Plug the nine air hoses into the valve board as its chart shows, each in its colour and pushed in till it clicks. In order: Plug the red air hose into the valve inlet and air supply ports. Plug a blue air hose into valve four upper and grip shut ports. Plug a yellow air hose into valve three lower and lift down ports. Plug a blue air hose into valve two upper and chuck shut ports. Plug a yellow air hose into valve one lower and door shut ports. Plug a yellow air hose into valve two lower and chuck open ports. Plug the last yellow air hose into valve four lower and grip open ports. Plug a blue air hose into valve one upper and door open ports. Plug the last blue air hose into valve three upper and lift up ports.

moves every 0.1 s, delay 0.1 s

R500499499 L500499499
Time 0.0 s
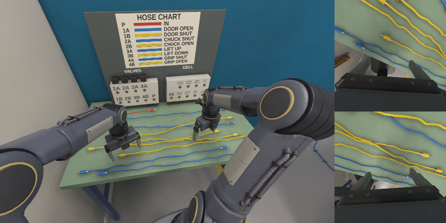C541 R543640363500600500585500553110e554542297 L452640338500600500585500553110e438549268 E468541

B502496496
B506487485
B512475469
B518462455
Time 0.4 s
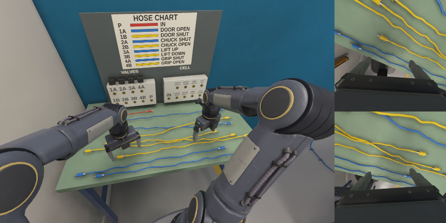C541 R544640364500600500585500553110e553542297 L453640339500600500585500553110e437549268 E468541

B522452444
L501500500 B524446436
B525443431
B524444433
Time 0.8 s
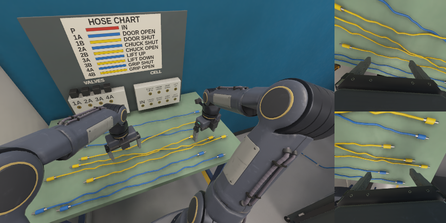C541 R543641363500600500585500553110e551542295 L452640338500600500585500553110e435549264 E468541

B523447438
R499498497 B520453445
B515466459
B511477472
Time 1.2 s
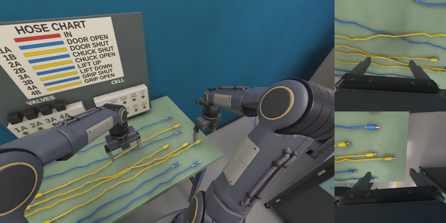C541 R543641363500600499585500553110e551541295 L452640338500600499585500553110e435549265 E468541

B505491488
hold
hold
hold
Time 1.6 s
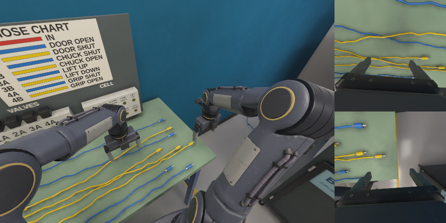C541 R543640363500600500585500553110e554541296 L452640338500600500585500553110e437549268 E468541

hold
hold
hold
hold
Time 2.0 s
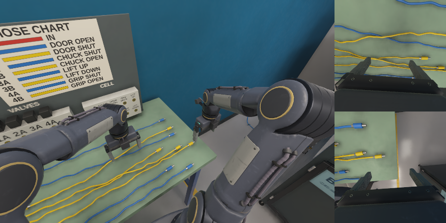C541 R543640363500600500585500553110e554542297 L452640338500600500585500553110e438549268 E468541

E508502
E532506
E566512
E597517
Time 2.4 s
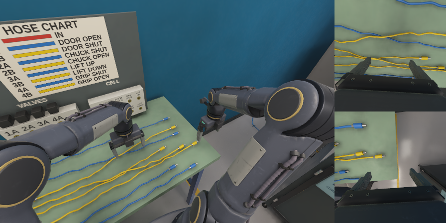C542 R552640360500600500588500547110e558541293 L459640341500600500588500547110e440549272 E472542

E614520
E613520
E592516
E557510
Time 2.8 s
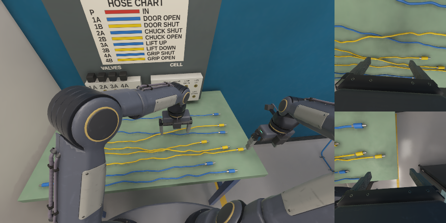C546 R604638323500600500600500504110e580540260 L512638347500600500600500504110e465547294 E498547

hold
hold
hold
hold
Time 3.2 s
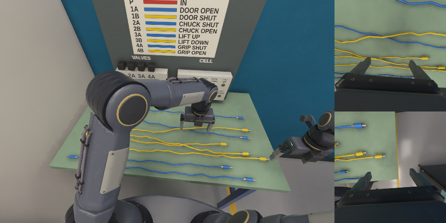C548 R616638308500600500599500489110e583539249 L529638344500600500599500489110e474547298 E506548

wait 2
B501501500
B503510500
B508525500
B513539500
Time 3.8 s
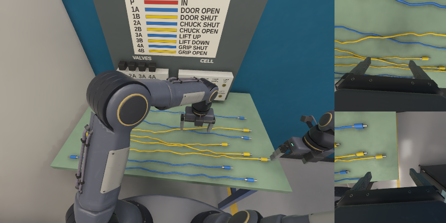C548 R615638308499600500599501489110e583539249 L528638344499600500599501489110e474547298 E506548

B515544500
B514542500
B510531500
B505516500
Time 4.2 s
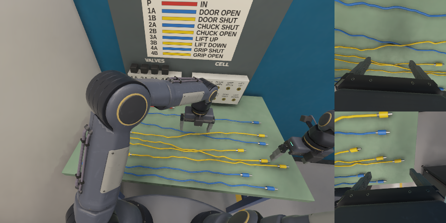C548 R616638307500600500599500489110e586539247 L529638344500600500599500489110e477547297 E506548

hold
hold
hold
hold
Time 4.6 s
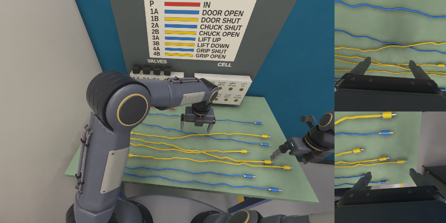C548 R616638307500600500599500489110e583539249 L529638344500600500599500489110e474547298 E506548

hold
hold
hold
R494499503503504500460 L494499502503494500460
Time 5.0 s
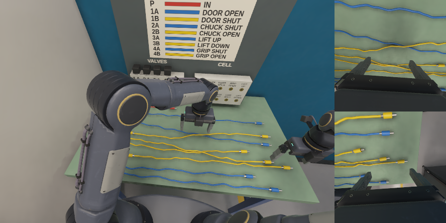C548 R616638307500600500599500489110e583539248 L529638344500600500599500489110e475547298 E506548

R487499510505507499460 L487499507505487500460
R472499522507510498460 L472499515507481500460
R459499533508512498500 L458499524508478500500
R450499538508511498460 L449499529508480501460
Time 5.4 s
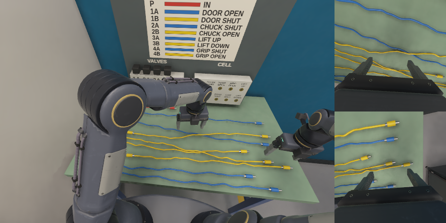C548 R608638314502600507598500478089e582539248 L521638349499600508600500510093e473545296 E506548

R449499539507509498464 L448499529507483501460
R449499539506508498500 L448499528506484502460
R449498539506508499500 L448499528506485502466
R449499539506508499500 L449499528505487502500
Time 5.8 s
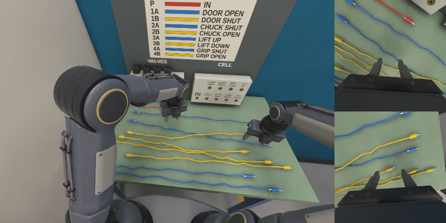C548 R588638331507598516594499465055e584540253 L500638361494599516594500535038e466542295 E506548

R449499539505508498500 L448499527505488502500
R448499539505507498500 L447499528505488503500
R449498539505507498500 L447499527504488503500
R449499539505507498500 L447499527504488503500
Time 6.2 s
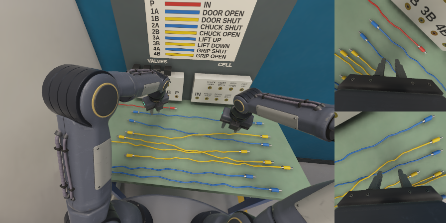C548 R567638348511597522590500456046e585543268 L478638373487597521586500551026e461542297 E506548

R448499539505507498500e482514549 L447499528504488503500
R450500538505506498500 L448500527504488503500
R449501539504507498500 L447501527504487503500
R449503539504507498500 L447503527504487504500
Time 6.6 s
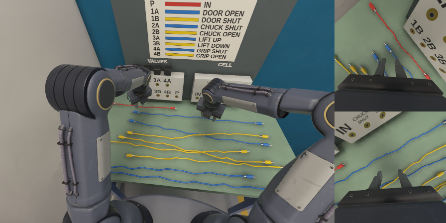C548 R546638364517595526585500447046e578548288 L457638385480595523576500565026e457545302 E506548

R450505538505507497500 L448505527504487504500
R451506538506507497500 L448506527504487504500
R451508538505508497500 L449508526504486505500
R451510538505509496500e447535534 L448510526504484506500
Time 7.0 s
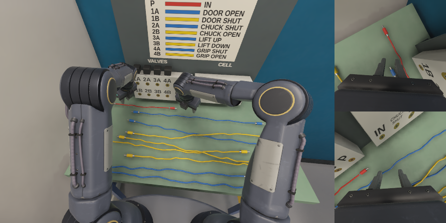C548 R525640381524592530578500438046e560556305 L435640397470593523562500579026e455551311 E506548

R453512536506509495500e443540530 L450512525504482506500
R458513531507511494500 L453513522505479507500
R464514525507512494500 L460513517505477509500
R479511516507511494500 L475510510503479509500
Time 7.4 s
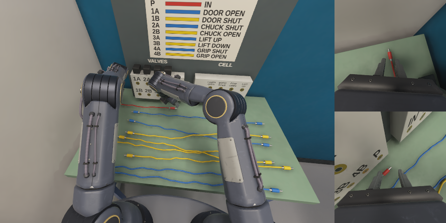C548 R506646395536588532568499426046e537572317 L414646407456588518537500593026e454564323 E506548

R494506509505509494500 L490506503502483507500
R502501503503506497500 L499501498502489505500
R503500501502503499500
L501499498500498501500
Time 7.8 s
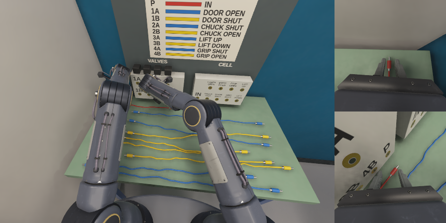C548 R502648399545583532559500419046e523583319 L410649409445583509516500599026e458575330 E506548

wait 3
L501498499
hold
R501499498 L501498498
L501497498
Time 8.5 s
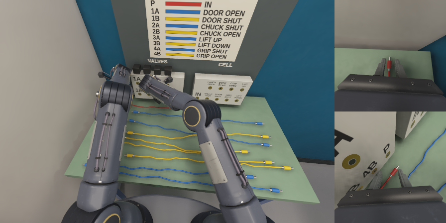C548 R502648399545583533559500419046e523583319 L409649409445583508515500599026e458575330 E506548

hold
R501499498
hold
hold
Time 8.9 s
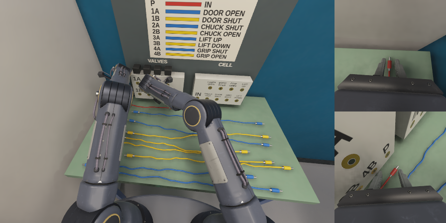C548 R502648399545583533559500419046e523583319 L410648408445583508515500599026e458575330 E506548

R506508498500503500500 L504508498500506500500
R510518497500505499500 L507517498500511500500
R509524497500504499500 L507523498500509500500
R504521498500502500500 L504521499
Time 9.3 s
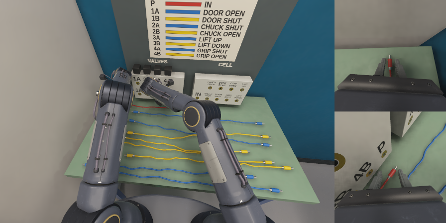C548 R505653398547583531555499416046e523584320 L411653408446583513524500597026e459574329 E506548

R501513499 L501514499500501500500
R500505499 L501504499
L501499498
R501499498500500500460 L501498498501500501474
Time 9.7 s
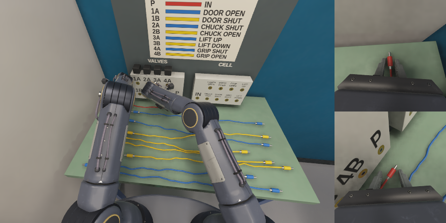C548 R505658398548583530554499416046e523587321 L412658408446583514526500597026e460576330 E506548

R501498499500500500460
R501499499500500500460 L501499499500500500500
hold
hold
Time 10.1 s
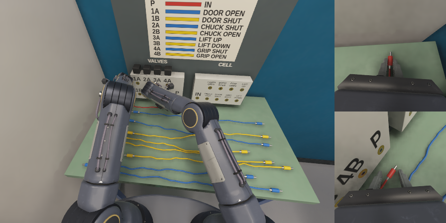C548 R505658398548583530554499416040e523587321 L411658408446583515526500597014e460576330 E506548

R501499499500500501467
hold
R503501499500500500500
hold
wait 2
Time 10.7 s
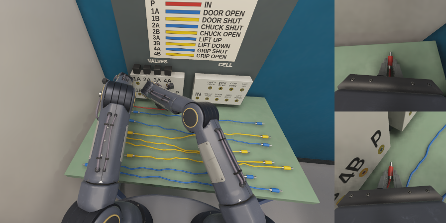C548 R505658398547583530554500416014e523587321 L412658408446583515526500597013e460576330 E506548

hold
R502486496500499500500 L501484496500501500500
R502470493500498500500 L505469492500504500500
R507455494501493500500e517469491 L518455488501511501500
R513455497501488500500e526467490 L533454486501518500500
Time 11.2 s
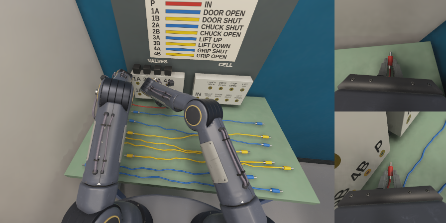C548 R505650397546583531556500417014e524582319 L413650406447583517530500595013e460571327 E506548

R519458499501486501500 L548458487501521500500
R521468498501487501500 L554468487501520500500
R524476498501488501500 L559476491501519500500
R527480496500489501500 L563480494501518499500
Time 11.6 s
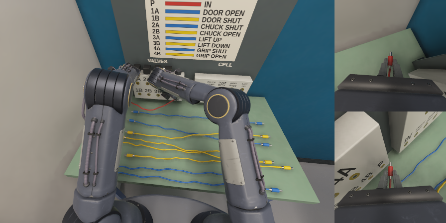C548 R512635397538583541571502430014e536568314 L433635401455583533557498582013e464554312 E506548

R530485494500489501500 L565485497500517499500
R531489492501489501500 L564490498500517499500
R532493492501489501500 L565494498501518499500
R532496492500489501500 L566496496501519499500
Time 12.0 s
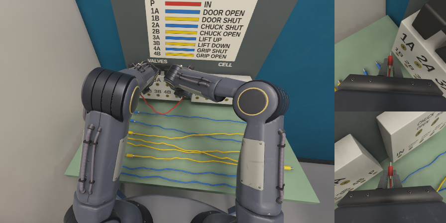C548 R525629395530583548582504442014e550558308 L460629400466583544576497565013e470549304 E506548

R531498492500488501500 L566498493501519499500
R529500491500487501500 L566500490501519498500
R526504491501486502500e533495485 L565505487501521498500
R522509491501485502500e532498487 L561510487500523498500
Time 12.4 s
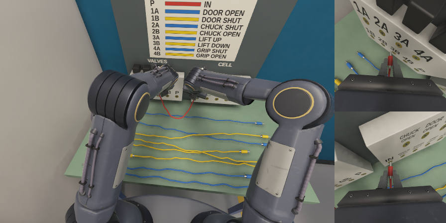C548 R537629392520583552591505458014e564553300 L488629398480582553591495542013e475548299 E506548

R516514493500484502500 L551515488500526498500
R505517494500484502500 L534517490500526498500
R496515496500485501500 L519515492500523498500
R492509497501488501500 L512510495500519498500
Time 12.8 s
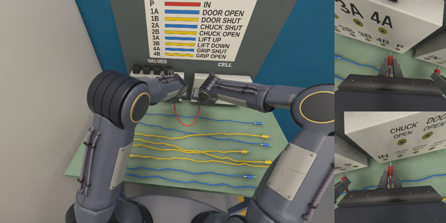C548 R542636389505583556598508480014e575553296 L507636393502583556600493506013e474548299 E506548

R492504498500493501500 L506505497500512499500
R495502499500496500500 L503502498500506499500
L502500498
R499500499 L500500499500501500500
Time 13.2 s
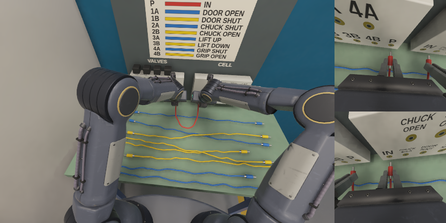C548 R540637389499583556599508490014e578554296 L510638392512583555599491490013e469548302 E506548

hold
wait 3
R499499499
R498499499 L498500499
hold
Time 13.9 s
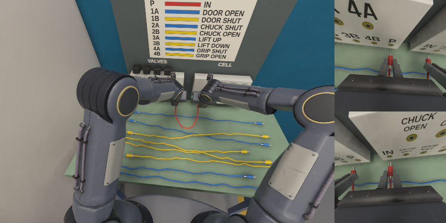C548 R540638389499583556599508490014e578554296 L510638392513583555599492490013e469548303 E506548

hold
R499499499
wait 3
R500505505500496500500 L501504505
R501511510500492500500 L502509512
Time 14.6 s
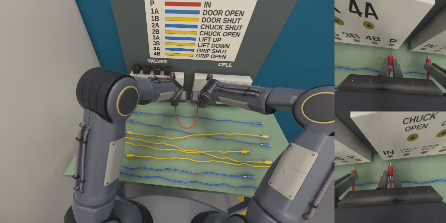C548 R539638389499583556599508490014e577554296 L510638392512583555599492490013e469548303 E506548

R502511512500493501500 L502511513
R501507510 L501507510500500499500
R500502506 L500502506
R499500504 L500499504
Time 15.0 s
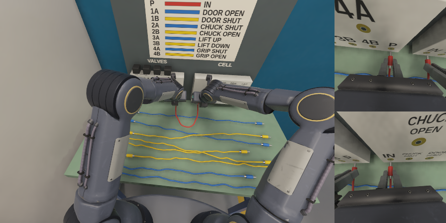C548 R540642393493583556600509499014e580559300 L510642397513583555599491490013e470551307 E506548

R500499504 L500499504
R500499505 L500500505
R500499505 L500500505
R500499504 L500499504
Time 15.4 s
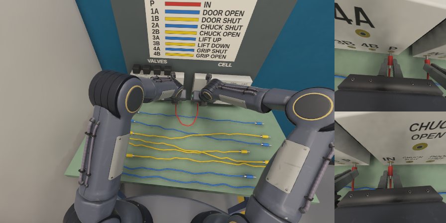C548 R540642396493583556600509499014e580560301 L511643400513583555599491490013e470553309 E506548

R499499503 L499499504
hold
R499499501
hold
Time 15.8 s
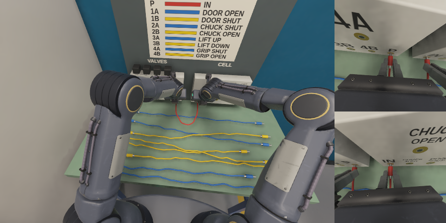C548 R540642397493583555600509498013e580561302 L511642401513583554599491490013e470554310 E506548

R499499501 L499499501
R500499505 L500499505
R500499509 L500499510
R500499512 L500500512
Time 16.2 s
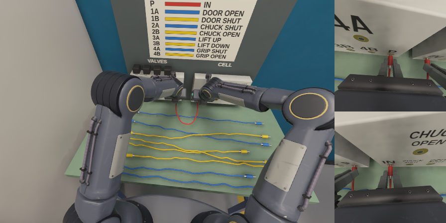C548 R541642398493583555600509498013e580561303 L511642402513583554599491490013e470554311 E506548

R500499513 L500500513
R500499510502500500500
L500499509
hold
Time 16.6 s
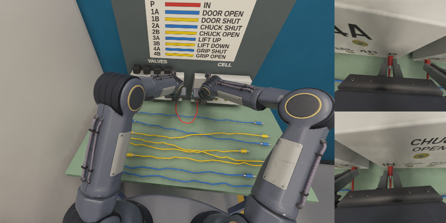C548 R541642400494584554600509498014e579563306 L511643404513584553599491490013e470556314 E506548

hold
R500498505503500500514 L500499504503500500514
R499498501503500500512 L499499501503500500513
L499499500
R499498501 L499500499501500499500
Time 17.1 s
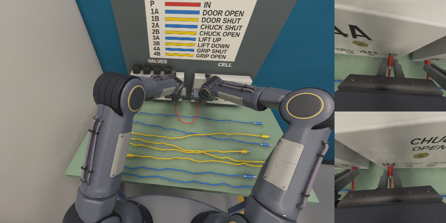C548 R541642399494583555600509498016e579562304 L511642404512583554599492490026e470555312 E506548

hold
hold
L500498498
hold
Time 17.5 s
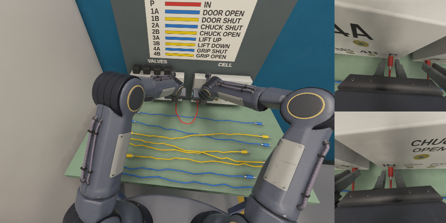C548 R540642399494583556600509498026e579562304 L511643403513583555599491490026e470555311 E506548

hold
R501487491 L498487491
R503475482500502500500 L495475483500498500500
R512470478502511499500e499479477 L488470480502492501500
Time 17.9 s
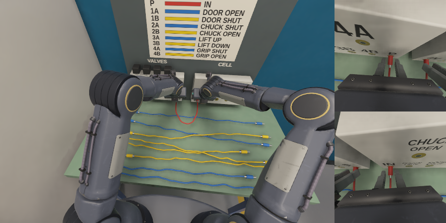C548 R541639397494583556600509498026e579561302 L511639401513583555599491490026e469554309 E506548

R522476479502521498500 L481476483503485501500
R535486484502526498500 L474486489503482501500
R544493486502527498500 L468493494502480502500
R553498486502527497500 L462497496502480502500
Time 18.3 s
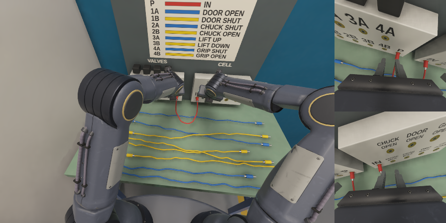C548 R552630390513581557595507469026e577551293 L502631396500581559599492511026e472546299 E506548

R558499485502527497500 L459499495503481503500
R562499483502526497500 L455499494503482503500
R565499482502525497500e507499494 L455500494502482503500
R564502482501525497500 L455503494502482502500
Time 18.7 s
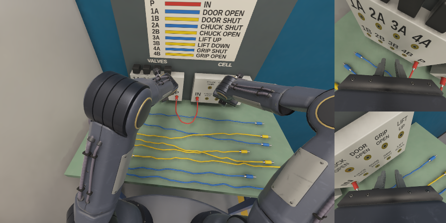C548 R577630383536578550577506436026e576548288 L484631394481578559593495537026e476545294 E506548

R563507483501525497500 L456507494502482503500
R561513483501526496500 L456513493502482503500
R557518482500525496500 L459517494502482503500e513512510
R552522483500526496500 L462522494501481503500e516516515
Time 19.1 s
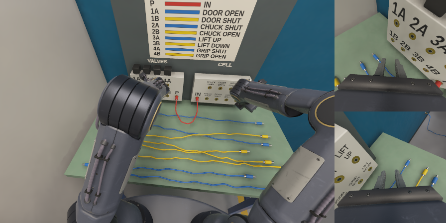C548 R604635376556576534548504412026e579549289 L466635392463576554580496560026e481547294 E506548

R545523484500526496500 L466523494501481503500e519520517
R534522486499527496500 L473522494501481503500e521523517
R524520488499527497500 L480520494501481504500e519525518
R512514492499523497500 L489515496501484503500e515522515
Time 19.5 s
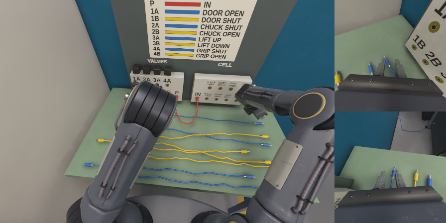C548 R621644370568573508511501401026e580557298 L453645389446573542560499580026e488555300 E506548

R504508495499518497500 L495509497500487502500
R499503497499511498500 L498503497500492501500
R498501498500505499500 L498501498500496501500
R499499498 L499499499
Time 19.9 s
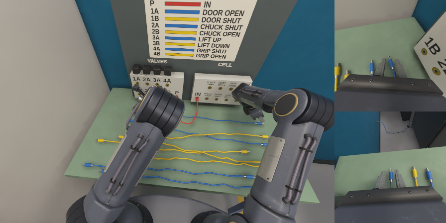C548 R623648368570571492488500401026e578564306 L451648388438571533547500588026e493562304 E506548

R500498499500500500500
hold
R499499499
R499501499 L499500499500499500500
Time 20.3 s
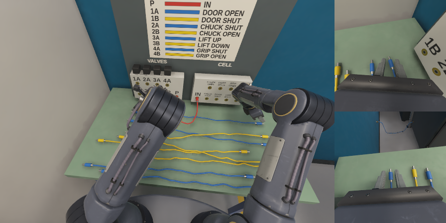C548 R624648368570571491488500401026e578565307 L451648389437571533546500589026e493562305 E506548

R501509499 L498502500500493500500
R503518500 L498504502500487500500
R502523500 L499506503500484500500
R500522500 L499507502500484500500
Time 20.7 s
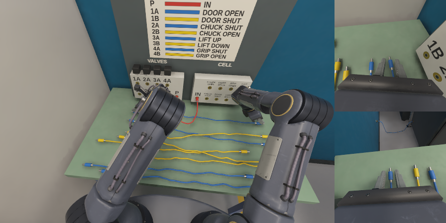C548 R625653368570571491488500401026e578567308 L451649389434571525535500594026e494565307 E506548

R499513498 L498511501500484499500
L498514501500486499500
R499499499 L498516500500491500500
L499516500
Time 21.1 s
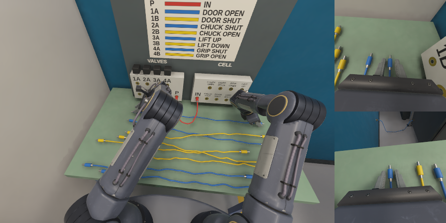C548 R625658368570571491488500401026e578570310 L451655390430571510514500599026e493573315 E506548

L499510499
hold
hold
R499499499500500500474 L499499499500500500474
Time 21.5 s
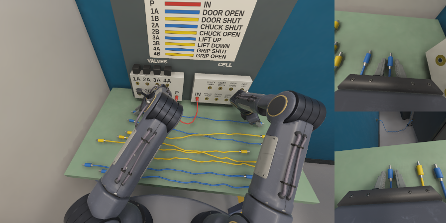C548 R625658368570571492488500401026e578570310 L450658390430571509513500599026e494577317 E506548

hold
hold
hold
hold
hold
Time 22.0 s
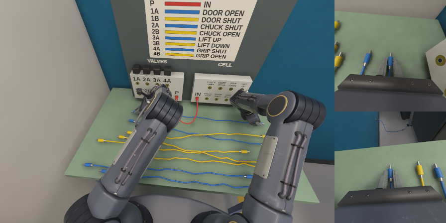C548 R625658368570571491488500401013e578570310 L450658390430571509513500599014e494577317 E506548

hold
hold
R497483499e502494494 L502483499501501500500
R493466500500498500500 L505466499501503500500
R488450502501490500500 L510449499500509500500
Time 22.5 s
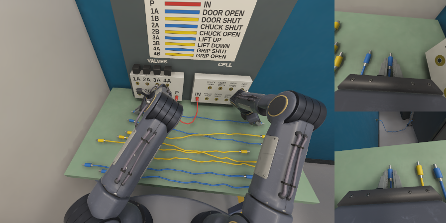C548 R624656368570571491488500401013e579569309 L451656390430571509513500599013e494576316 E506548

R484444505500482500500 L515443501500517500500
R478443507500476500500 L521442502500523500500
R473447509500473500500 L527447502500527500500
R467457511500471500500 L532456503500528500500
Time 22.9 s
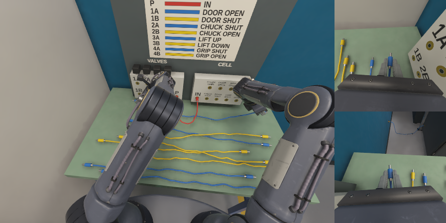C548 R618634371570571508511500401013e577555297 L457634391434571524534500594013e492561304 E506548

R464467513500471500500 L536467503500528500500
R461479514500472500500 L539479503500527500500
R460488514500472500500 L541488502500528500500
R461496514500472500500 L539495502500527500500
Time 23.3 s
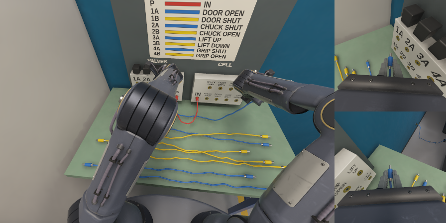C548 R603620376561571536551500414013e577546284 L472619392449571549569500572013e487549292 E506548

R463502513500471500500e508498491 L537498502500527499500
R468513512500471500500 L533499502500528499500
R473524511500472501500 L528500502500528499500
R479533509500471501500 L520500502500528500500
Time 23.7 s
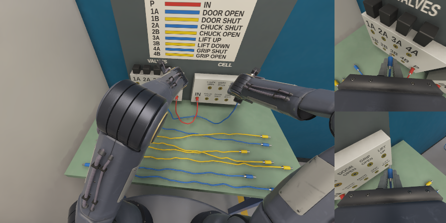C548 R588622382541571557581499442013e579545280 L488618394472571565592500539013e482545287 E506548

R485536506500471500500 L513500501500527500500
R491528503501476500500 L507499500500523499500
R495520501500481501500 L503499500500519499500
R497510500500488501500 L501499500500512500500
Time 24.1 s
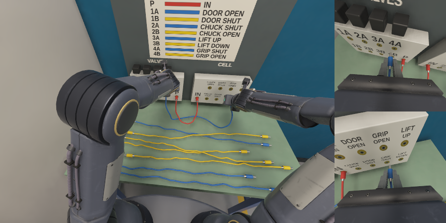C548 R582635386516571569598500478013e584548282 L495618394499571571600500502013e470540288 E506548

R499504500500494500500 L500499499500506500500
R499501499
hold
hold
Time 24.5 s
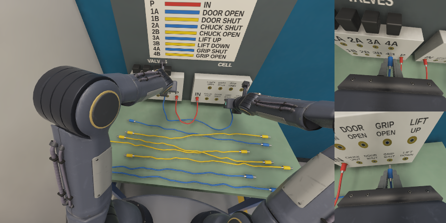C548 R581638386507571570599500490013e587550282 L496618395507571570599500490013e464540290 E506548

hold
hold
hold
hold
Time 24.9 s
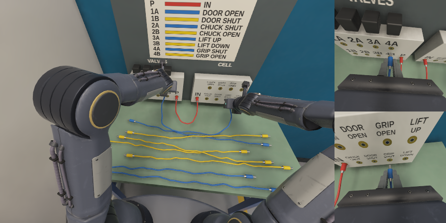C548 R581638386507571570599500490013e587550282 L496618395507571570600500490013e464540290 E506548

hold
R500506506 L500506506
R501511512 L501511512
R501512514 L501512513
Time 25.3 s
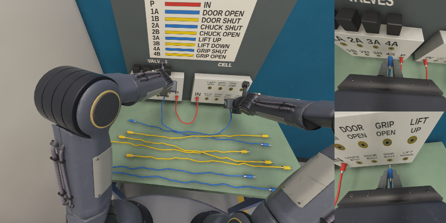C548 R581639387507571570599500490013e587550284 L496619396507571570600500490013e464540291 E506548

R500507510 L501507509
R500502506 L500502505
R500499504 L500499504
R500498504 L500499504
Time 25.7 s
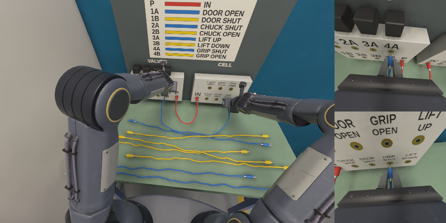C548 R582643392507571570599500490013e587554288 L496623400507571570600500490013e466543295 E506548

R500499504 L500500505
R500499504 L500500505
R500499505 L499499505
hold
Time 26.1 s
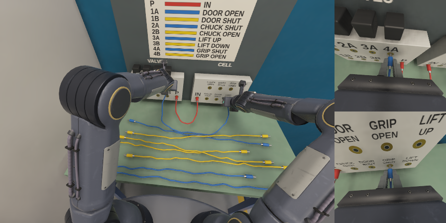C548 R582643394507571570599500490013e588555290 L497623403507571570600500490013e466544297 E506548

hold
R499499501501500500500
hold
R499499500
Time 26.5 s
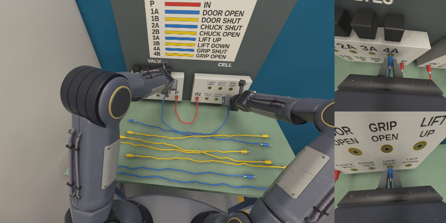C548 R582643395507571570599500490013e588555291 L497623403507571570600500490013e466544298 E506548

hold
L499499501
R500499505 L499499505
R500499509 L499499510
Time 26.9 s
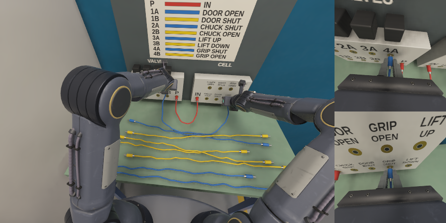C548 R582643395507571570599500490013e588555291 L497623404507571570600500490013e466544298 E506548

R500499512 L500499512
R501499513 L500499513
L500499510
R500499509
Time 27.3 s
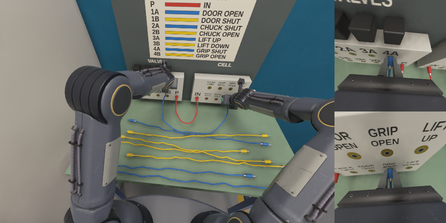C548 R583643398507572569599500490013e589558294 L497623407507572569600500490013e466546302 E506548

hold
hold
R500499504502500500514 L499499505502500499514
R499499500502500500513 L499499500502500499513
R499499499501500500500 L498499499
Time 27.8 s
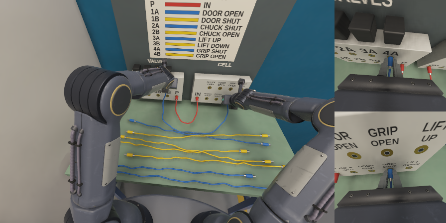C548 R583643397507571570599500490013e589557293 L497623406507572569599500490013e466546301 E506548

R499499499
hold
hold
hold
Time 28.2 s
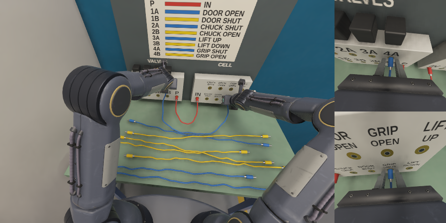C548 R582643396507571570599500490026e588557291 L497623405507571570600500490026e466545299 E506548

hold
hold
hold
R498488488 L498490489
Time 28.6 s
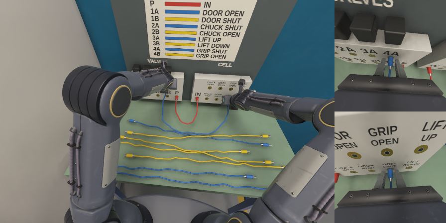C548 R582643396507571570599500490026e588556291 L497623405507571570600500490026e466545299 E506548

R498477477500502500500 L496481479500498500500
R504474469500511500500e489478475 L489478472500489500500
R511481469500521500500e482480481 L480485471500478500500
R519489472500527499500e483485488 L473492472500472500500
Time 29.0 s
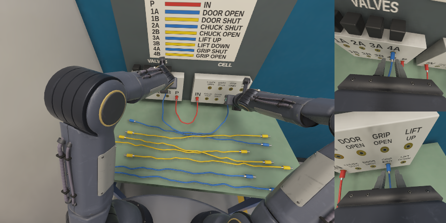C548 R584635387514571569598500479026e586550284 L494616397500571570600500501026e466541292 E506548

R526495473500528499500 L467496472500471501500
R532498471500528500500 L461499469500471501500
R534500468500527500500 L458500465500471500500
R535500465500528500500 L455502461500470500500
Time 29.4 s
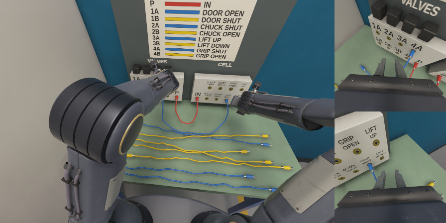C548 R595633375540571558582500443026e581545279 L480615385472571565592500540026e475539280 E506548

R536503462500528500500 L455507459500470501500
R535508464500527500500 L457520461500471501500e515505494
R535514465500528499500 L458533462500471500500e521510503
R530520468499528499500 L461544465499471500500e529516513
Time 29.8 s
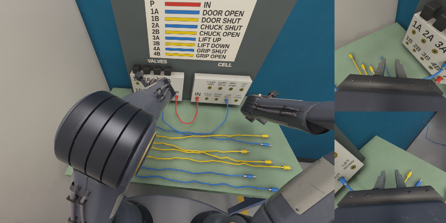C548 R610635361560571538553501415026e580544277 L462620369448571548567499574026e480539273 E506548

R525522471499527500500 L468548469499472500500e532522522
R520521476500527500500 L475549474500471501500e531527530
R514519481500527500500 L481546479500472500500e526530535
R507514488500523500500 L490534487500476500500e518526532
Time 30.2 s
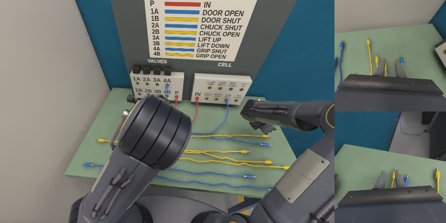C548 R620645350570571512516500401026e581548285 L450640357433570522531500595026e492548281 E506548

R502508493500518500500 L496519493500481500500e509518524
R499503496500512500500 L499509496500488499500e504511515
R498500498500506500500 L499503498500494499500e501505507
hold
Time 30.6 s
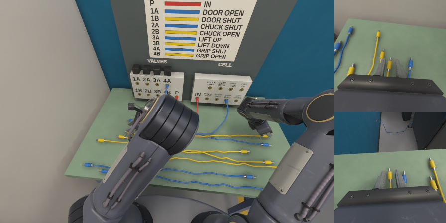C548 R622648347570571495493500400026e580552292 L448648354430571506508500600026e497556291 E506548

hold
hold
R502509501 L500509499500504500500
R504518502500499500500 L501519498500507500500
R503524501 L501524498500506500500
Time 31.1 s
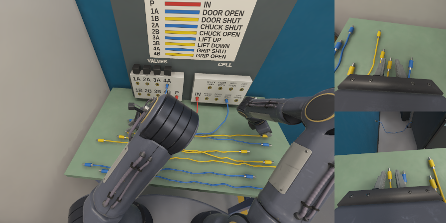C548 R622649347570571495492500400026e581553293 L448649354430571507509500600026e498557291 E506548

R500521500 L500521499
R499513499 L499513499
L499505498
hold
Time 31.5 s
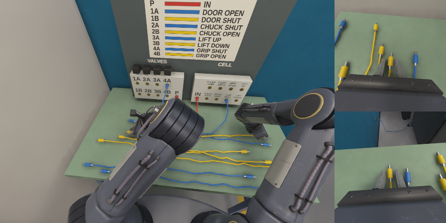C548 R623658348570571495493500400026e581558298 L448658354430570510514500599026e501561293 E506548

R499499498500500500474 L499499499500501500474
R499499499
hold
hold
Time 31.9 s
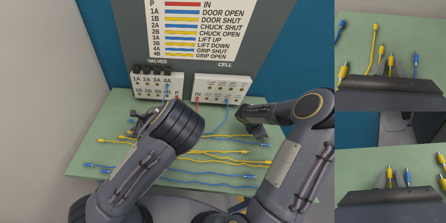C548 R623658347570571495493500400026e581558298 L449658354430570511515500599026e502561293 E506548

hold
hold
hold
hold
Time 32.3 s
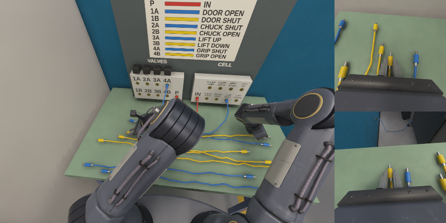C548 R623658348570571495493500400013e581558298 L449658354430570511515500599013e502561293 E506548

R497484499500499499500 L502485499
R494467500500497499500 L504468499500502499500
R490449502500491500500 L508451501500509499500
R487443505500483500500 L510444503500517500500
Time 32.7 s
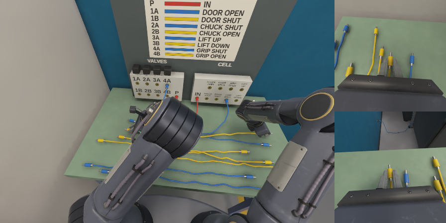C548 R621649348571570498497500400013e580554294 L450649354431571512517500598013e499557290 E506548

R484442510500476500500 L515442510500523501500
R482449516500474500500 L517449517500526501500
R480458522500473500500 L521459525500528500500
R478468526500473500500 L523469530500528500500
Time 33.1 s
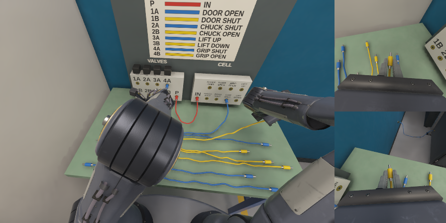C548 R615627354567571521530500405013e579543277 L457627360439571535550500587013e488543275 E506548

R476478529500472500500 L526479534501528500500
R476488531501472500500 L528488536501527500500
R476496531501472500500 L528496537501527500500
R477502531500472500500 L526502537500528500500
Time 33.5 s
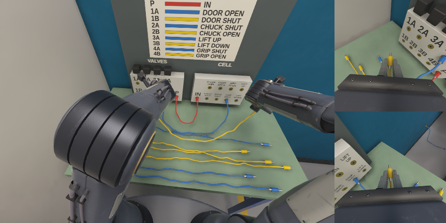C548 R605619366553571546565500424012e579541270 L469619374457571556579500561013e479539274 E506548

R478512530500472500500 L524513536500528499500
R482524527500473500500 L521524533500528499500
R487532523500472500500e517514517 L516533529501528499500
R491535518500473501500 L512535524500527499500
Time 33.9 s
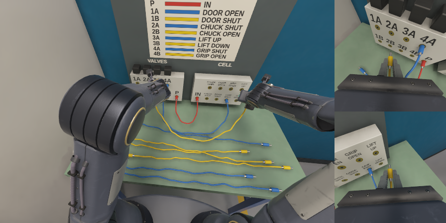C548 R597626379531571563590499456014e582543274 L479626389483571568597501524013e475540284 E506548

R495530512500477501500 L508530516500524499500
R496521507501481500500 L504521509500519499500
R498510502501488500500 L501512503500512499500
R499504500500494500500 L500505500500506500500
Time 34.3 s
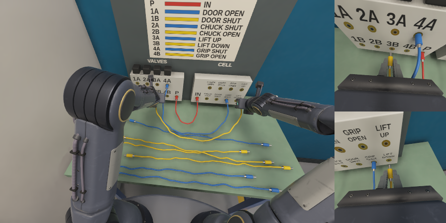C548 R595637384510571570599500486014e591550278 L482637395505571571600500493013e469543295 E506548

L500502499
R499501499500499500500
hold
hold
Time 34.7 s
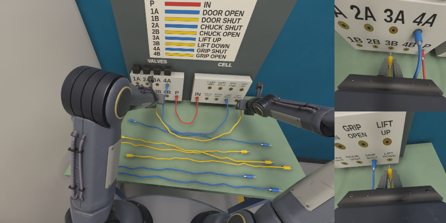C548 R595638384507571570599500490014e594552278 L482638396507571570599500490013e467544297 E506548

hold
R500505507 L500506506
R500511513 L500512512
R501512514 L500513513
R501506510 L501507510
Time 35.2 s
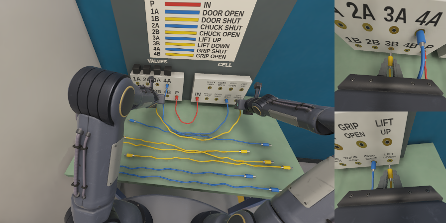C548 R595641387507571570600500490014e595554282 L482641399507571570600500490013e468546300 E506548

R500502506 L500502506
R499499505 L499500504
R499499504 L500499504
R500499504 L501499505
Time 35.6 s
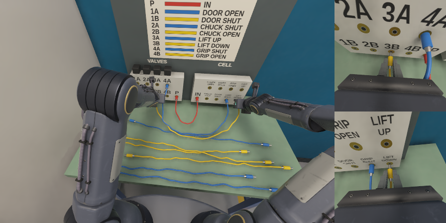C548 R596643391507571570599500490014e595557285 L482643402507571570600500490013e468548303 E506548

R500499505 L500499505
R500499505 L499499505
hold
hold
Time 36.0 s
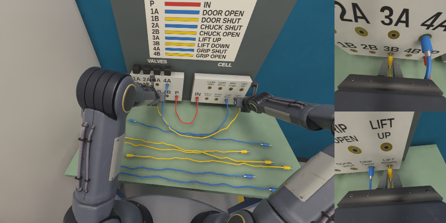C548 R596643393507571570599500490014e596558286 L483643404507571570600500490013e467549305 E506548

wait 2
R499498502 L499499502
R499498506 L499499506
R499498510 L499499510
R499498512 L500499513
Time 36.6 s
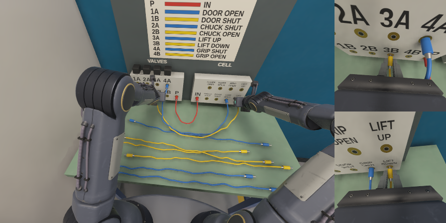C548 R596643394507571570599500490014e596559287 L483643405507571570600500490013e466549307 E506548

R500499513 L500500514
R500499511 L500500511
hold
hold
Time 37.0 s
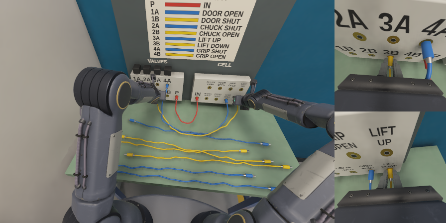C548 R597643397507572569599500490014e597561290 L483643408507572569599500490013e463551310 E506548

R499499504502500500514 L499500506502500499515
R499499500502500500512 L499500502502500499513
R498499499 L498500501
hold
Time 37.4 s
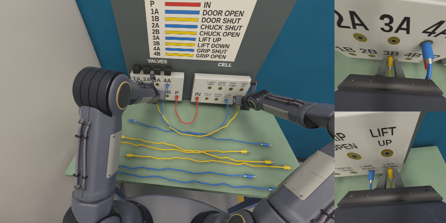C548 R596643396507571570599500490025e597560288 L483643407508571570599499490027e463550308 E506548

L499498498
hold
hold
hold
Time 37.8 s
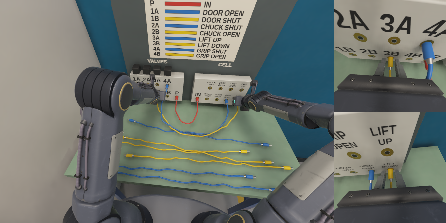C548 R596643395507571570599500490026e596559287 L483643407508571570599500490026e465550307 E506548

hold
hold
R499491492 L498489488
R498484484 L497478477500499500500
R499478475500506500500 L495466467500494500500
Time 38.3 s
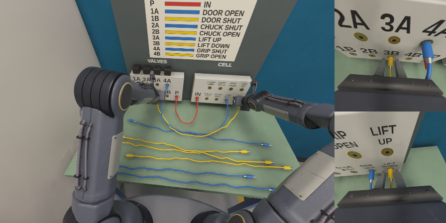C548 R596642394507571570599500490026e596558286 L483641405508571570599500490026e464549305 E506548

R502479472500513500500e475473482 L493462463500488500500e501477457
R505484472500520500500e470475488 L491464466500482500500e507482459
R510491471500525500500 L487470472500478501500e512489466
R514495469500527500500 L483477477500476501500
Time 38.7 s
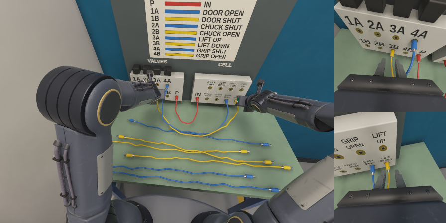C548 R597634384519571568596500473026e588548279 L480627392497571571600499505026e465539289 E506548

R516497466500528500500 L478483481500475500500
R518499462500528500500 L474489485500475500500
R518500460500527499500 L472495489500475500500
R518502458500527499500 L471503490500476501500
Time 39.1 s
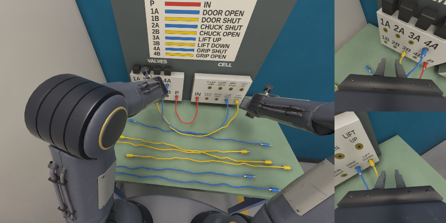C548 R604633370543571556579501439026e581543275 L472620383473571565592499538026e470538280 E506548

R517505457500528500500 L470510490500476500500
R517511457500528500500 L470520489500476500500
R516516459499528500500 L470530489500475500500
R513520463499527500500 L474538490500476501500
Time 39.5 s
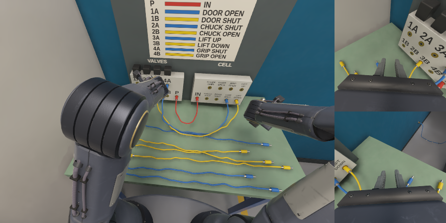C548 R611635352562570535549501413026e579542273 L460624380452571552573499568026e478541283 E506548

R511521468500527500500 L477541491500476500500
R508520475500527500500 L482539491500477500500
R505517480500526500500 L487534492500477500500
R502513487499523500500 L493525493500480500500
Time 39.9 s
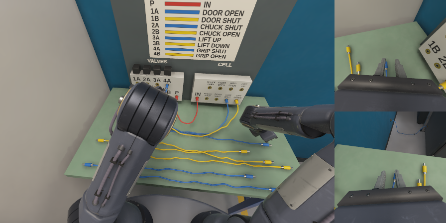C548 R617644339570570509512501401026e578545281 L450640376437571532545500589026e489552294 E506548

R500507493499518500500 L497515495500485500500
R499503496500511500500 L499506497500491499500
R499500497500506500500 L499502498500495499500
R499499499
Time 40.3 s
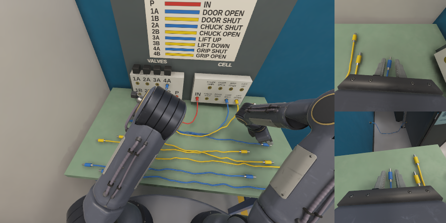C548 R617648335570570489485500401026e578549288 L449648374431571517523500597026e493559301 E506548

hold
hold
hold
R500509500 L497508499500506500500
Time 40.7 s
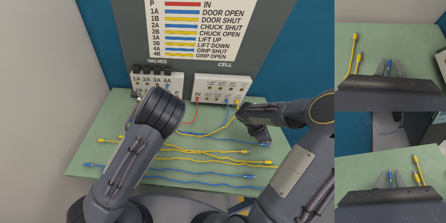C548 R617648335570570488483500401026e577549289 L449648374431571516522500598026e493559302 E506548

R501518501 L496518498500511500500
R501523500 L498523498500509500500
R500521499 L499522499500504500500
R499513499 L499514500
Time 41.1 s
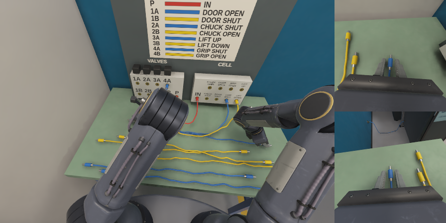C548 R618656336570570488483500401026e578552293 L448655374433571523533500595026e495561302 E506548

L499505499
R499499499
R499499499501500500474 L500499499500500500474
hold
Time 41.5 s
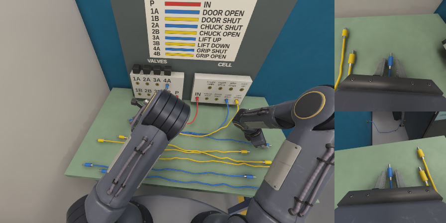C548 R618658336570570488483500401026e578554296 L448658374433571523533500594026e496563303 E506548

L499500499
hold
hold
hold
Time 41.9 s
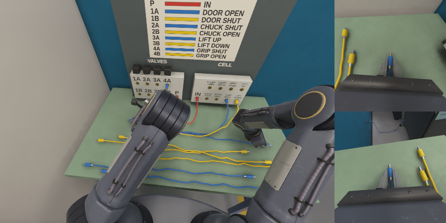C548 R618658336570571488483500401013e578554295 L448658374433571523533500594014e496563303 E506548

hold
hold
R497484499 L501484499
R494468500500498500500 L504468498500502500500
R487453503500491500500 L506452498500508500500
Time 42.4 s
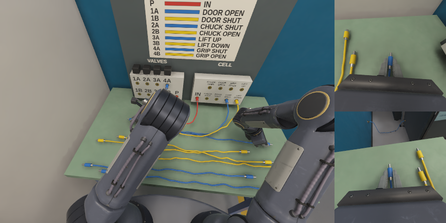C548 R617654336570570489484500401013e577553294 L448654373433571523533500594013e495562302 E506548

R480447506500483500500 L507445500500514500500
R472447513500478500500 L508445504500518500500e471465469
R465451519500475500500 L509450507500520500500
R458459525500474500500 L509459512500520500500
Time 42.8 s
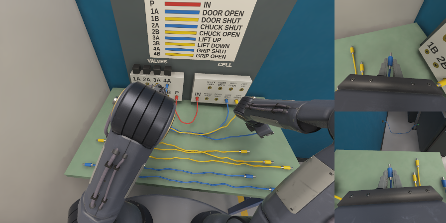C548 R608633340570571507509500400013e576543278 L452632375440571537552500585013e487548290 E506548

R454467529500475500500 L510467514501520500500
R451476533500476500500 L512476516501521500500
R450483536500476500500 L512483516500520500500
R447490538500475500500 L512490517500520500500
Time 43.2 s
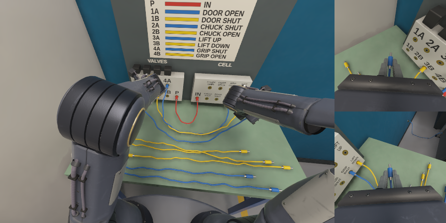C548 R589621353563571531544500410013e574539271 L457620381453571553575500566013e475540283 E506548

R447496539500474500500e495504517 L512495518500520500500
R449501540500474500500e496506520 L513498518500521500500
R452506541501473500500 L513499518501522500500
R459516537501473500500 L511500517500522499500
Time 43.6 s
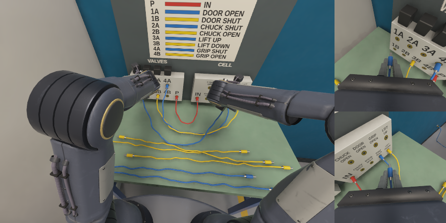C548 R567620370548571552574499432013e571541277 L462618389471571564591501541013e467538284 E506548

R466525534501472500500 L510500516500523499500
R478532530500473501500 L508499514500522499500
R488532523500474501500 L507499511500521500500
R495526514500477501500 L505498507500518500500
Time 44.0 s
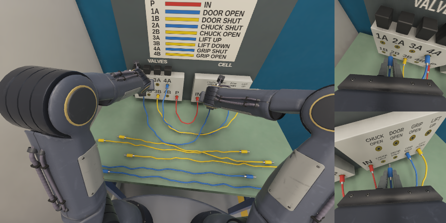C548 R555631385524571566594499466013e570545287 L467618396493571570600500510013e456538288 E506548

R497518507500482500500 L503498503500515500500
R499509503501489500500 L502499501501510499500
R500504501500494500500 L501499500500505499500
R501502500 L501500499500502500500
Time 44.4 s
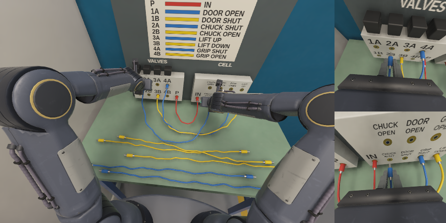C548 R553638388508570570599500489013e574548290 L468618398507570571600500491013e444539290 E506548

R501500499500499500500
R500500499
hold
hold
hold
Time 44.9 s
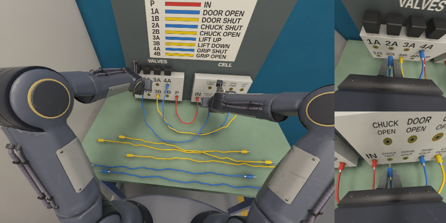C548 R554638388507571570600500490013e574548290 L468618398507571570599500490013e443539290 E506548

R500505505 L500505504
R501511511 L501511510
R502512513 L502512512
R501507509 L501506510
R500502505 L501501506
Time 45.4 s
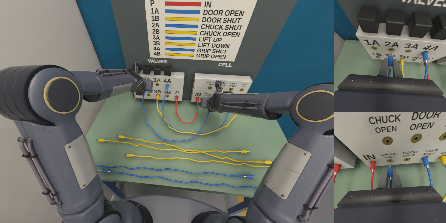C548 R554642392507571570600500490013e574551294 L468622401507571570599500490013e445541294 E506548

R500500504 L500499504
R501499505 L500499504
R501499505 L500500504
R500499505 L501499505
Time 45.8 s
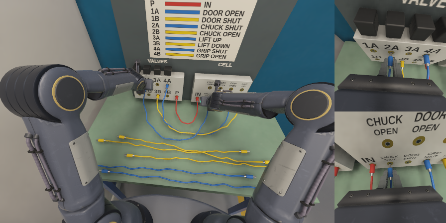C548 R554643395507571570600499490013e574553296 L469622404507571570599500490013e445542297 E506548

R500499505 L500499505
hold
hold
hold
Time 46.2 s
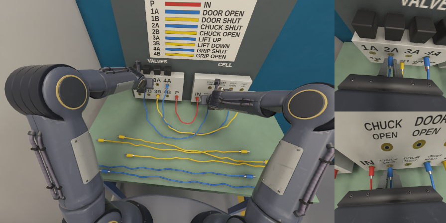C548 R555643397508571570599499490013e573554298 L469622406507571570599500490013e445543299 E506548

R499499505 L500499505
R500499510 L500499510
R500499512 L500499512
R500499513 L501499513
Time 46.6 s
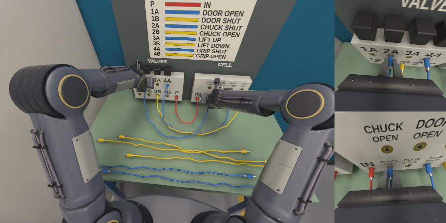C548 R555643399508571570599499490013e574554299 L469622408507571570599500490013e445543301 E506548

L500499510
hold
hold
R499499505502500501515 L500499505502500500515
R499499501502500501513 L499499501502500500513
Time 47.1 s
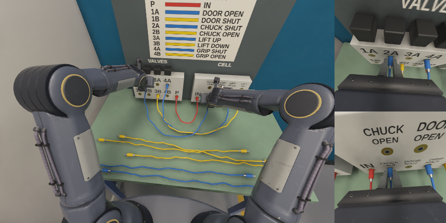C548 R555643400508572569599499490013e574556301 L469622409507572569599500490013e445544303 E506548

R499499500
R499499501501499500500 L499499501
hold
hold
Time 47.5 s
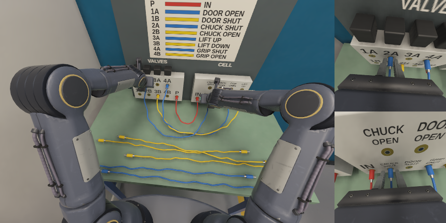C548 R555643399507571570599500490027e574555299 L469622408507571570599500490026e445544300 E506548

hold
hold
hold
hold
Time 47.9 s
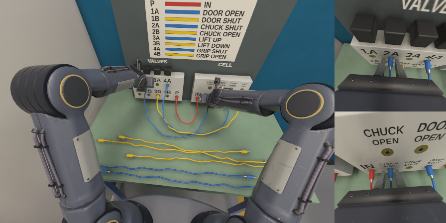C548 R555643399507571570600500490026e574555299 L469622408507571570599500490026e446544300 E506548

R499489488 L499490489
R499478476500502500500 L498481478500498500500
R507474464501511500500 L495478467500489500500
R519480459500521500500 L492484462500480500500
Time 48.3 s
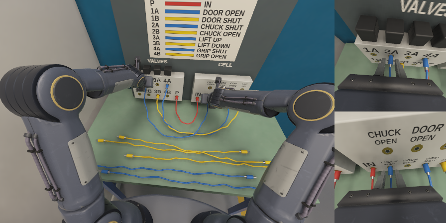C548 R554638394507571570599500489026e574551293 L469619404507571570600500491026e445541295 E506548

R532488455500525500500 L492491458500475500500
R542495453500525500500 L490496456500474500500
R545499452500524500500 L490498455500475500500
R546500451499522500500 L489499453500477501500e513494472
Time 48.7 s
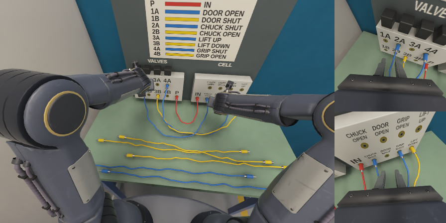C548 R566633377529570565591501459026e573543282 L465615388485571569598499522026e455535281 E506548

R545500451499520499500 L490500454500480501500
R545500451499519499500 L490500454500481501500
R545500451500518500500 L491501453500481500500
R544501452500518500500 L492503454500482500500
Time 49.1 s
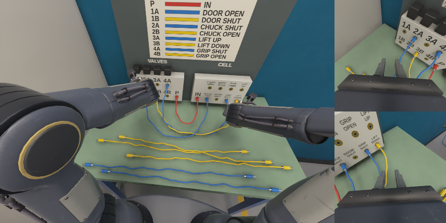C548 R585633357547571553575500434026e576539270 L461614369465571561587500550026e458533269 E506548

R544504450500518500500 L491510454500481500500
R542507452499518500500 L491516454499481501500
R542510452499519500500 L492524454499481501500
R541513452500520499500 L492530455500480500500
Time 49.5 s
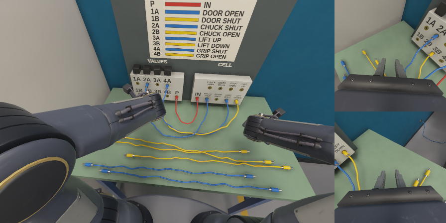C548 R604635336558571540556501417026e578538258 L458618350450571550571500571026e460533262 E506548

R540517452500521499500 L492538455500478500500
R538519455500522500500 L493542457499477500500
R532519461500525500500 L494544464499475500500
R523518468500526500500 L495542471500474499500
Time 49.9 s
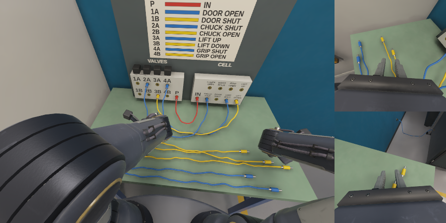C548 R621642317568571520528500404026e580538257 L455634332437570533546500589026e475536261 E506548

R512514481499523500500 L496531482500477499500
R504508491499518500500 L498519491499482499500
R499502497500512499500 L499509496499489499500
R498500498500506499500 L499503498500495499500
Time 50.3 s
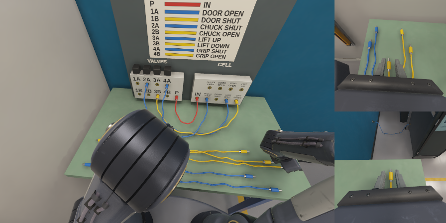C548 R627648308570571497496500400026e581541267 L453647323430570510514500599026e490543270 E506548

R498499498500502500500 L499500498500498500500
R499499499
hold
hold
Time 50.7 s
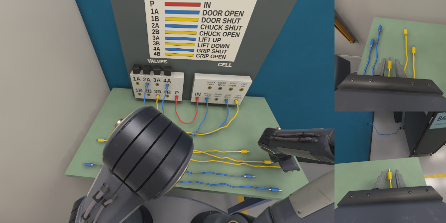C548 R627648307570571493490500401026e582541268 L453648323429570506509500600026e491544272 E506548

R500509500 L499509499
R501518501 L500519498500499499500
R501523501 L500524499
R499521500e507512519 L500522499
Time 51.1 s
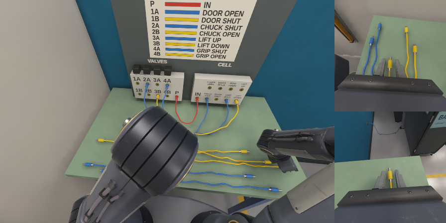C548 R628652308570571493490500400026e582543273 L454652323429571506509500600026e494547274 E506548

R498513499 L499513499
hold
R499499499
R499499499500500500474 L499500499500500500474
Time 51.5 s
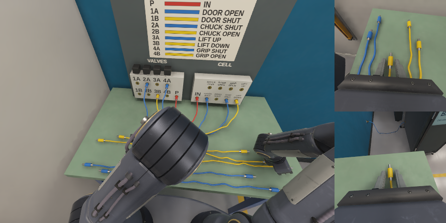C548 R627658308570571493490500401026e584546278 L454658322430571506508500600026e498550277 E506548

hold
hold
hold
hold
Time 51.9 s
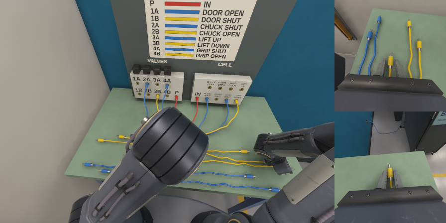C548 R628658308570571493490500401014e584546278 L454658322430571505508500600026e498550277 E506548

hold
hold
hold
R497482500500499500500 L501483499
R493465501500497500500 L503466500501503500500
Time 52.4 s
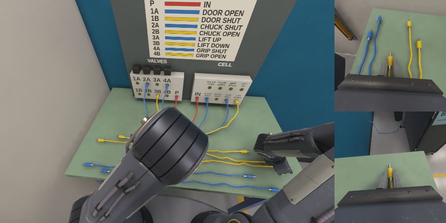C548 R628658308570571493490500401013e584546278 L454658322430571505508500600013e498550277 E506548

R485450503501490500500 L503451502501510500500
R477443509500482500500 L501444507500518500500
R469445519500477500500 L498446517500523500500
R464452530500475499500 L495452527500526501500
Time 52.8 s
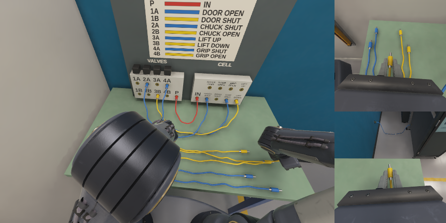C548 R622640310570571503504500400013e580538257 L455640324432571515522500598013e483539264 E506548

R460463539500476499500 L493462537500525501500
R456470545500477500500 L493470544500525501500
R454478550500477500500 L493478549501524501500
R456486551500478500500 L494486550501523501500
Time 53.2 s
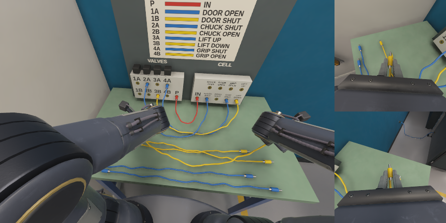C548 R606623326565571527539500408013e578537246 L453623339442572538555500583013e463533260 E506548

R456493553500478500500 L495492552501522500500
R456497554500478500500 L496496553501522500500
R458500555501478500500 L497500554501523500500
R460504555501478501500 L498504555500524500500
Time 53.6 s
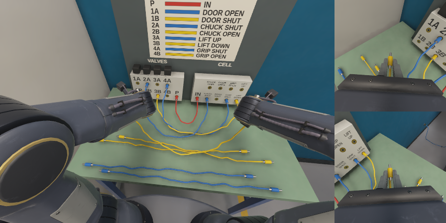C548 R587619348554571546566499425013e577537257 L451619360456571555579500562013e457533267 E506548

R462513557500476501500 L499512556500525500500
R467522555500474500500 L501522555501526500500
R477530549501473500500 L504530550501527499500
R486534542501473501500 L506534543500528499500
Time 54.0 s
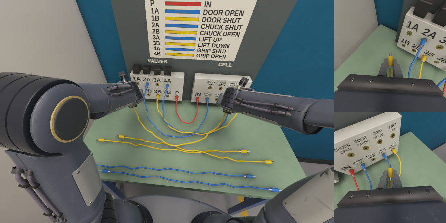C548 R572624372535571561587499451013e575541274 L451624384477571567595501531013e456536282 E506548

R494530530501476501500 L506530531500525499500
R498521519501480500500 L505521519500521499500
R500511508500487500500 L504510508501514499500
R501505502500493500500 L502504503501507499500
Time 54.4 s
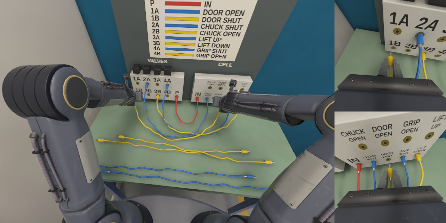C548 R567636386512571570599500484013e577547285 L454637397502571570600500497013e444542298 E506548

R501502500 L502502500500503500500
R501501499
L500500499
hold
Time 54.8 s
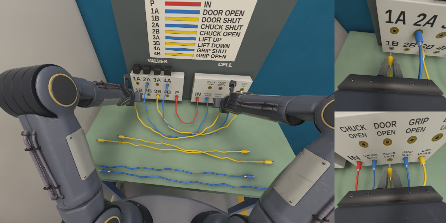C548 R568638387507571570600500490013e579548286 L454638399507571570599500490013e439544300 E506548

hold
hold
hold
L501500499
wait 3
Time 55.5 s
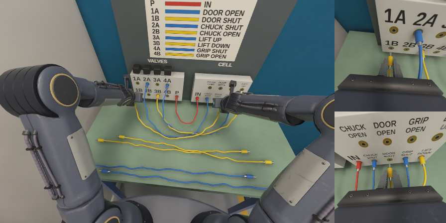C548 R568638387507571570599500490013e579548286 L454638399507571570600500490013e440544300 E506548

R500506506 L501505504
R501512512 L502511510
R501512514 L502512513
R501507510 L501507509
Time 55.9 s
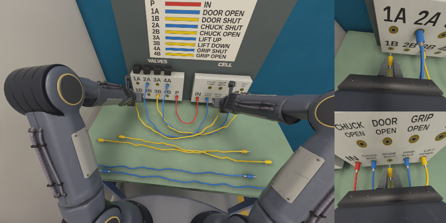C548 R568641390507571570599500490013e578550289 L455640401507571570600500490013e441546303 E506548

R501502506 L501502505
R501500504 L500500504
R500499504 L500499505
R500499504 L500499505
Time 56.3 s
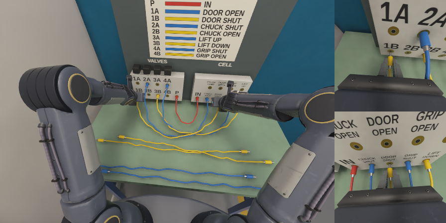C548 R568643393507571570599500490013e578552292 L455642405507571570600500490013e442548306 E506548

R500499505 L501499505
R500499505 L501499504
L501500504
L500500502
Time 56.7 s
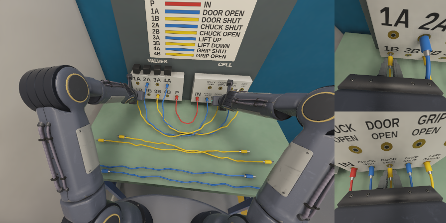C548 R569643395508571570599500490013e579553294 L455642407507571570600500490013e440549308 E506548

R499499501
hold
hold
hold
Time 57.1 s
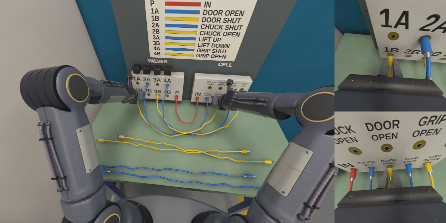C548 R569643396508571570599500489013e579553294 L455642407507571570600500490013e440549308 E506548

R500499505 L501500505
R500499510 L501500510
R500499512 L501500512
R500499513 L501500513
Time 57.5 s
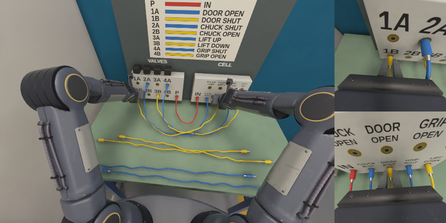C548 R569643398508571570599500489013e579554296 L456642409507571570600500490013e439550310 E506548

R500499510
hold
L501500509
hold
R500499509502499500514 L501500508502500499514
R500499505502499500513 L501500505502500499513
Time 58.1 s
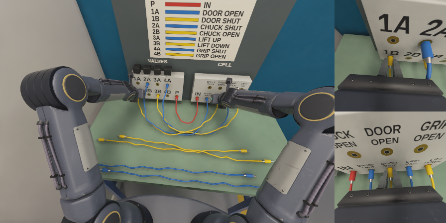C548 R569643399508572569599500489013e580555298 L456642411507572569599500490013e437551312 E506548

R499499501 L500500501
R499499501 L500500500
R500500498
hold
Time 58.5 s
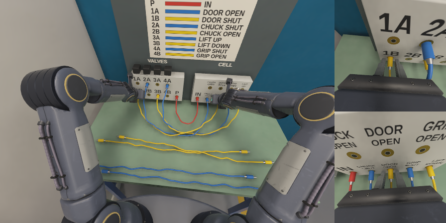C548 R569643398507571570600500490026e579554295 L456643409508571570599499490026e438550309 E506548

hold
hold
hold
R499492491 L499489489
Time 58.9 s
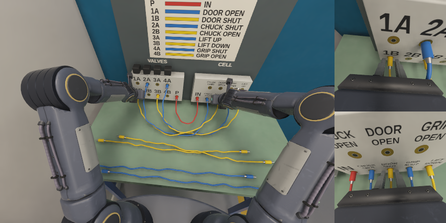C548 R569643398507571570600500490026e579554295 L456642409508571570599499490026e439550309 E506548

R499484483500501500500 L498477477500499501500
R501477473500507500500 L496464466500494501500
R506479468500514500500 L494461462500488500500
R513485463500521500500 L492464462500482500500
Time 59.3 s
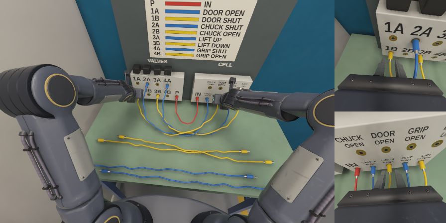C548 R569636390512571570599500484026e578549289 L454632399503571571600500495026e439544299 E506548

R520492459500525500500 L491471464500477500500
R527496452500527500500 L490478465500475500500
R532499447500527500500 L488484465500475500500
R533500444500527500500 L488491465500476501500
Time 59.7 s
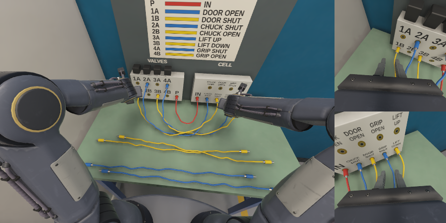C548 R578633372535570562587500450026e575542279 L451621384482571568596499527026e445536283 E506548

R534500442499526500500 L488496465500477501500
R533502442499524500500 L488502466500478500500
R533505441499524500500 L488508465500478500500
R532510441499525500500 L488519464500477500500
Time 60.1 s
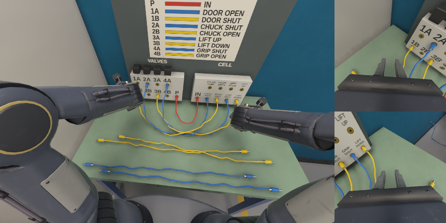C548 R592633348554571545563501423026e576539268 L446620370461571559583499556026e447534275 E506548

R531515443500526500500 L489528465499477500500
R529520446500527500500 L489536466499477501500
R526522450499527500500 L490541468500476501500
R520522459499528500500 L492541472500475500500
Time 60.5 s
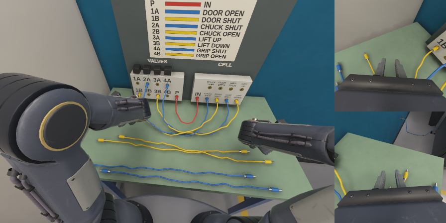C548 R604640325567571522531501405026e577538263 L441633356443571542560500580026e457535278 E506548

R514519469499527499500 L494537479500476499500e534517531
R507514481499524499500e503508527 L496527487500479499500e523516528
R501508490500519500500 L498516493500484500500
R499504495500512500500 L499507496499490500500
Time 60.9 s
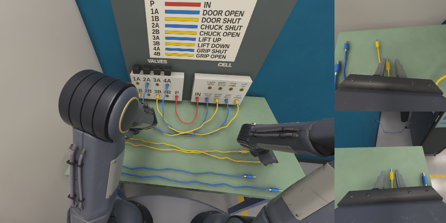C548 R610647314571571496495500400026e577541272 L439647348433570522531500595026e472541289 E506548

R499500498500505500500 L499502498499495499500
R499499499500502500500 L499500499500498499500
hold
hold
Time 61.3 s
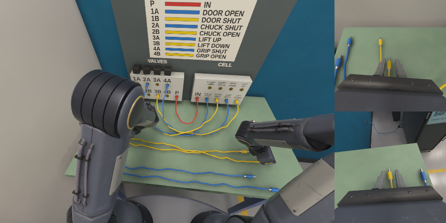C548 R609648314570571491487500401026e578542275 L439648348431571517524500597026e473543292 E506548

hold
R501509500500495500500 L500509498500497500500
R502519501500491500500 L501519497500494500500
R502524500500493500500 L501524498
R500521500500497500500 L500522499500498500500
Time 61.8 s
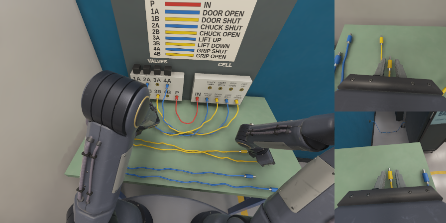C548 R610652314571571495493500400026e578543278 L439652348431571514519500598026e476546296 E506548

R499513499 L499514498
R499504499
hold
R500499498500500500474 L500499499500500500474
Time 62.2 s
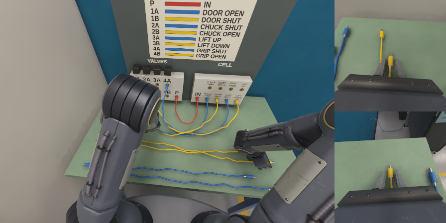C548 R610658314571571497496500400026e578546283 L439658347430571512518500598026e480550299 E506548

R500499499
hold
hold
hold
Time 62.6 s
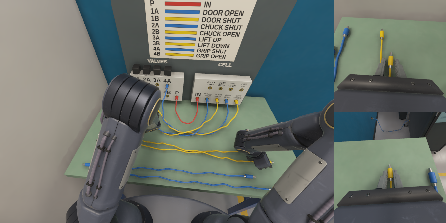C548 R610658314571571497496500400014e578546283 L439658347430571512518501598018e480550299 E506548

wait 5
L499499500
hold
hold
L499500499
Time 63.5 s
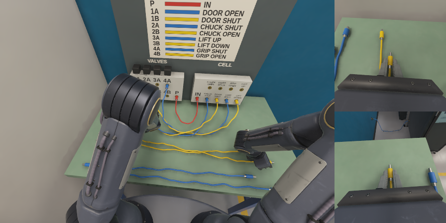C548 R610658314571571497496500400014e578546283 L439658347430571512518500598013e480550299 E506548

hold
R499497499 L499497499
R497484499 L501484499
R493468500500498500500 L504469499501502500500
R487453503501491500500 L507455500501509499500
R481445507500484500500 L509448502500516500500
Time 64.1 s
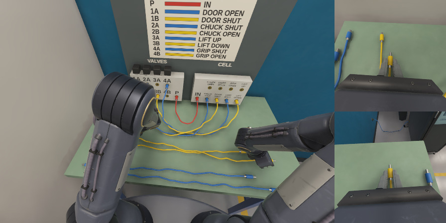C548 R609652314571571498497500400014e578543276 L440652347430571513519500598013e477546295 E506548

R474444515500479500500 L511447508500520500500
R468450525500477500500 L512452516500522501500
R463459535500477500500 L514460524500523501500
R460468541500478500500 L515469527500523501500
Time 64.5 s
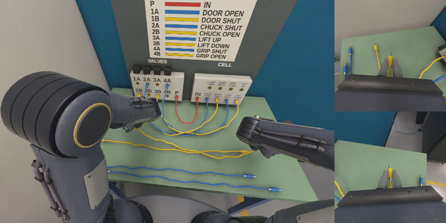C548 R599630321568571518525500403014e577537254 L445630352437571532545500590013e462536279 E506548

R458477546500478500500 L517477530500522500500
R458484547500478500500 L518484531500521500500
R458490550501478500500 L518491533500521500500
R458495551501479500500 L518495534501521500500
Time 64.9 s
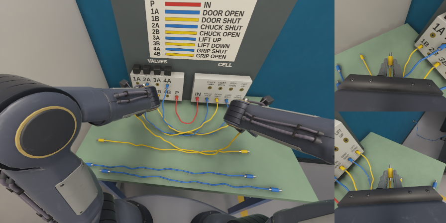C548 R582619340559571538554499416014e576537257 L452620364450571549571501571013e454534276 E506548

R459498552501479500500 L518499533501521499500
R460499554500477500500 L519502532501522499500
R462499556500475500500 L518512526500524500500
R468499554501475501500 L516522521500526500500
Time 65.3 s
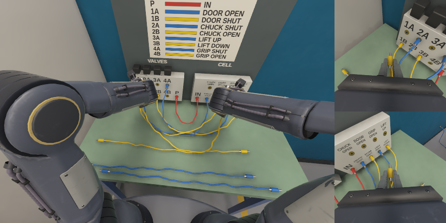C548 R565618362545571554578499437014e572538270 L460620378468571563589500546013e454535281 E506548

R476499551501473501500 L514532526500527500500
R486500542501473500500 L512535533500527499500
R494500529501476500500 L509530530500523499500
R498499518501481501500 L506521523500519499500
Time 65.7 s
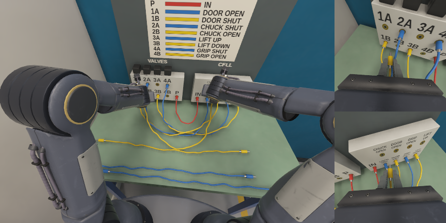C548 R554618383522571567595499470014e572542280 L466632390492571570599501510013e455539291 E506548

R500498508500488501500 L504511512500512499500
R500499503500494500500 L501506506500507500500
hold
R500499499500499500500
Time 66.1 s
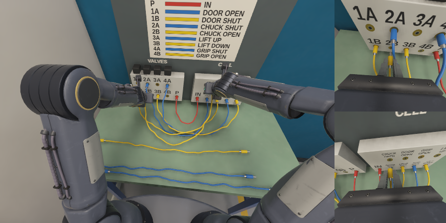C548 R553618389507571570599500489014e576544281 L468637397507571570600500490013e451543299 E506548

R500499499 L500501499
hold
hold
hold
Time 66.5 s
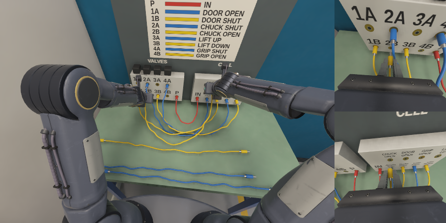C548 R553618389507571570600500490014e576544281 L468638397507571570599500490013e451543299 E506548

hold
R501506506 L501507506
R501511512 L502513512
R502512513 L502513514
R501507509 L501507510
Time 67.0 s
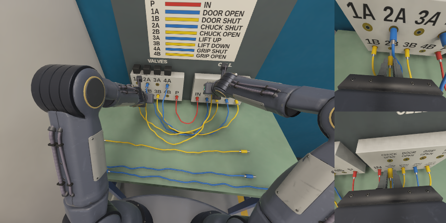C548 R554620392507571570600500490014e576546284 L469640400507571570599500490013e453545303 E506548

R500502505 L500502506
R500499504 L500501505
R501499505 L500500505
R500499505 L500499505
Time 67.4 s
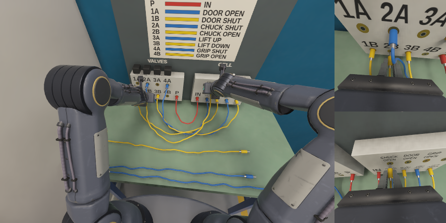C548 R554622395507571570600500490014e576547287 L469643403507571570599500490013e453547306 E506548

R500500504 L500499505
R500499504 L500499505
R500499504
hold
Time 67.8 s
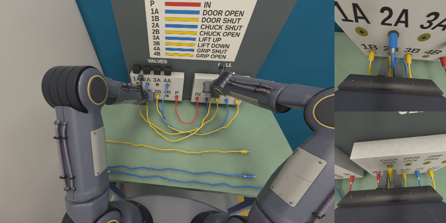C548 R554623397507571570600500490014e576548289 L469642405507571570599500490013e451548308 E506548

L500500502
hold
hold
R500499505 L500500505
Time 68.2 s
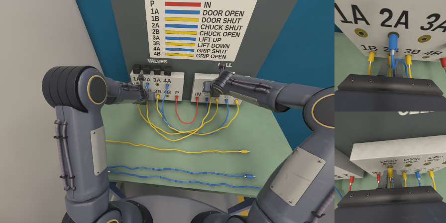C548 R555622398507571570600500490014e576548290 L469642406507571570599500489013e450549308 E506548

R500499510 L500500510
R500499512501500500500 L501500513
R500499513 L501500514
R500499510
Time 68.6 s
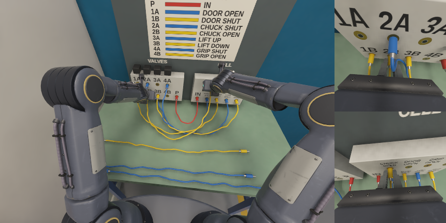C548 R555623400507572569599500490014e576550292 L470642408507571570599500490013e448550311 E506548

hold
hold
R500499505502500500514 L500500505502500499515
R499499500502500500512 L500500501502500499512
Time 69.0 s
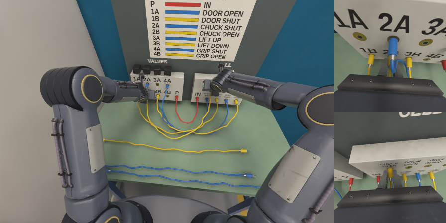C548 R555623401507572569599500490014e576550293 L470643409507572569599500490013e447551312 E506548

R499499499 L500499500
hold
hold
hold
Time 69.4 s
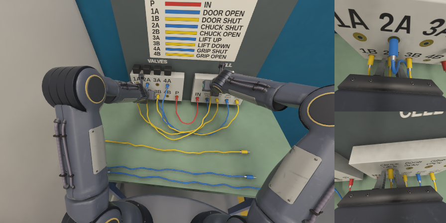C548 R555623399507571570599500490026e575549291 L469643408508571570599500490025e449550309 E506548

hold
hold
R500500499
hold
hold
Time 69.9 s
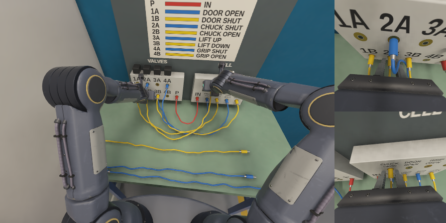C548 R555622399507571570599500490026e575549290 L469642408508571570599500490025e449549309 E506548

R499493493 L499490489
R499486486 L497478476500499500500e486485478
R500481478501505500500 L495467464500495500500
R504481473500511500500e497488480 L493462457500489500500
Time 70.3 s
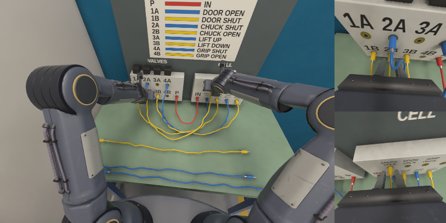C548 R555619395508571570599500489026e575547287 L469637401507571570600500491026e447546304 E506548

R510486469500518500500e494488481 L489464459500481500500
R517492465500524500500e492489482 L483467464500475500500
R521497460500526500500 L473476469500472500500
R525499454500527500500 L464483468500471500500
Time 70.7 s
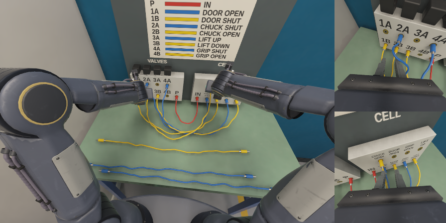C548 R559614383527571566593500462026e573542279 L464623386487571570598500518025e444537288 E506548

R528500449500527500500 L457490464500471500500
R529501445500527500500 L453496460500472500500
R529506444499526499500 L450503458500473500500
R527513445499525500500 L450510458499473501500
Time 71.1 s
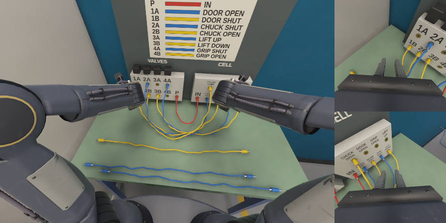C548 R571615361549570551572501430026e572538269 L446619371462571560583499555025e440535278 E506548

R526524449499525500500 L452520459499474501500
R524533452499524500500 L455529461500475500500
R521542456499524500500 L458537463500474500500
R519547459500525500500 L462540465499474501500
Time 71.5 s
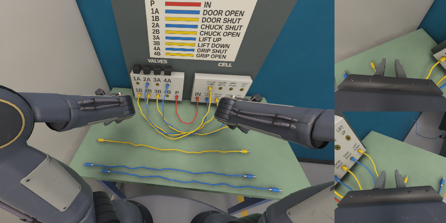C548 R582626341564571531543500410026e573537266 L426629355443571542558499581025e437535276 E506548

R515547467500526500500 L470539471499474500500
R511544473500526500500 L477537476500473500500
R505531484500522500500 L488526485500477500500
R502519491499518500500 L495516491500482500500
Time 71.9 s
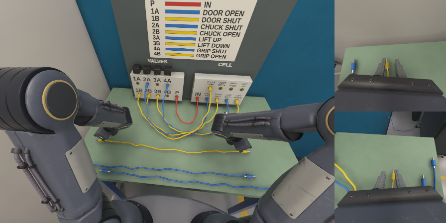C548 R587645328571571506508500400026e570541279 L415645344431571517524500597025e447538289 E506548

R500508496500511500500 L499507496500489500500
R500502497500506500500 L500502498500494500500
hold
hold
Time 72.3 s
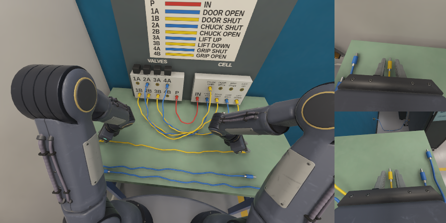C548 R587648326571570496494500400026e568544287 L414648342430571507509500600025e452541296 E506548

R499500500
hold
R500501499 L500501499
R501509499500498500500 L500509499
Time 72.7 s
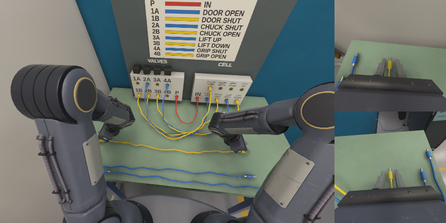C548 R587648327571570495494500400026e568544287 L414648342430571507509500600025e452541296 E506548

R502518500500497500500 L500518499
R502523500 L500523500
R501522499e501511517 L500522500
R500514499e502508512 L500514499
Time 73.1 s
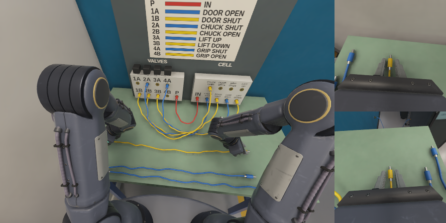C548 R588656327571570497496500400026e567547292 L414656342429571506509500600025e455544301 E506548

hold
hold
R499499499500499500474 L499499499500499500474
hold
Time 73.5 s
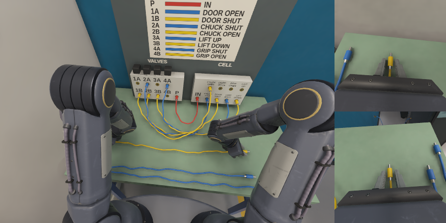C548 R588658327571570497496500400026e568549295 L414658342430571507509500600025e457546304 E506548

hold
hold
hold
hold
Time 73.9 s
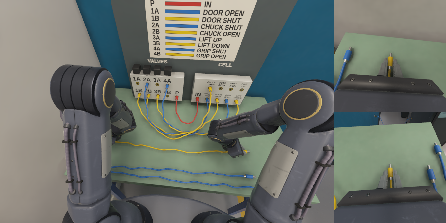C548 R588658327571570498497500400013e567549294 L414658343429571506508500600013e457546304 E506548

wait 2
R498483499 L503484499500501500500
R496466500500498500500 L507467499500503500500
R493450502501491501500 L514451499500510500500
R493443505500484500500 L523444503500517500500
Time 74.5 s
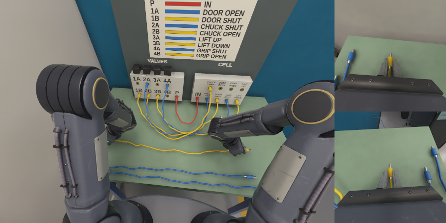C548 R587652327571571499498500400013e568546289 L415652342430571507510500599013e454543298 E506548

R495443512500479500500 L534445509500522500500
R497452519500477500500 L542453516500524500500
R499461527500477499500 L550462524500524501500
R498470531500478499500 L554470527500523501500
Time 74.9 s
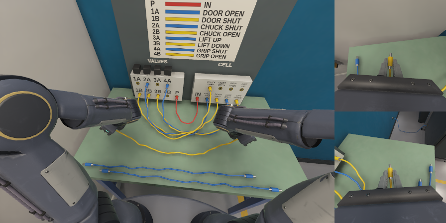C548 R585629332568571519526500404013e573538268 L429630347435571528539500592013e443535279 E506548

R498478534500479500500 L557478530500522500500
R498484535501480500500 L558485531500522500500
R498490538501479500500 L560491534501523500500
R498495539500479500500 L559496534501522500500
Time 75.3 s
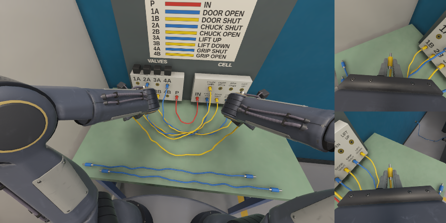C548 R584619347559571538555500416013e575537262 L453620359447571547567501575013e447534279 E506548

R497498540500479500500 L558499536500522499500
R497499541501478500500 L556503536500523499500
R497499543501476500500 L553513532500526499500
R497500544500474500500 L548523528501528500500
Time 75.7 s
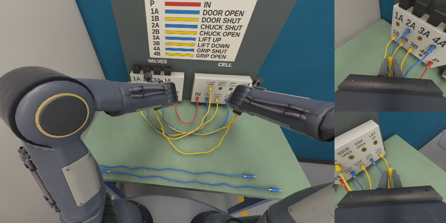C548 R583618364545571555578500437013e576538266 L477620374465571561587500549013e456537286 E506548

R496500540500473501500 L537532530501529500500
R496500535500473501500 L526536534500529499500
R497499524501477500500 L513530530500525499500
R497499514501482500500 L506520523500520499500
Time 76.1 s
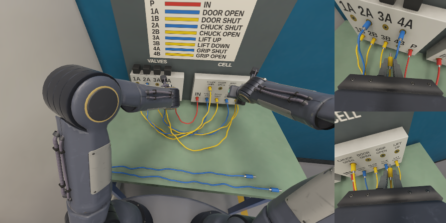C548 R582618381521571567596500471013e579542272 L494632388492571570599501511013e462542296 E506548

R498498506501488500500 L503511513500513499500
R499499502500493500500 L501505507500507500500
L500502502
L499502500
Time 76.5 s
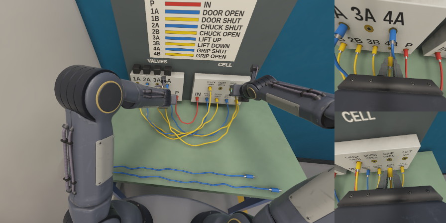C548 R582618386508570571599500490013e585544273 L496637395507570571599500490013e461545302 E506548

hold
hold
hold
R499506505 L500506506
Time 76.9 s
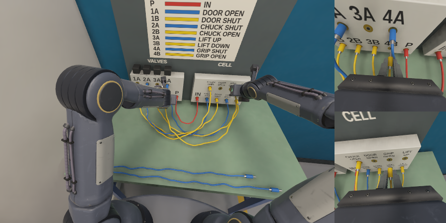C548 R582618386507571570600500490013e585544273 L496638395507571570599500490013e461546302 E506548

R500511511 L501512513
R500511514 L501513515
R501506511 L500508511
R500502506 L499503506
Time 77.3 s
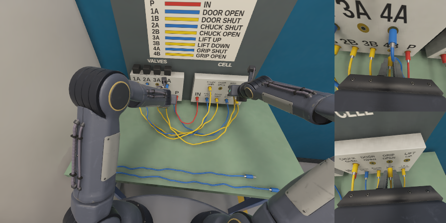C548 R582622390507571570600500490013e585547277 L497642399507571570599500490013e463549306 E506548

R500499504 L500500504
R499499504 L500499505
R499499504 L500499505
R499499505 L499500505
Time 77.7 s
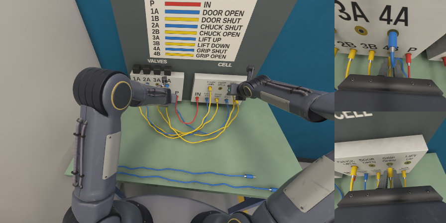C548 R582623393507571570600500490013e585548280 L497643402507571570599500490013e464550308 E506548

R500499505 L500500506
hold
hold
hold
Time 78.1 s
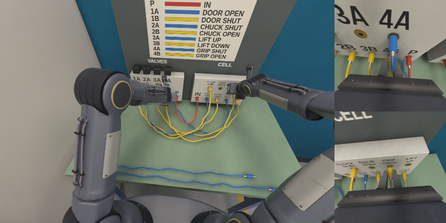C548 R582622394507571570599500490013e586549282 L497643404507571570599500490013e463551310 E506548

R500499505 L500500506
R500499510 L501500510
R500499512 L501500513
R501499513 L501500514
R500499510 L501500511
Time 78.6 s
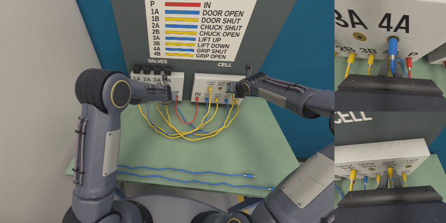C548 R583622397507572569599500490013e586550285 L497643406507571570599501490013e462553313 E506548

hold
hold
R500499505502500500515 L500500505501500499515
R499499501502500500513 L500500500501500499513
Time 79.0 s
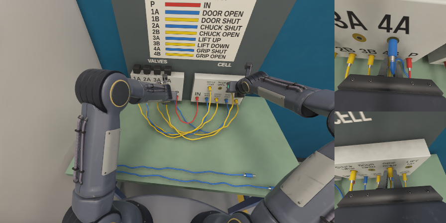C548 R583622398507572569599500490013e586551286 L497643407507572569599501490013e462553314 E506548

L500500499
R499501499
hold
hold
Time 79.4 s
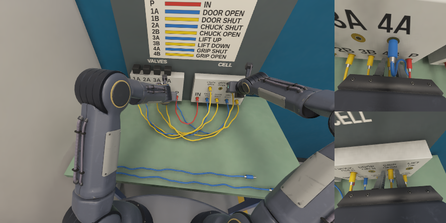C548 R582623397507571570599500490026e586550283 L497643405507571570599500490026e462552311 E506548

hold
R500499499
hold
hold
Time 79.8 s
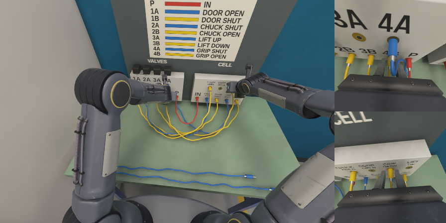C548 R582623396507571570599500490026e586550283 L497643405507571570599500490026e462552311 E506548

hold
R499492492 L498489488
R498485485 L497477475501499500500
R498480475501506500500 L495466462501494500500
R499482468500512500500 L491462456500488500500
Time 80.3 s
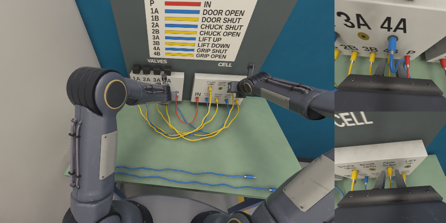C548 R582620393507571570599500490026e585548279 L497638400507571570600500490026e461548305 E506548

R499488459499519500500e483482473 L482462457500480500500
R501494452499525500500 L473469460500474500500
R502497448500526500500 L462478460500473500500
R501498444501525500500 L452484457500475500500
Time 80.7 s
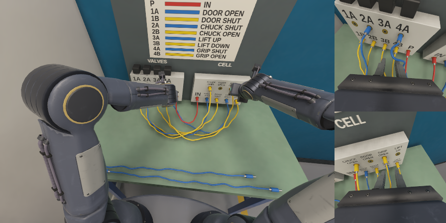C548 R582615378524571566594500465026e579540268 L491624383489571570599500515026e457539291 E506548

R500500443500522499500 L446491456500477500500
R500500445499520499500 L446496455499479500500
R500500448499518500500 L447498456499481500500
R499501450500517500500 L447500456500482501500
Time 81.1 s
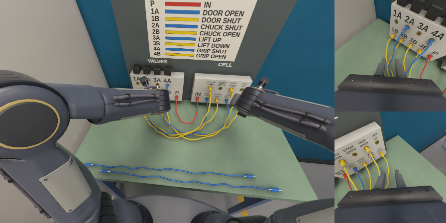C548 R583614355545570555578500437026e577537256 L470619365468571563589499546026e447534279 E506548

R499505450499516500500 L446504456500483501500
R499509451499516500500 L446508456499483500500
R499515453499516500500 L448513456499483500500
R499520455499516500500 L450517457500483501500
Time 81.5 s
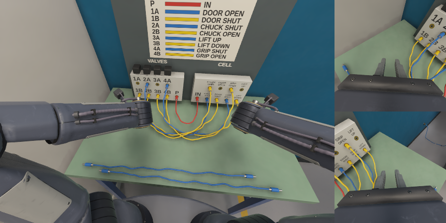C548 R583616334556570543561501421026e578537246 L448621348454571553575499566026e433534269 E506548

R499525456499517500500 L451521458500483501500
R499529457499517500500 L451525458499483500500
R499533459500518500500 L453528459499482500500
R499536460500519500500 L456531460500480501500
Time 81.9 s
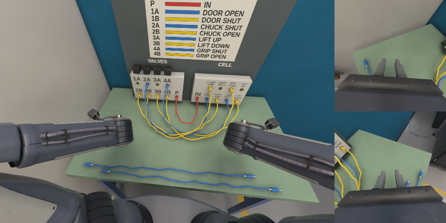C548 R583626316565571529540500409026e577537247 L428629330442571541557499582026e423536263 E506548

R499540464499522500500 L461534463500477501500
R500540470499524501500 L468534469499475500500
R500532480500523500500 L480526480499477500500
R500520489500519500500 L492517489500481500500
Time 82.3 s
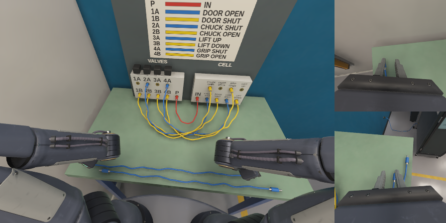C548 R582642302570571508511500401026e573537265 L411643315432571520528500596026e429535270 E506548

R499509496500512501500 L499508496500488500500
R500503497500507501500 L500502497500494500500
R500500498 L500500498
hold
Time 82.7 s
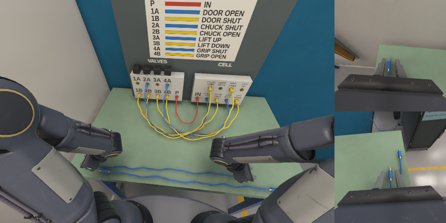C548 R582648298570571493491500400026e571540275 L409648312429571506509500600026e437535279 E506548

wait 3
L500499499
hold
L501499499
hold
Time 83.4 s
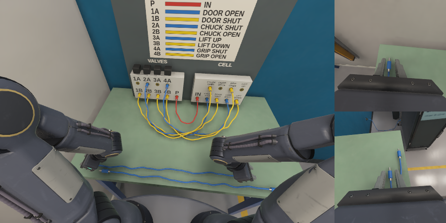C548 R582648299570571493490500400026e571540275 L409648312430571506509500600026e437536279 E506548

hold
hold
R502509499500499500500 L500509498500499500500
R505519500500498500500 L501518498500498500500
R504524500 L501523498
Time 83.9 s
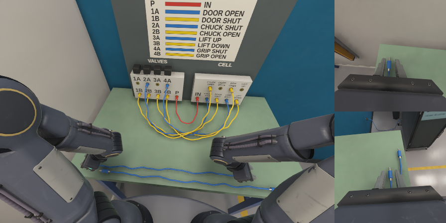C548 R583649299570571493491500400026e571540277 L409649313430571506509500600026e439536282 E506548

R502522500 L501522499
R500514499 L500514498
hold
L500500498
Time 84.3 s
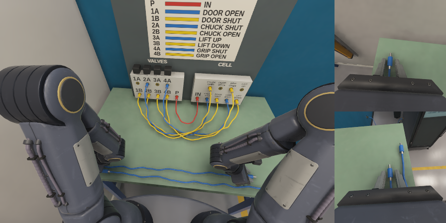C548 R584658299570571494492499400026e568545287 L409658312429570505507501600026e447540293 E506548

R500499499501499500474 L500500499500500500474
hold
R500500499500500500500
hold
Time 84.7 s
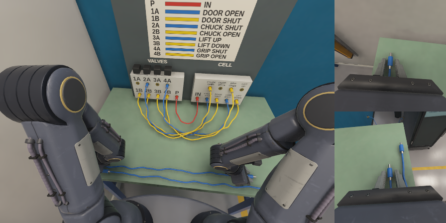C548 R584658299570571495493500400018e568544287 L409658312429571505507500600026e448540294 E506548

hold
hold
hold
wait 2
R498484499 L502483499
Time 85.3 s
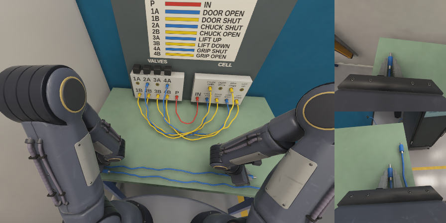C548 R584658299571571495493500400013e568545287 L409658312429571505507501600013e448540294 E506548

R495467500500498500500 L505466500501502500500
R492452502500491500500 L509452501501509499500
R491447506500484500500 L512448504500516500500
R490445518500479500500 L517446515500522500500
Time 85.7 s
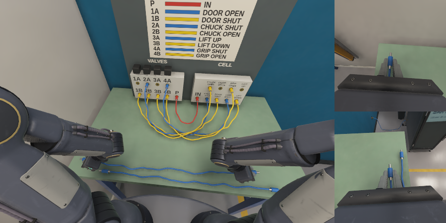C548 R581644300570571501502500400013e571539272 L412643313431571512516499599013e435535276 E506548

R491449530500476499500 L521449528500525501500
R491457544500475499500 L526456542500526501500
R490466552500475500500 L530465551500526501500
R490476558500476500500 L532476557500526501500
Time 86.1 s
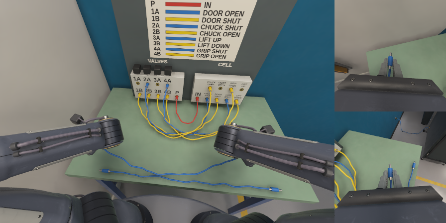C548 R577624314566571525535500406013e577536250 L422624326439571535550500587013e415539257 E506548

R490484559501477500500 L532484558500524501500
R490491562501477500500 L532491561500524500500
R490496563501478500500 L532496562501523500500
R490499562501478500500 L530498562501523499500e535493526
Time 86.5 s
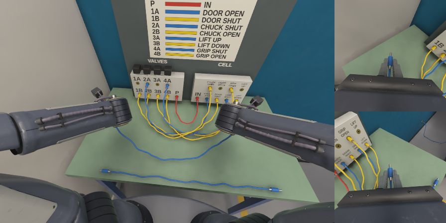C548 R573618339555571544563500423013e576536254 L435618351454571553576501565013e423536263 E506548

R491500562501478500500 L529499562501524499500e534496528
R492500561501477500500 L528498561501524500500
R492500561500475500500 L526500561500525500500
R494500557500474501500 L522500558500527499500
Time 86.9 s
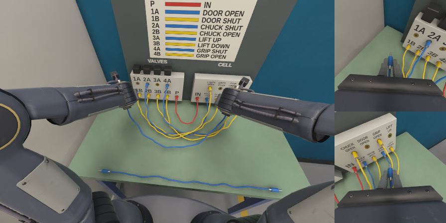C548 R569618365538571560585499447013e574538266 L447618377474571565593501537013e437534275 E506548

R496500552501473501500 L517500553501529499500
R497500538501475501500 L511499540501526499500
R498500524501480500500 L507498525501521500500
R499499512501487500500 L503498512501514500500
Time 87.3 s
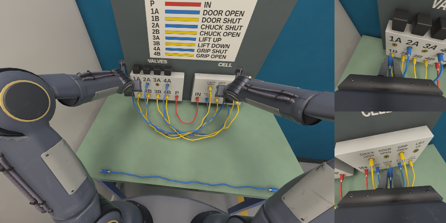C548 R568618384514571569598500481013e577542275 L454618396500571570600500500013e436538287 E506548

R499499504500493500500 L501498504501508499500
R499499501500497501500 L501499501
L500500500500501500500
hold
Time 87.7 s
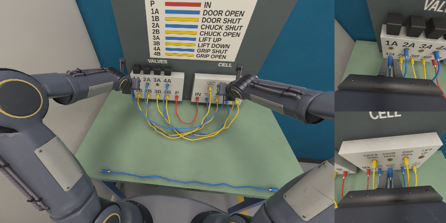C548 R567618387507571570599500490013e581544276 L455618399508571570599500490013e431541290 E506548

L500499499
hold
hold
R501506505 L501505505
R501511511 L501510511
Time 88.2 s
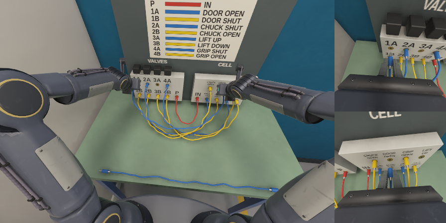C548 R567618387507571570599500490013e581544277 L455618399507571570599500490013e431541290 E506548

R502511513 L501511513
R501507510e503508512 L501507510
R501502506 L501502505
R501500504 L500500504
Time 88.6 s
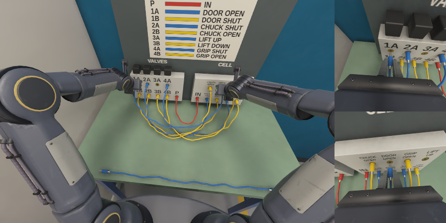C548 R568622392507571570599500490013e581546282 L455622404507571570599500490013e433543295 E506548

R500499504 L500500504
R500499504 L500500505
R500499505 L501499505
R500499504 L501498504
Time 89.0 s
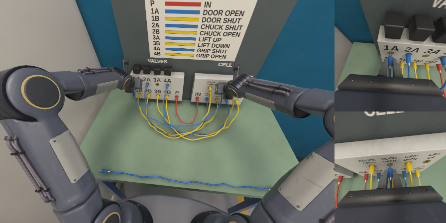C548 R568623394507571570599500490013e581548284 L455622406507571570599500490013e433544298 E506548

R500499503
hold
hold
hold
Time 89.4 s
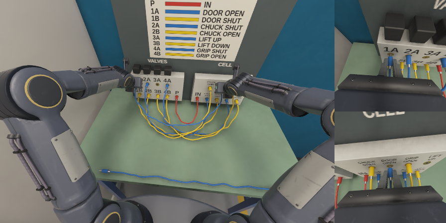C548 R569622396507571570599500490013e582548285 L455622407507571570599500490013e433544299 E506548

R500499505 L501499505
R500499510 L501499510
R501499512 L501499512
R501499513 L502499513
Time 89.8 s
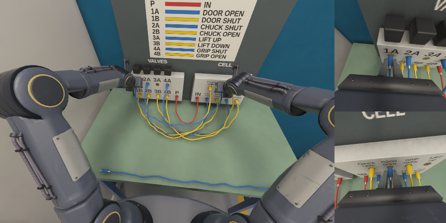C548 R569622397507571570599500489013e582549287 L456622409507571570599500490013e433545301 E506548

R500499510 L501499510
hold
hold
R500499505502499500514 L501498505502500500515
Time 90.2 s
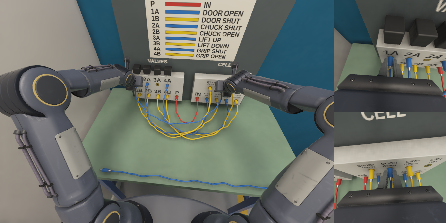C548 R569623399507572569599500490013e582550289 L456622411507572569599500490013e433546303 E506548

R499499501502499500513 L501498501502500499513
R499499500
L500498501
hold
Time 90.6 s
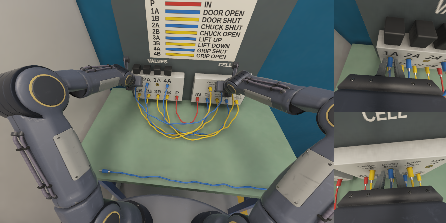C548 R569623398507571570600500490027e582550287 L456622410508571570599499490026e433546300 E506548

hold
hold
hold
hold
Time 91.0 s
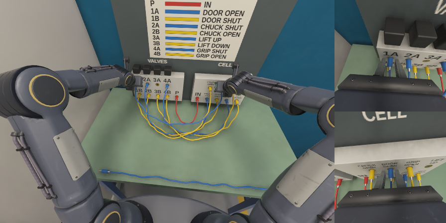C548 R568622398507571570600500490026e582549286 L456622410508571570599499490026e433545300 E506548

R500489488500501500500 L499489488
R500479475500503500500 L497479475500497501500
R505477460501512500500 L493477461500488501500
R512485451500522500500 L489485454500479500500
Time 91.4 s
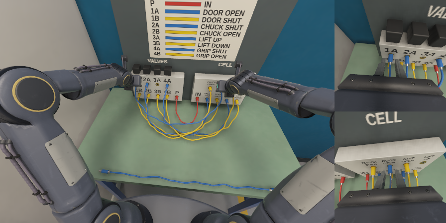C548 R569617391509571570599500487026e581546281 L455617403505571571600500493026e433542295 E506548

R518492444500526500500 L485492448500474500500
R521497441500525500500 L483497446500474500500
R523500437500524500500 L483499442500476500500
R523500436499522500500 L484500441500478500500
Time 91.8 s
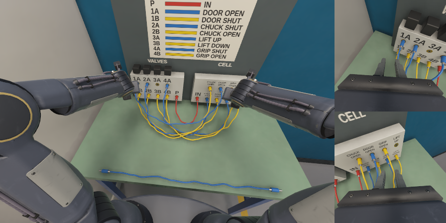C548 R576614368533570563588501453026e577539265 L449614381481571568596500528026e437535278 E506548

R522500437499520500500 L484500441500480501500
R522501437499519499500 L485500441500481501500
R521502436499519499500 L485502440500481500500
R521505435499520500500 L485505440499481500500
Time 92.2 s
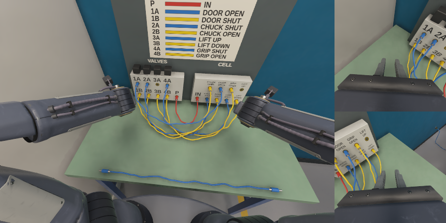C548 R585615341550570551572500430026e578537248 L442614357462571560584499554026e428535266 E506548

R520512438499519500500 L485512442499481501500
R521519439499519500500 L486519443499481501500
R520526440499519500500 L487525445500481500500
R518531442500519500500 L488530446500481500500
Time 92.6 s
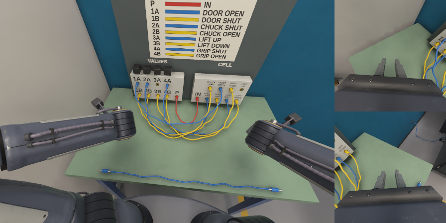C548 R594621316561571536550500413026e579538233 L436620333448571548567499574026e419537260 E506548

R516535447500520500500 L488535450499480500500
R515539449499522500500 L489540452499478500500
R513542456499523500500 L491542459499476500500
R511541464499525500500 L492541466499475500500
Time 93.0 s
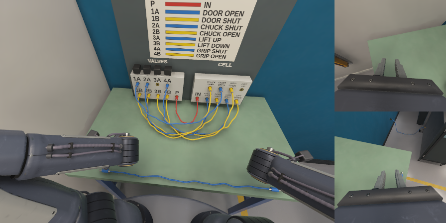C548 R601636294569571516522500403026e578538232 L432636313436571531543499590026e426535264 E506548

R506531478500523500500 L495532478499477500500
R502519489500519500500 L498520489499481500500
R499509496500512500500 L499509496500488499500
R499503497500507500500 L499503498500494499500
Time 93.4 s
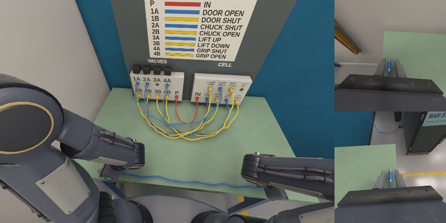C548 R603648285571571495492500400026e579537254 L430648305429570509513500599026e447534278 E506548

R499500498
L500500499
hold
hold
R501509501 L501509499
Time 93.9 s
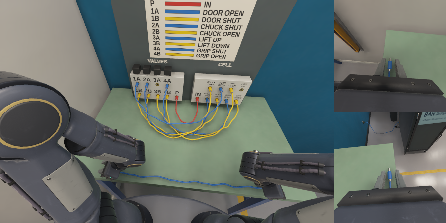C548 R603648285570570492489500401026e579538258 L430648305430571507510500599026e449535280 E506548

R502518502 L501519499
R502524502 L501524500
R501522500500500501500 L500521500
R499514498 L500513498
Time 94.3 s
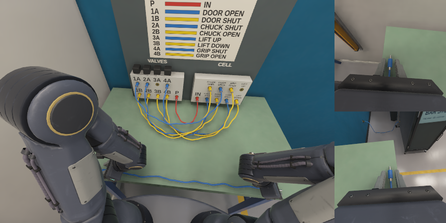C548 R603655286571570492489500401026e580541268 L430655305430571507510500599026e458537287 E506548

L499505498
hold
R499499500500500500474 L499500499500500500474
hold
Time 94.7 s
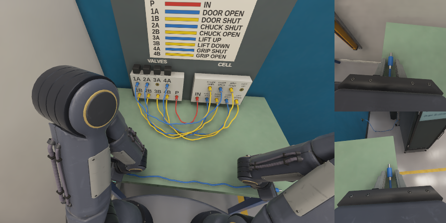C548 R603658286570571492489500401026e580542274 L430658305430571507510500599026e463540291 E506548

hold
L500499499
hold
hold
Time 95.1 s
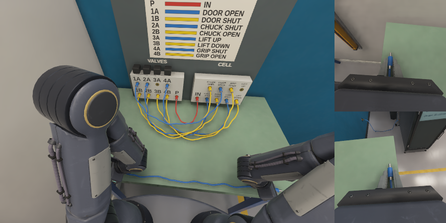C548 R603658286570571492489500401014e580543274 L430658305429571507510500599013e463540290 E506548

hold
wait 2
R498483499 L502483499
R495465500500498499500 L505465500501502500500
R492449503501490500500 L510450501501510499500
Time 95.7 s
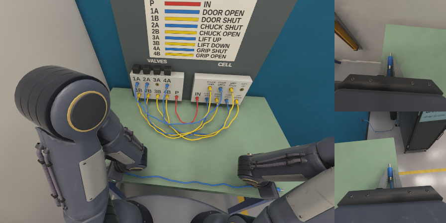C548 R603654286570571492489500401013e580541269 L431653304430571507511500599013e460538287 E506548

R492444509500482500500 L515444506500518500500
R494445522500477500500 L521445519500523501500
R495449537500474499500 L527448534500526501500
R496460549500474499500 L532459546500525501500
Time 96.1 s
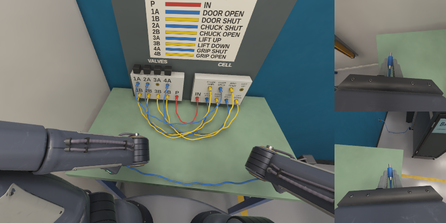C548 R600632293569571511516500401013e578538234 L439631311435571526537499593013e432534267 E506548

R496468558500474500500 L536467554500525501500
R497478563500476500500 L537478559500524501500
R496486565500477500500 L536486560501523500500
R496493566501478500500 L535492561501522500500
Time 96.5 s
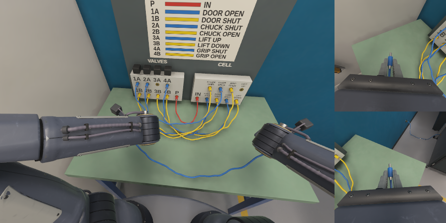C548 R598620317561571535549500413013e578539230 L453619333447571546566501575013e431534266 E506548

R496497566501479500500 L535496562501522500500
R496499567501478500500 L535499564501522500500
R497500566500478500500 L532500563500522499500
R497500567500477500500 L531499564500524499500
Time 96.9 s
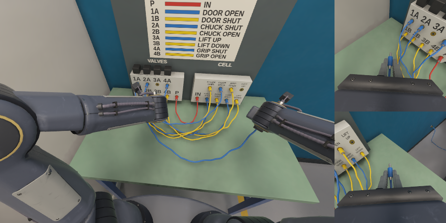C548 R597618345547571552574500432013e578537246 L468618359463571560586501551013e442534274 E506548

R496500567501476500500 L529499564501525500500
R497500561501475500500 L524499559501525500500
R498500554501474500500e518514533 L518499553501526499500
R499500544501475500500 L513499542501525499500
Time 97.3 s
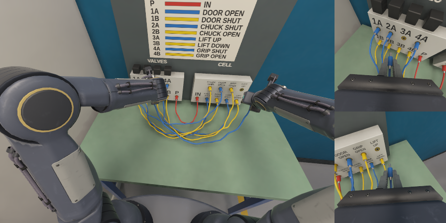C548 R596618372527571565592500462013e579539263 L479618384486571569598501519013e449537286 E506548

R500500530501479500500 L508499529501522499500
R499499516501485500500 L505499516500516500500
R499499507501491500500 L501499508500509500500
R499499502500495500500 L501499502500504499500
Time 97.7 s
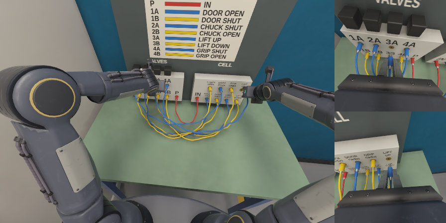C548 R596618383509571570599500488013e588545270 L482618395505571570600500492013e444540293 E506548

R499500500
hold
L499500499
hold
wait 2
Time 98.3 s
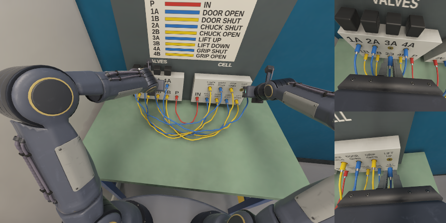C548 R596619384507571570600500490013e590546270 L482618396507571570599500490013e443540294 E506548

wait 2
R499505504 L500505506
R500510508 L501511512
R500510510 L500511513
R500507508 L500507510
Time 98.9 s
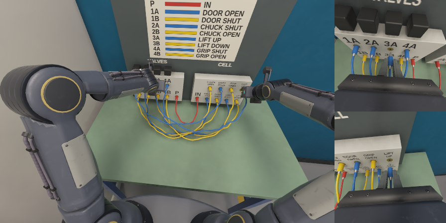C548 R596621387507571570600500490013e591548273 L483621399507571570599500490013e445542297 E506548

R500502505 L500502506501500500500
R500500504 L500500504
R500499504 L500499504
R499499505 L499499504
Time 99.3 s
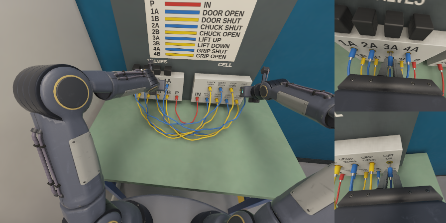C548 R596623389507571570600500490013e591549276 L483622402507570571599500490013e446543300 E506548

R500499505 L500499505
R500499504 L501499505
R500499502
hold
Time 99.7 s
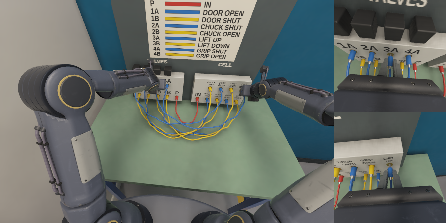C548 R596623391507571570600500490013e591550278 L483623404507571570600500490013e446544302 E506548

L500499500
hold
R499498501 L500499501
R500498505 L501499505
R500499510 L501499510
R500499512 L501499512
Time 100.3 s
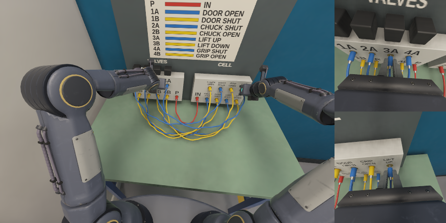C548 R596623393507571570600500490013e592551279 L483623406507571570600500490013e447545303 E506548

R500499511 L502499513501501500500
R500499509
hold
hold
R499499503502500500514 L501499505502501499514
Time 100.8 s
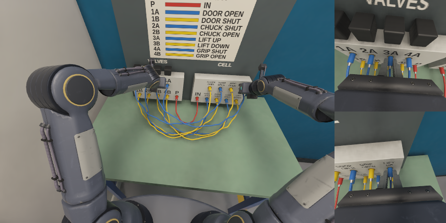C548 R597623396507572569600500490013e592552283 L483623408507572569600500490013e446546306 E506548

R499499501502500500513 L501499501502501499513
hold
L500500500
hold
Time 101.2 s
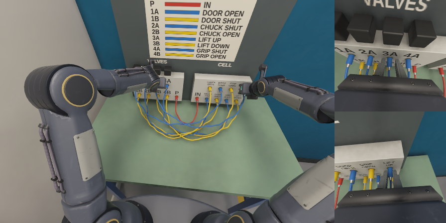C548 R596623394507571570600500490016e592552281 L484623407508571570599500489027e446546304 E506548

R499500499
R499498497500500500500
hold
hold
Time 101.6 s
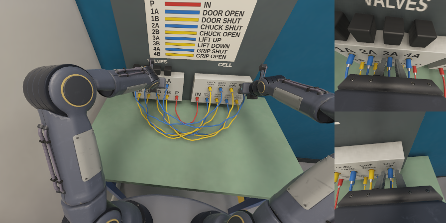C548 R596623395507571570600500490026e592552280 L484623407508571570599500489026e446545303 E506548

hold
R499488491 L498488490
R497476482 L498476482
R492461475499500500500 L497462475500500500500
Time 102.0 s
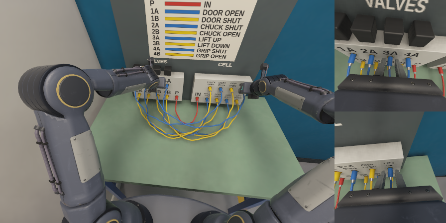C548 R596620392507571570600500490026e591551278 L483620404508571570599500489026e445545301 E506548

R486457475498500500500 L497458474498500500500
R473464477497500501500 L496465474496500501500
R461477477495500501500 L496478473495500501500
R454490476495500500500 L497490472495500500500
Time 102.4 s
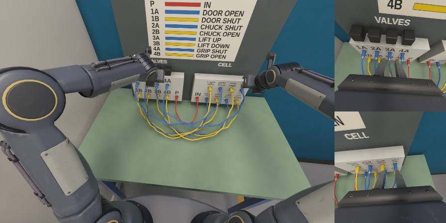C548 R588605383506573568600500490026e587544268 L482605394507573568599500489026e439540291 E506548

R451496475495500500500 L497496470495500500500
R458500478495500501500 L497500473495499501500
R466500482495500501500 L498500479496499501500
R480501489496500500500 L499501488496500500500
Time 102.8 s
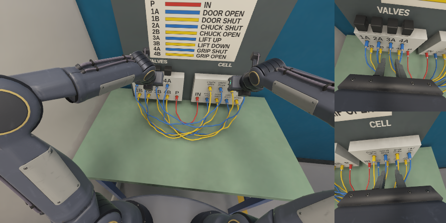C548 R570603374506578563599500490026e582540262 L481603383506578563599500490026e435537284 E506548

R492500495497500500500 L499500494497500500500
R498500498
hold
hold
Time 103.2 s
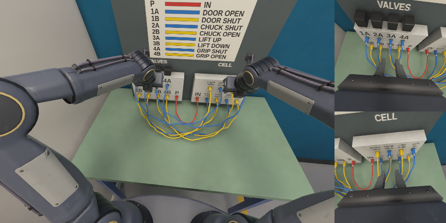C548 R566604372506580560599500490026e581540262 L481604381506580560599500490026e434537283 E506548

hold
hold
hold
hold
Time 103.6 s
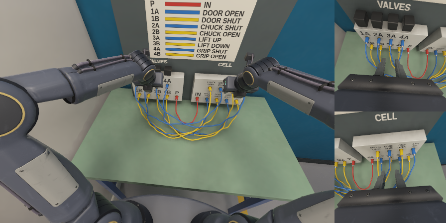C548 R566604372506580560599500490026e581540262 L481604381506580560599500490026e434537283 E506548

hold
hold
hold
hold
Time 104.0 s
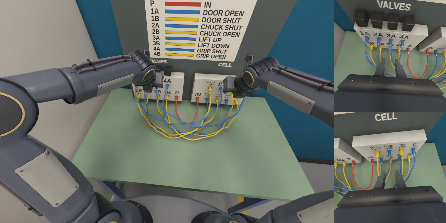C548 R566604372506580560599500490026e581540262 L481604381506580560599500490026e434537283 E506548

done
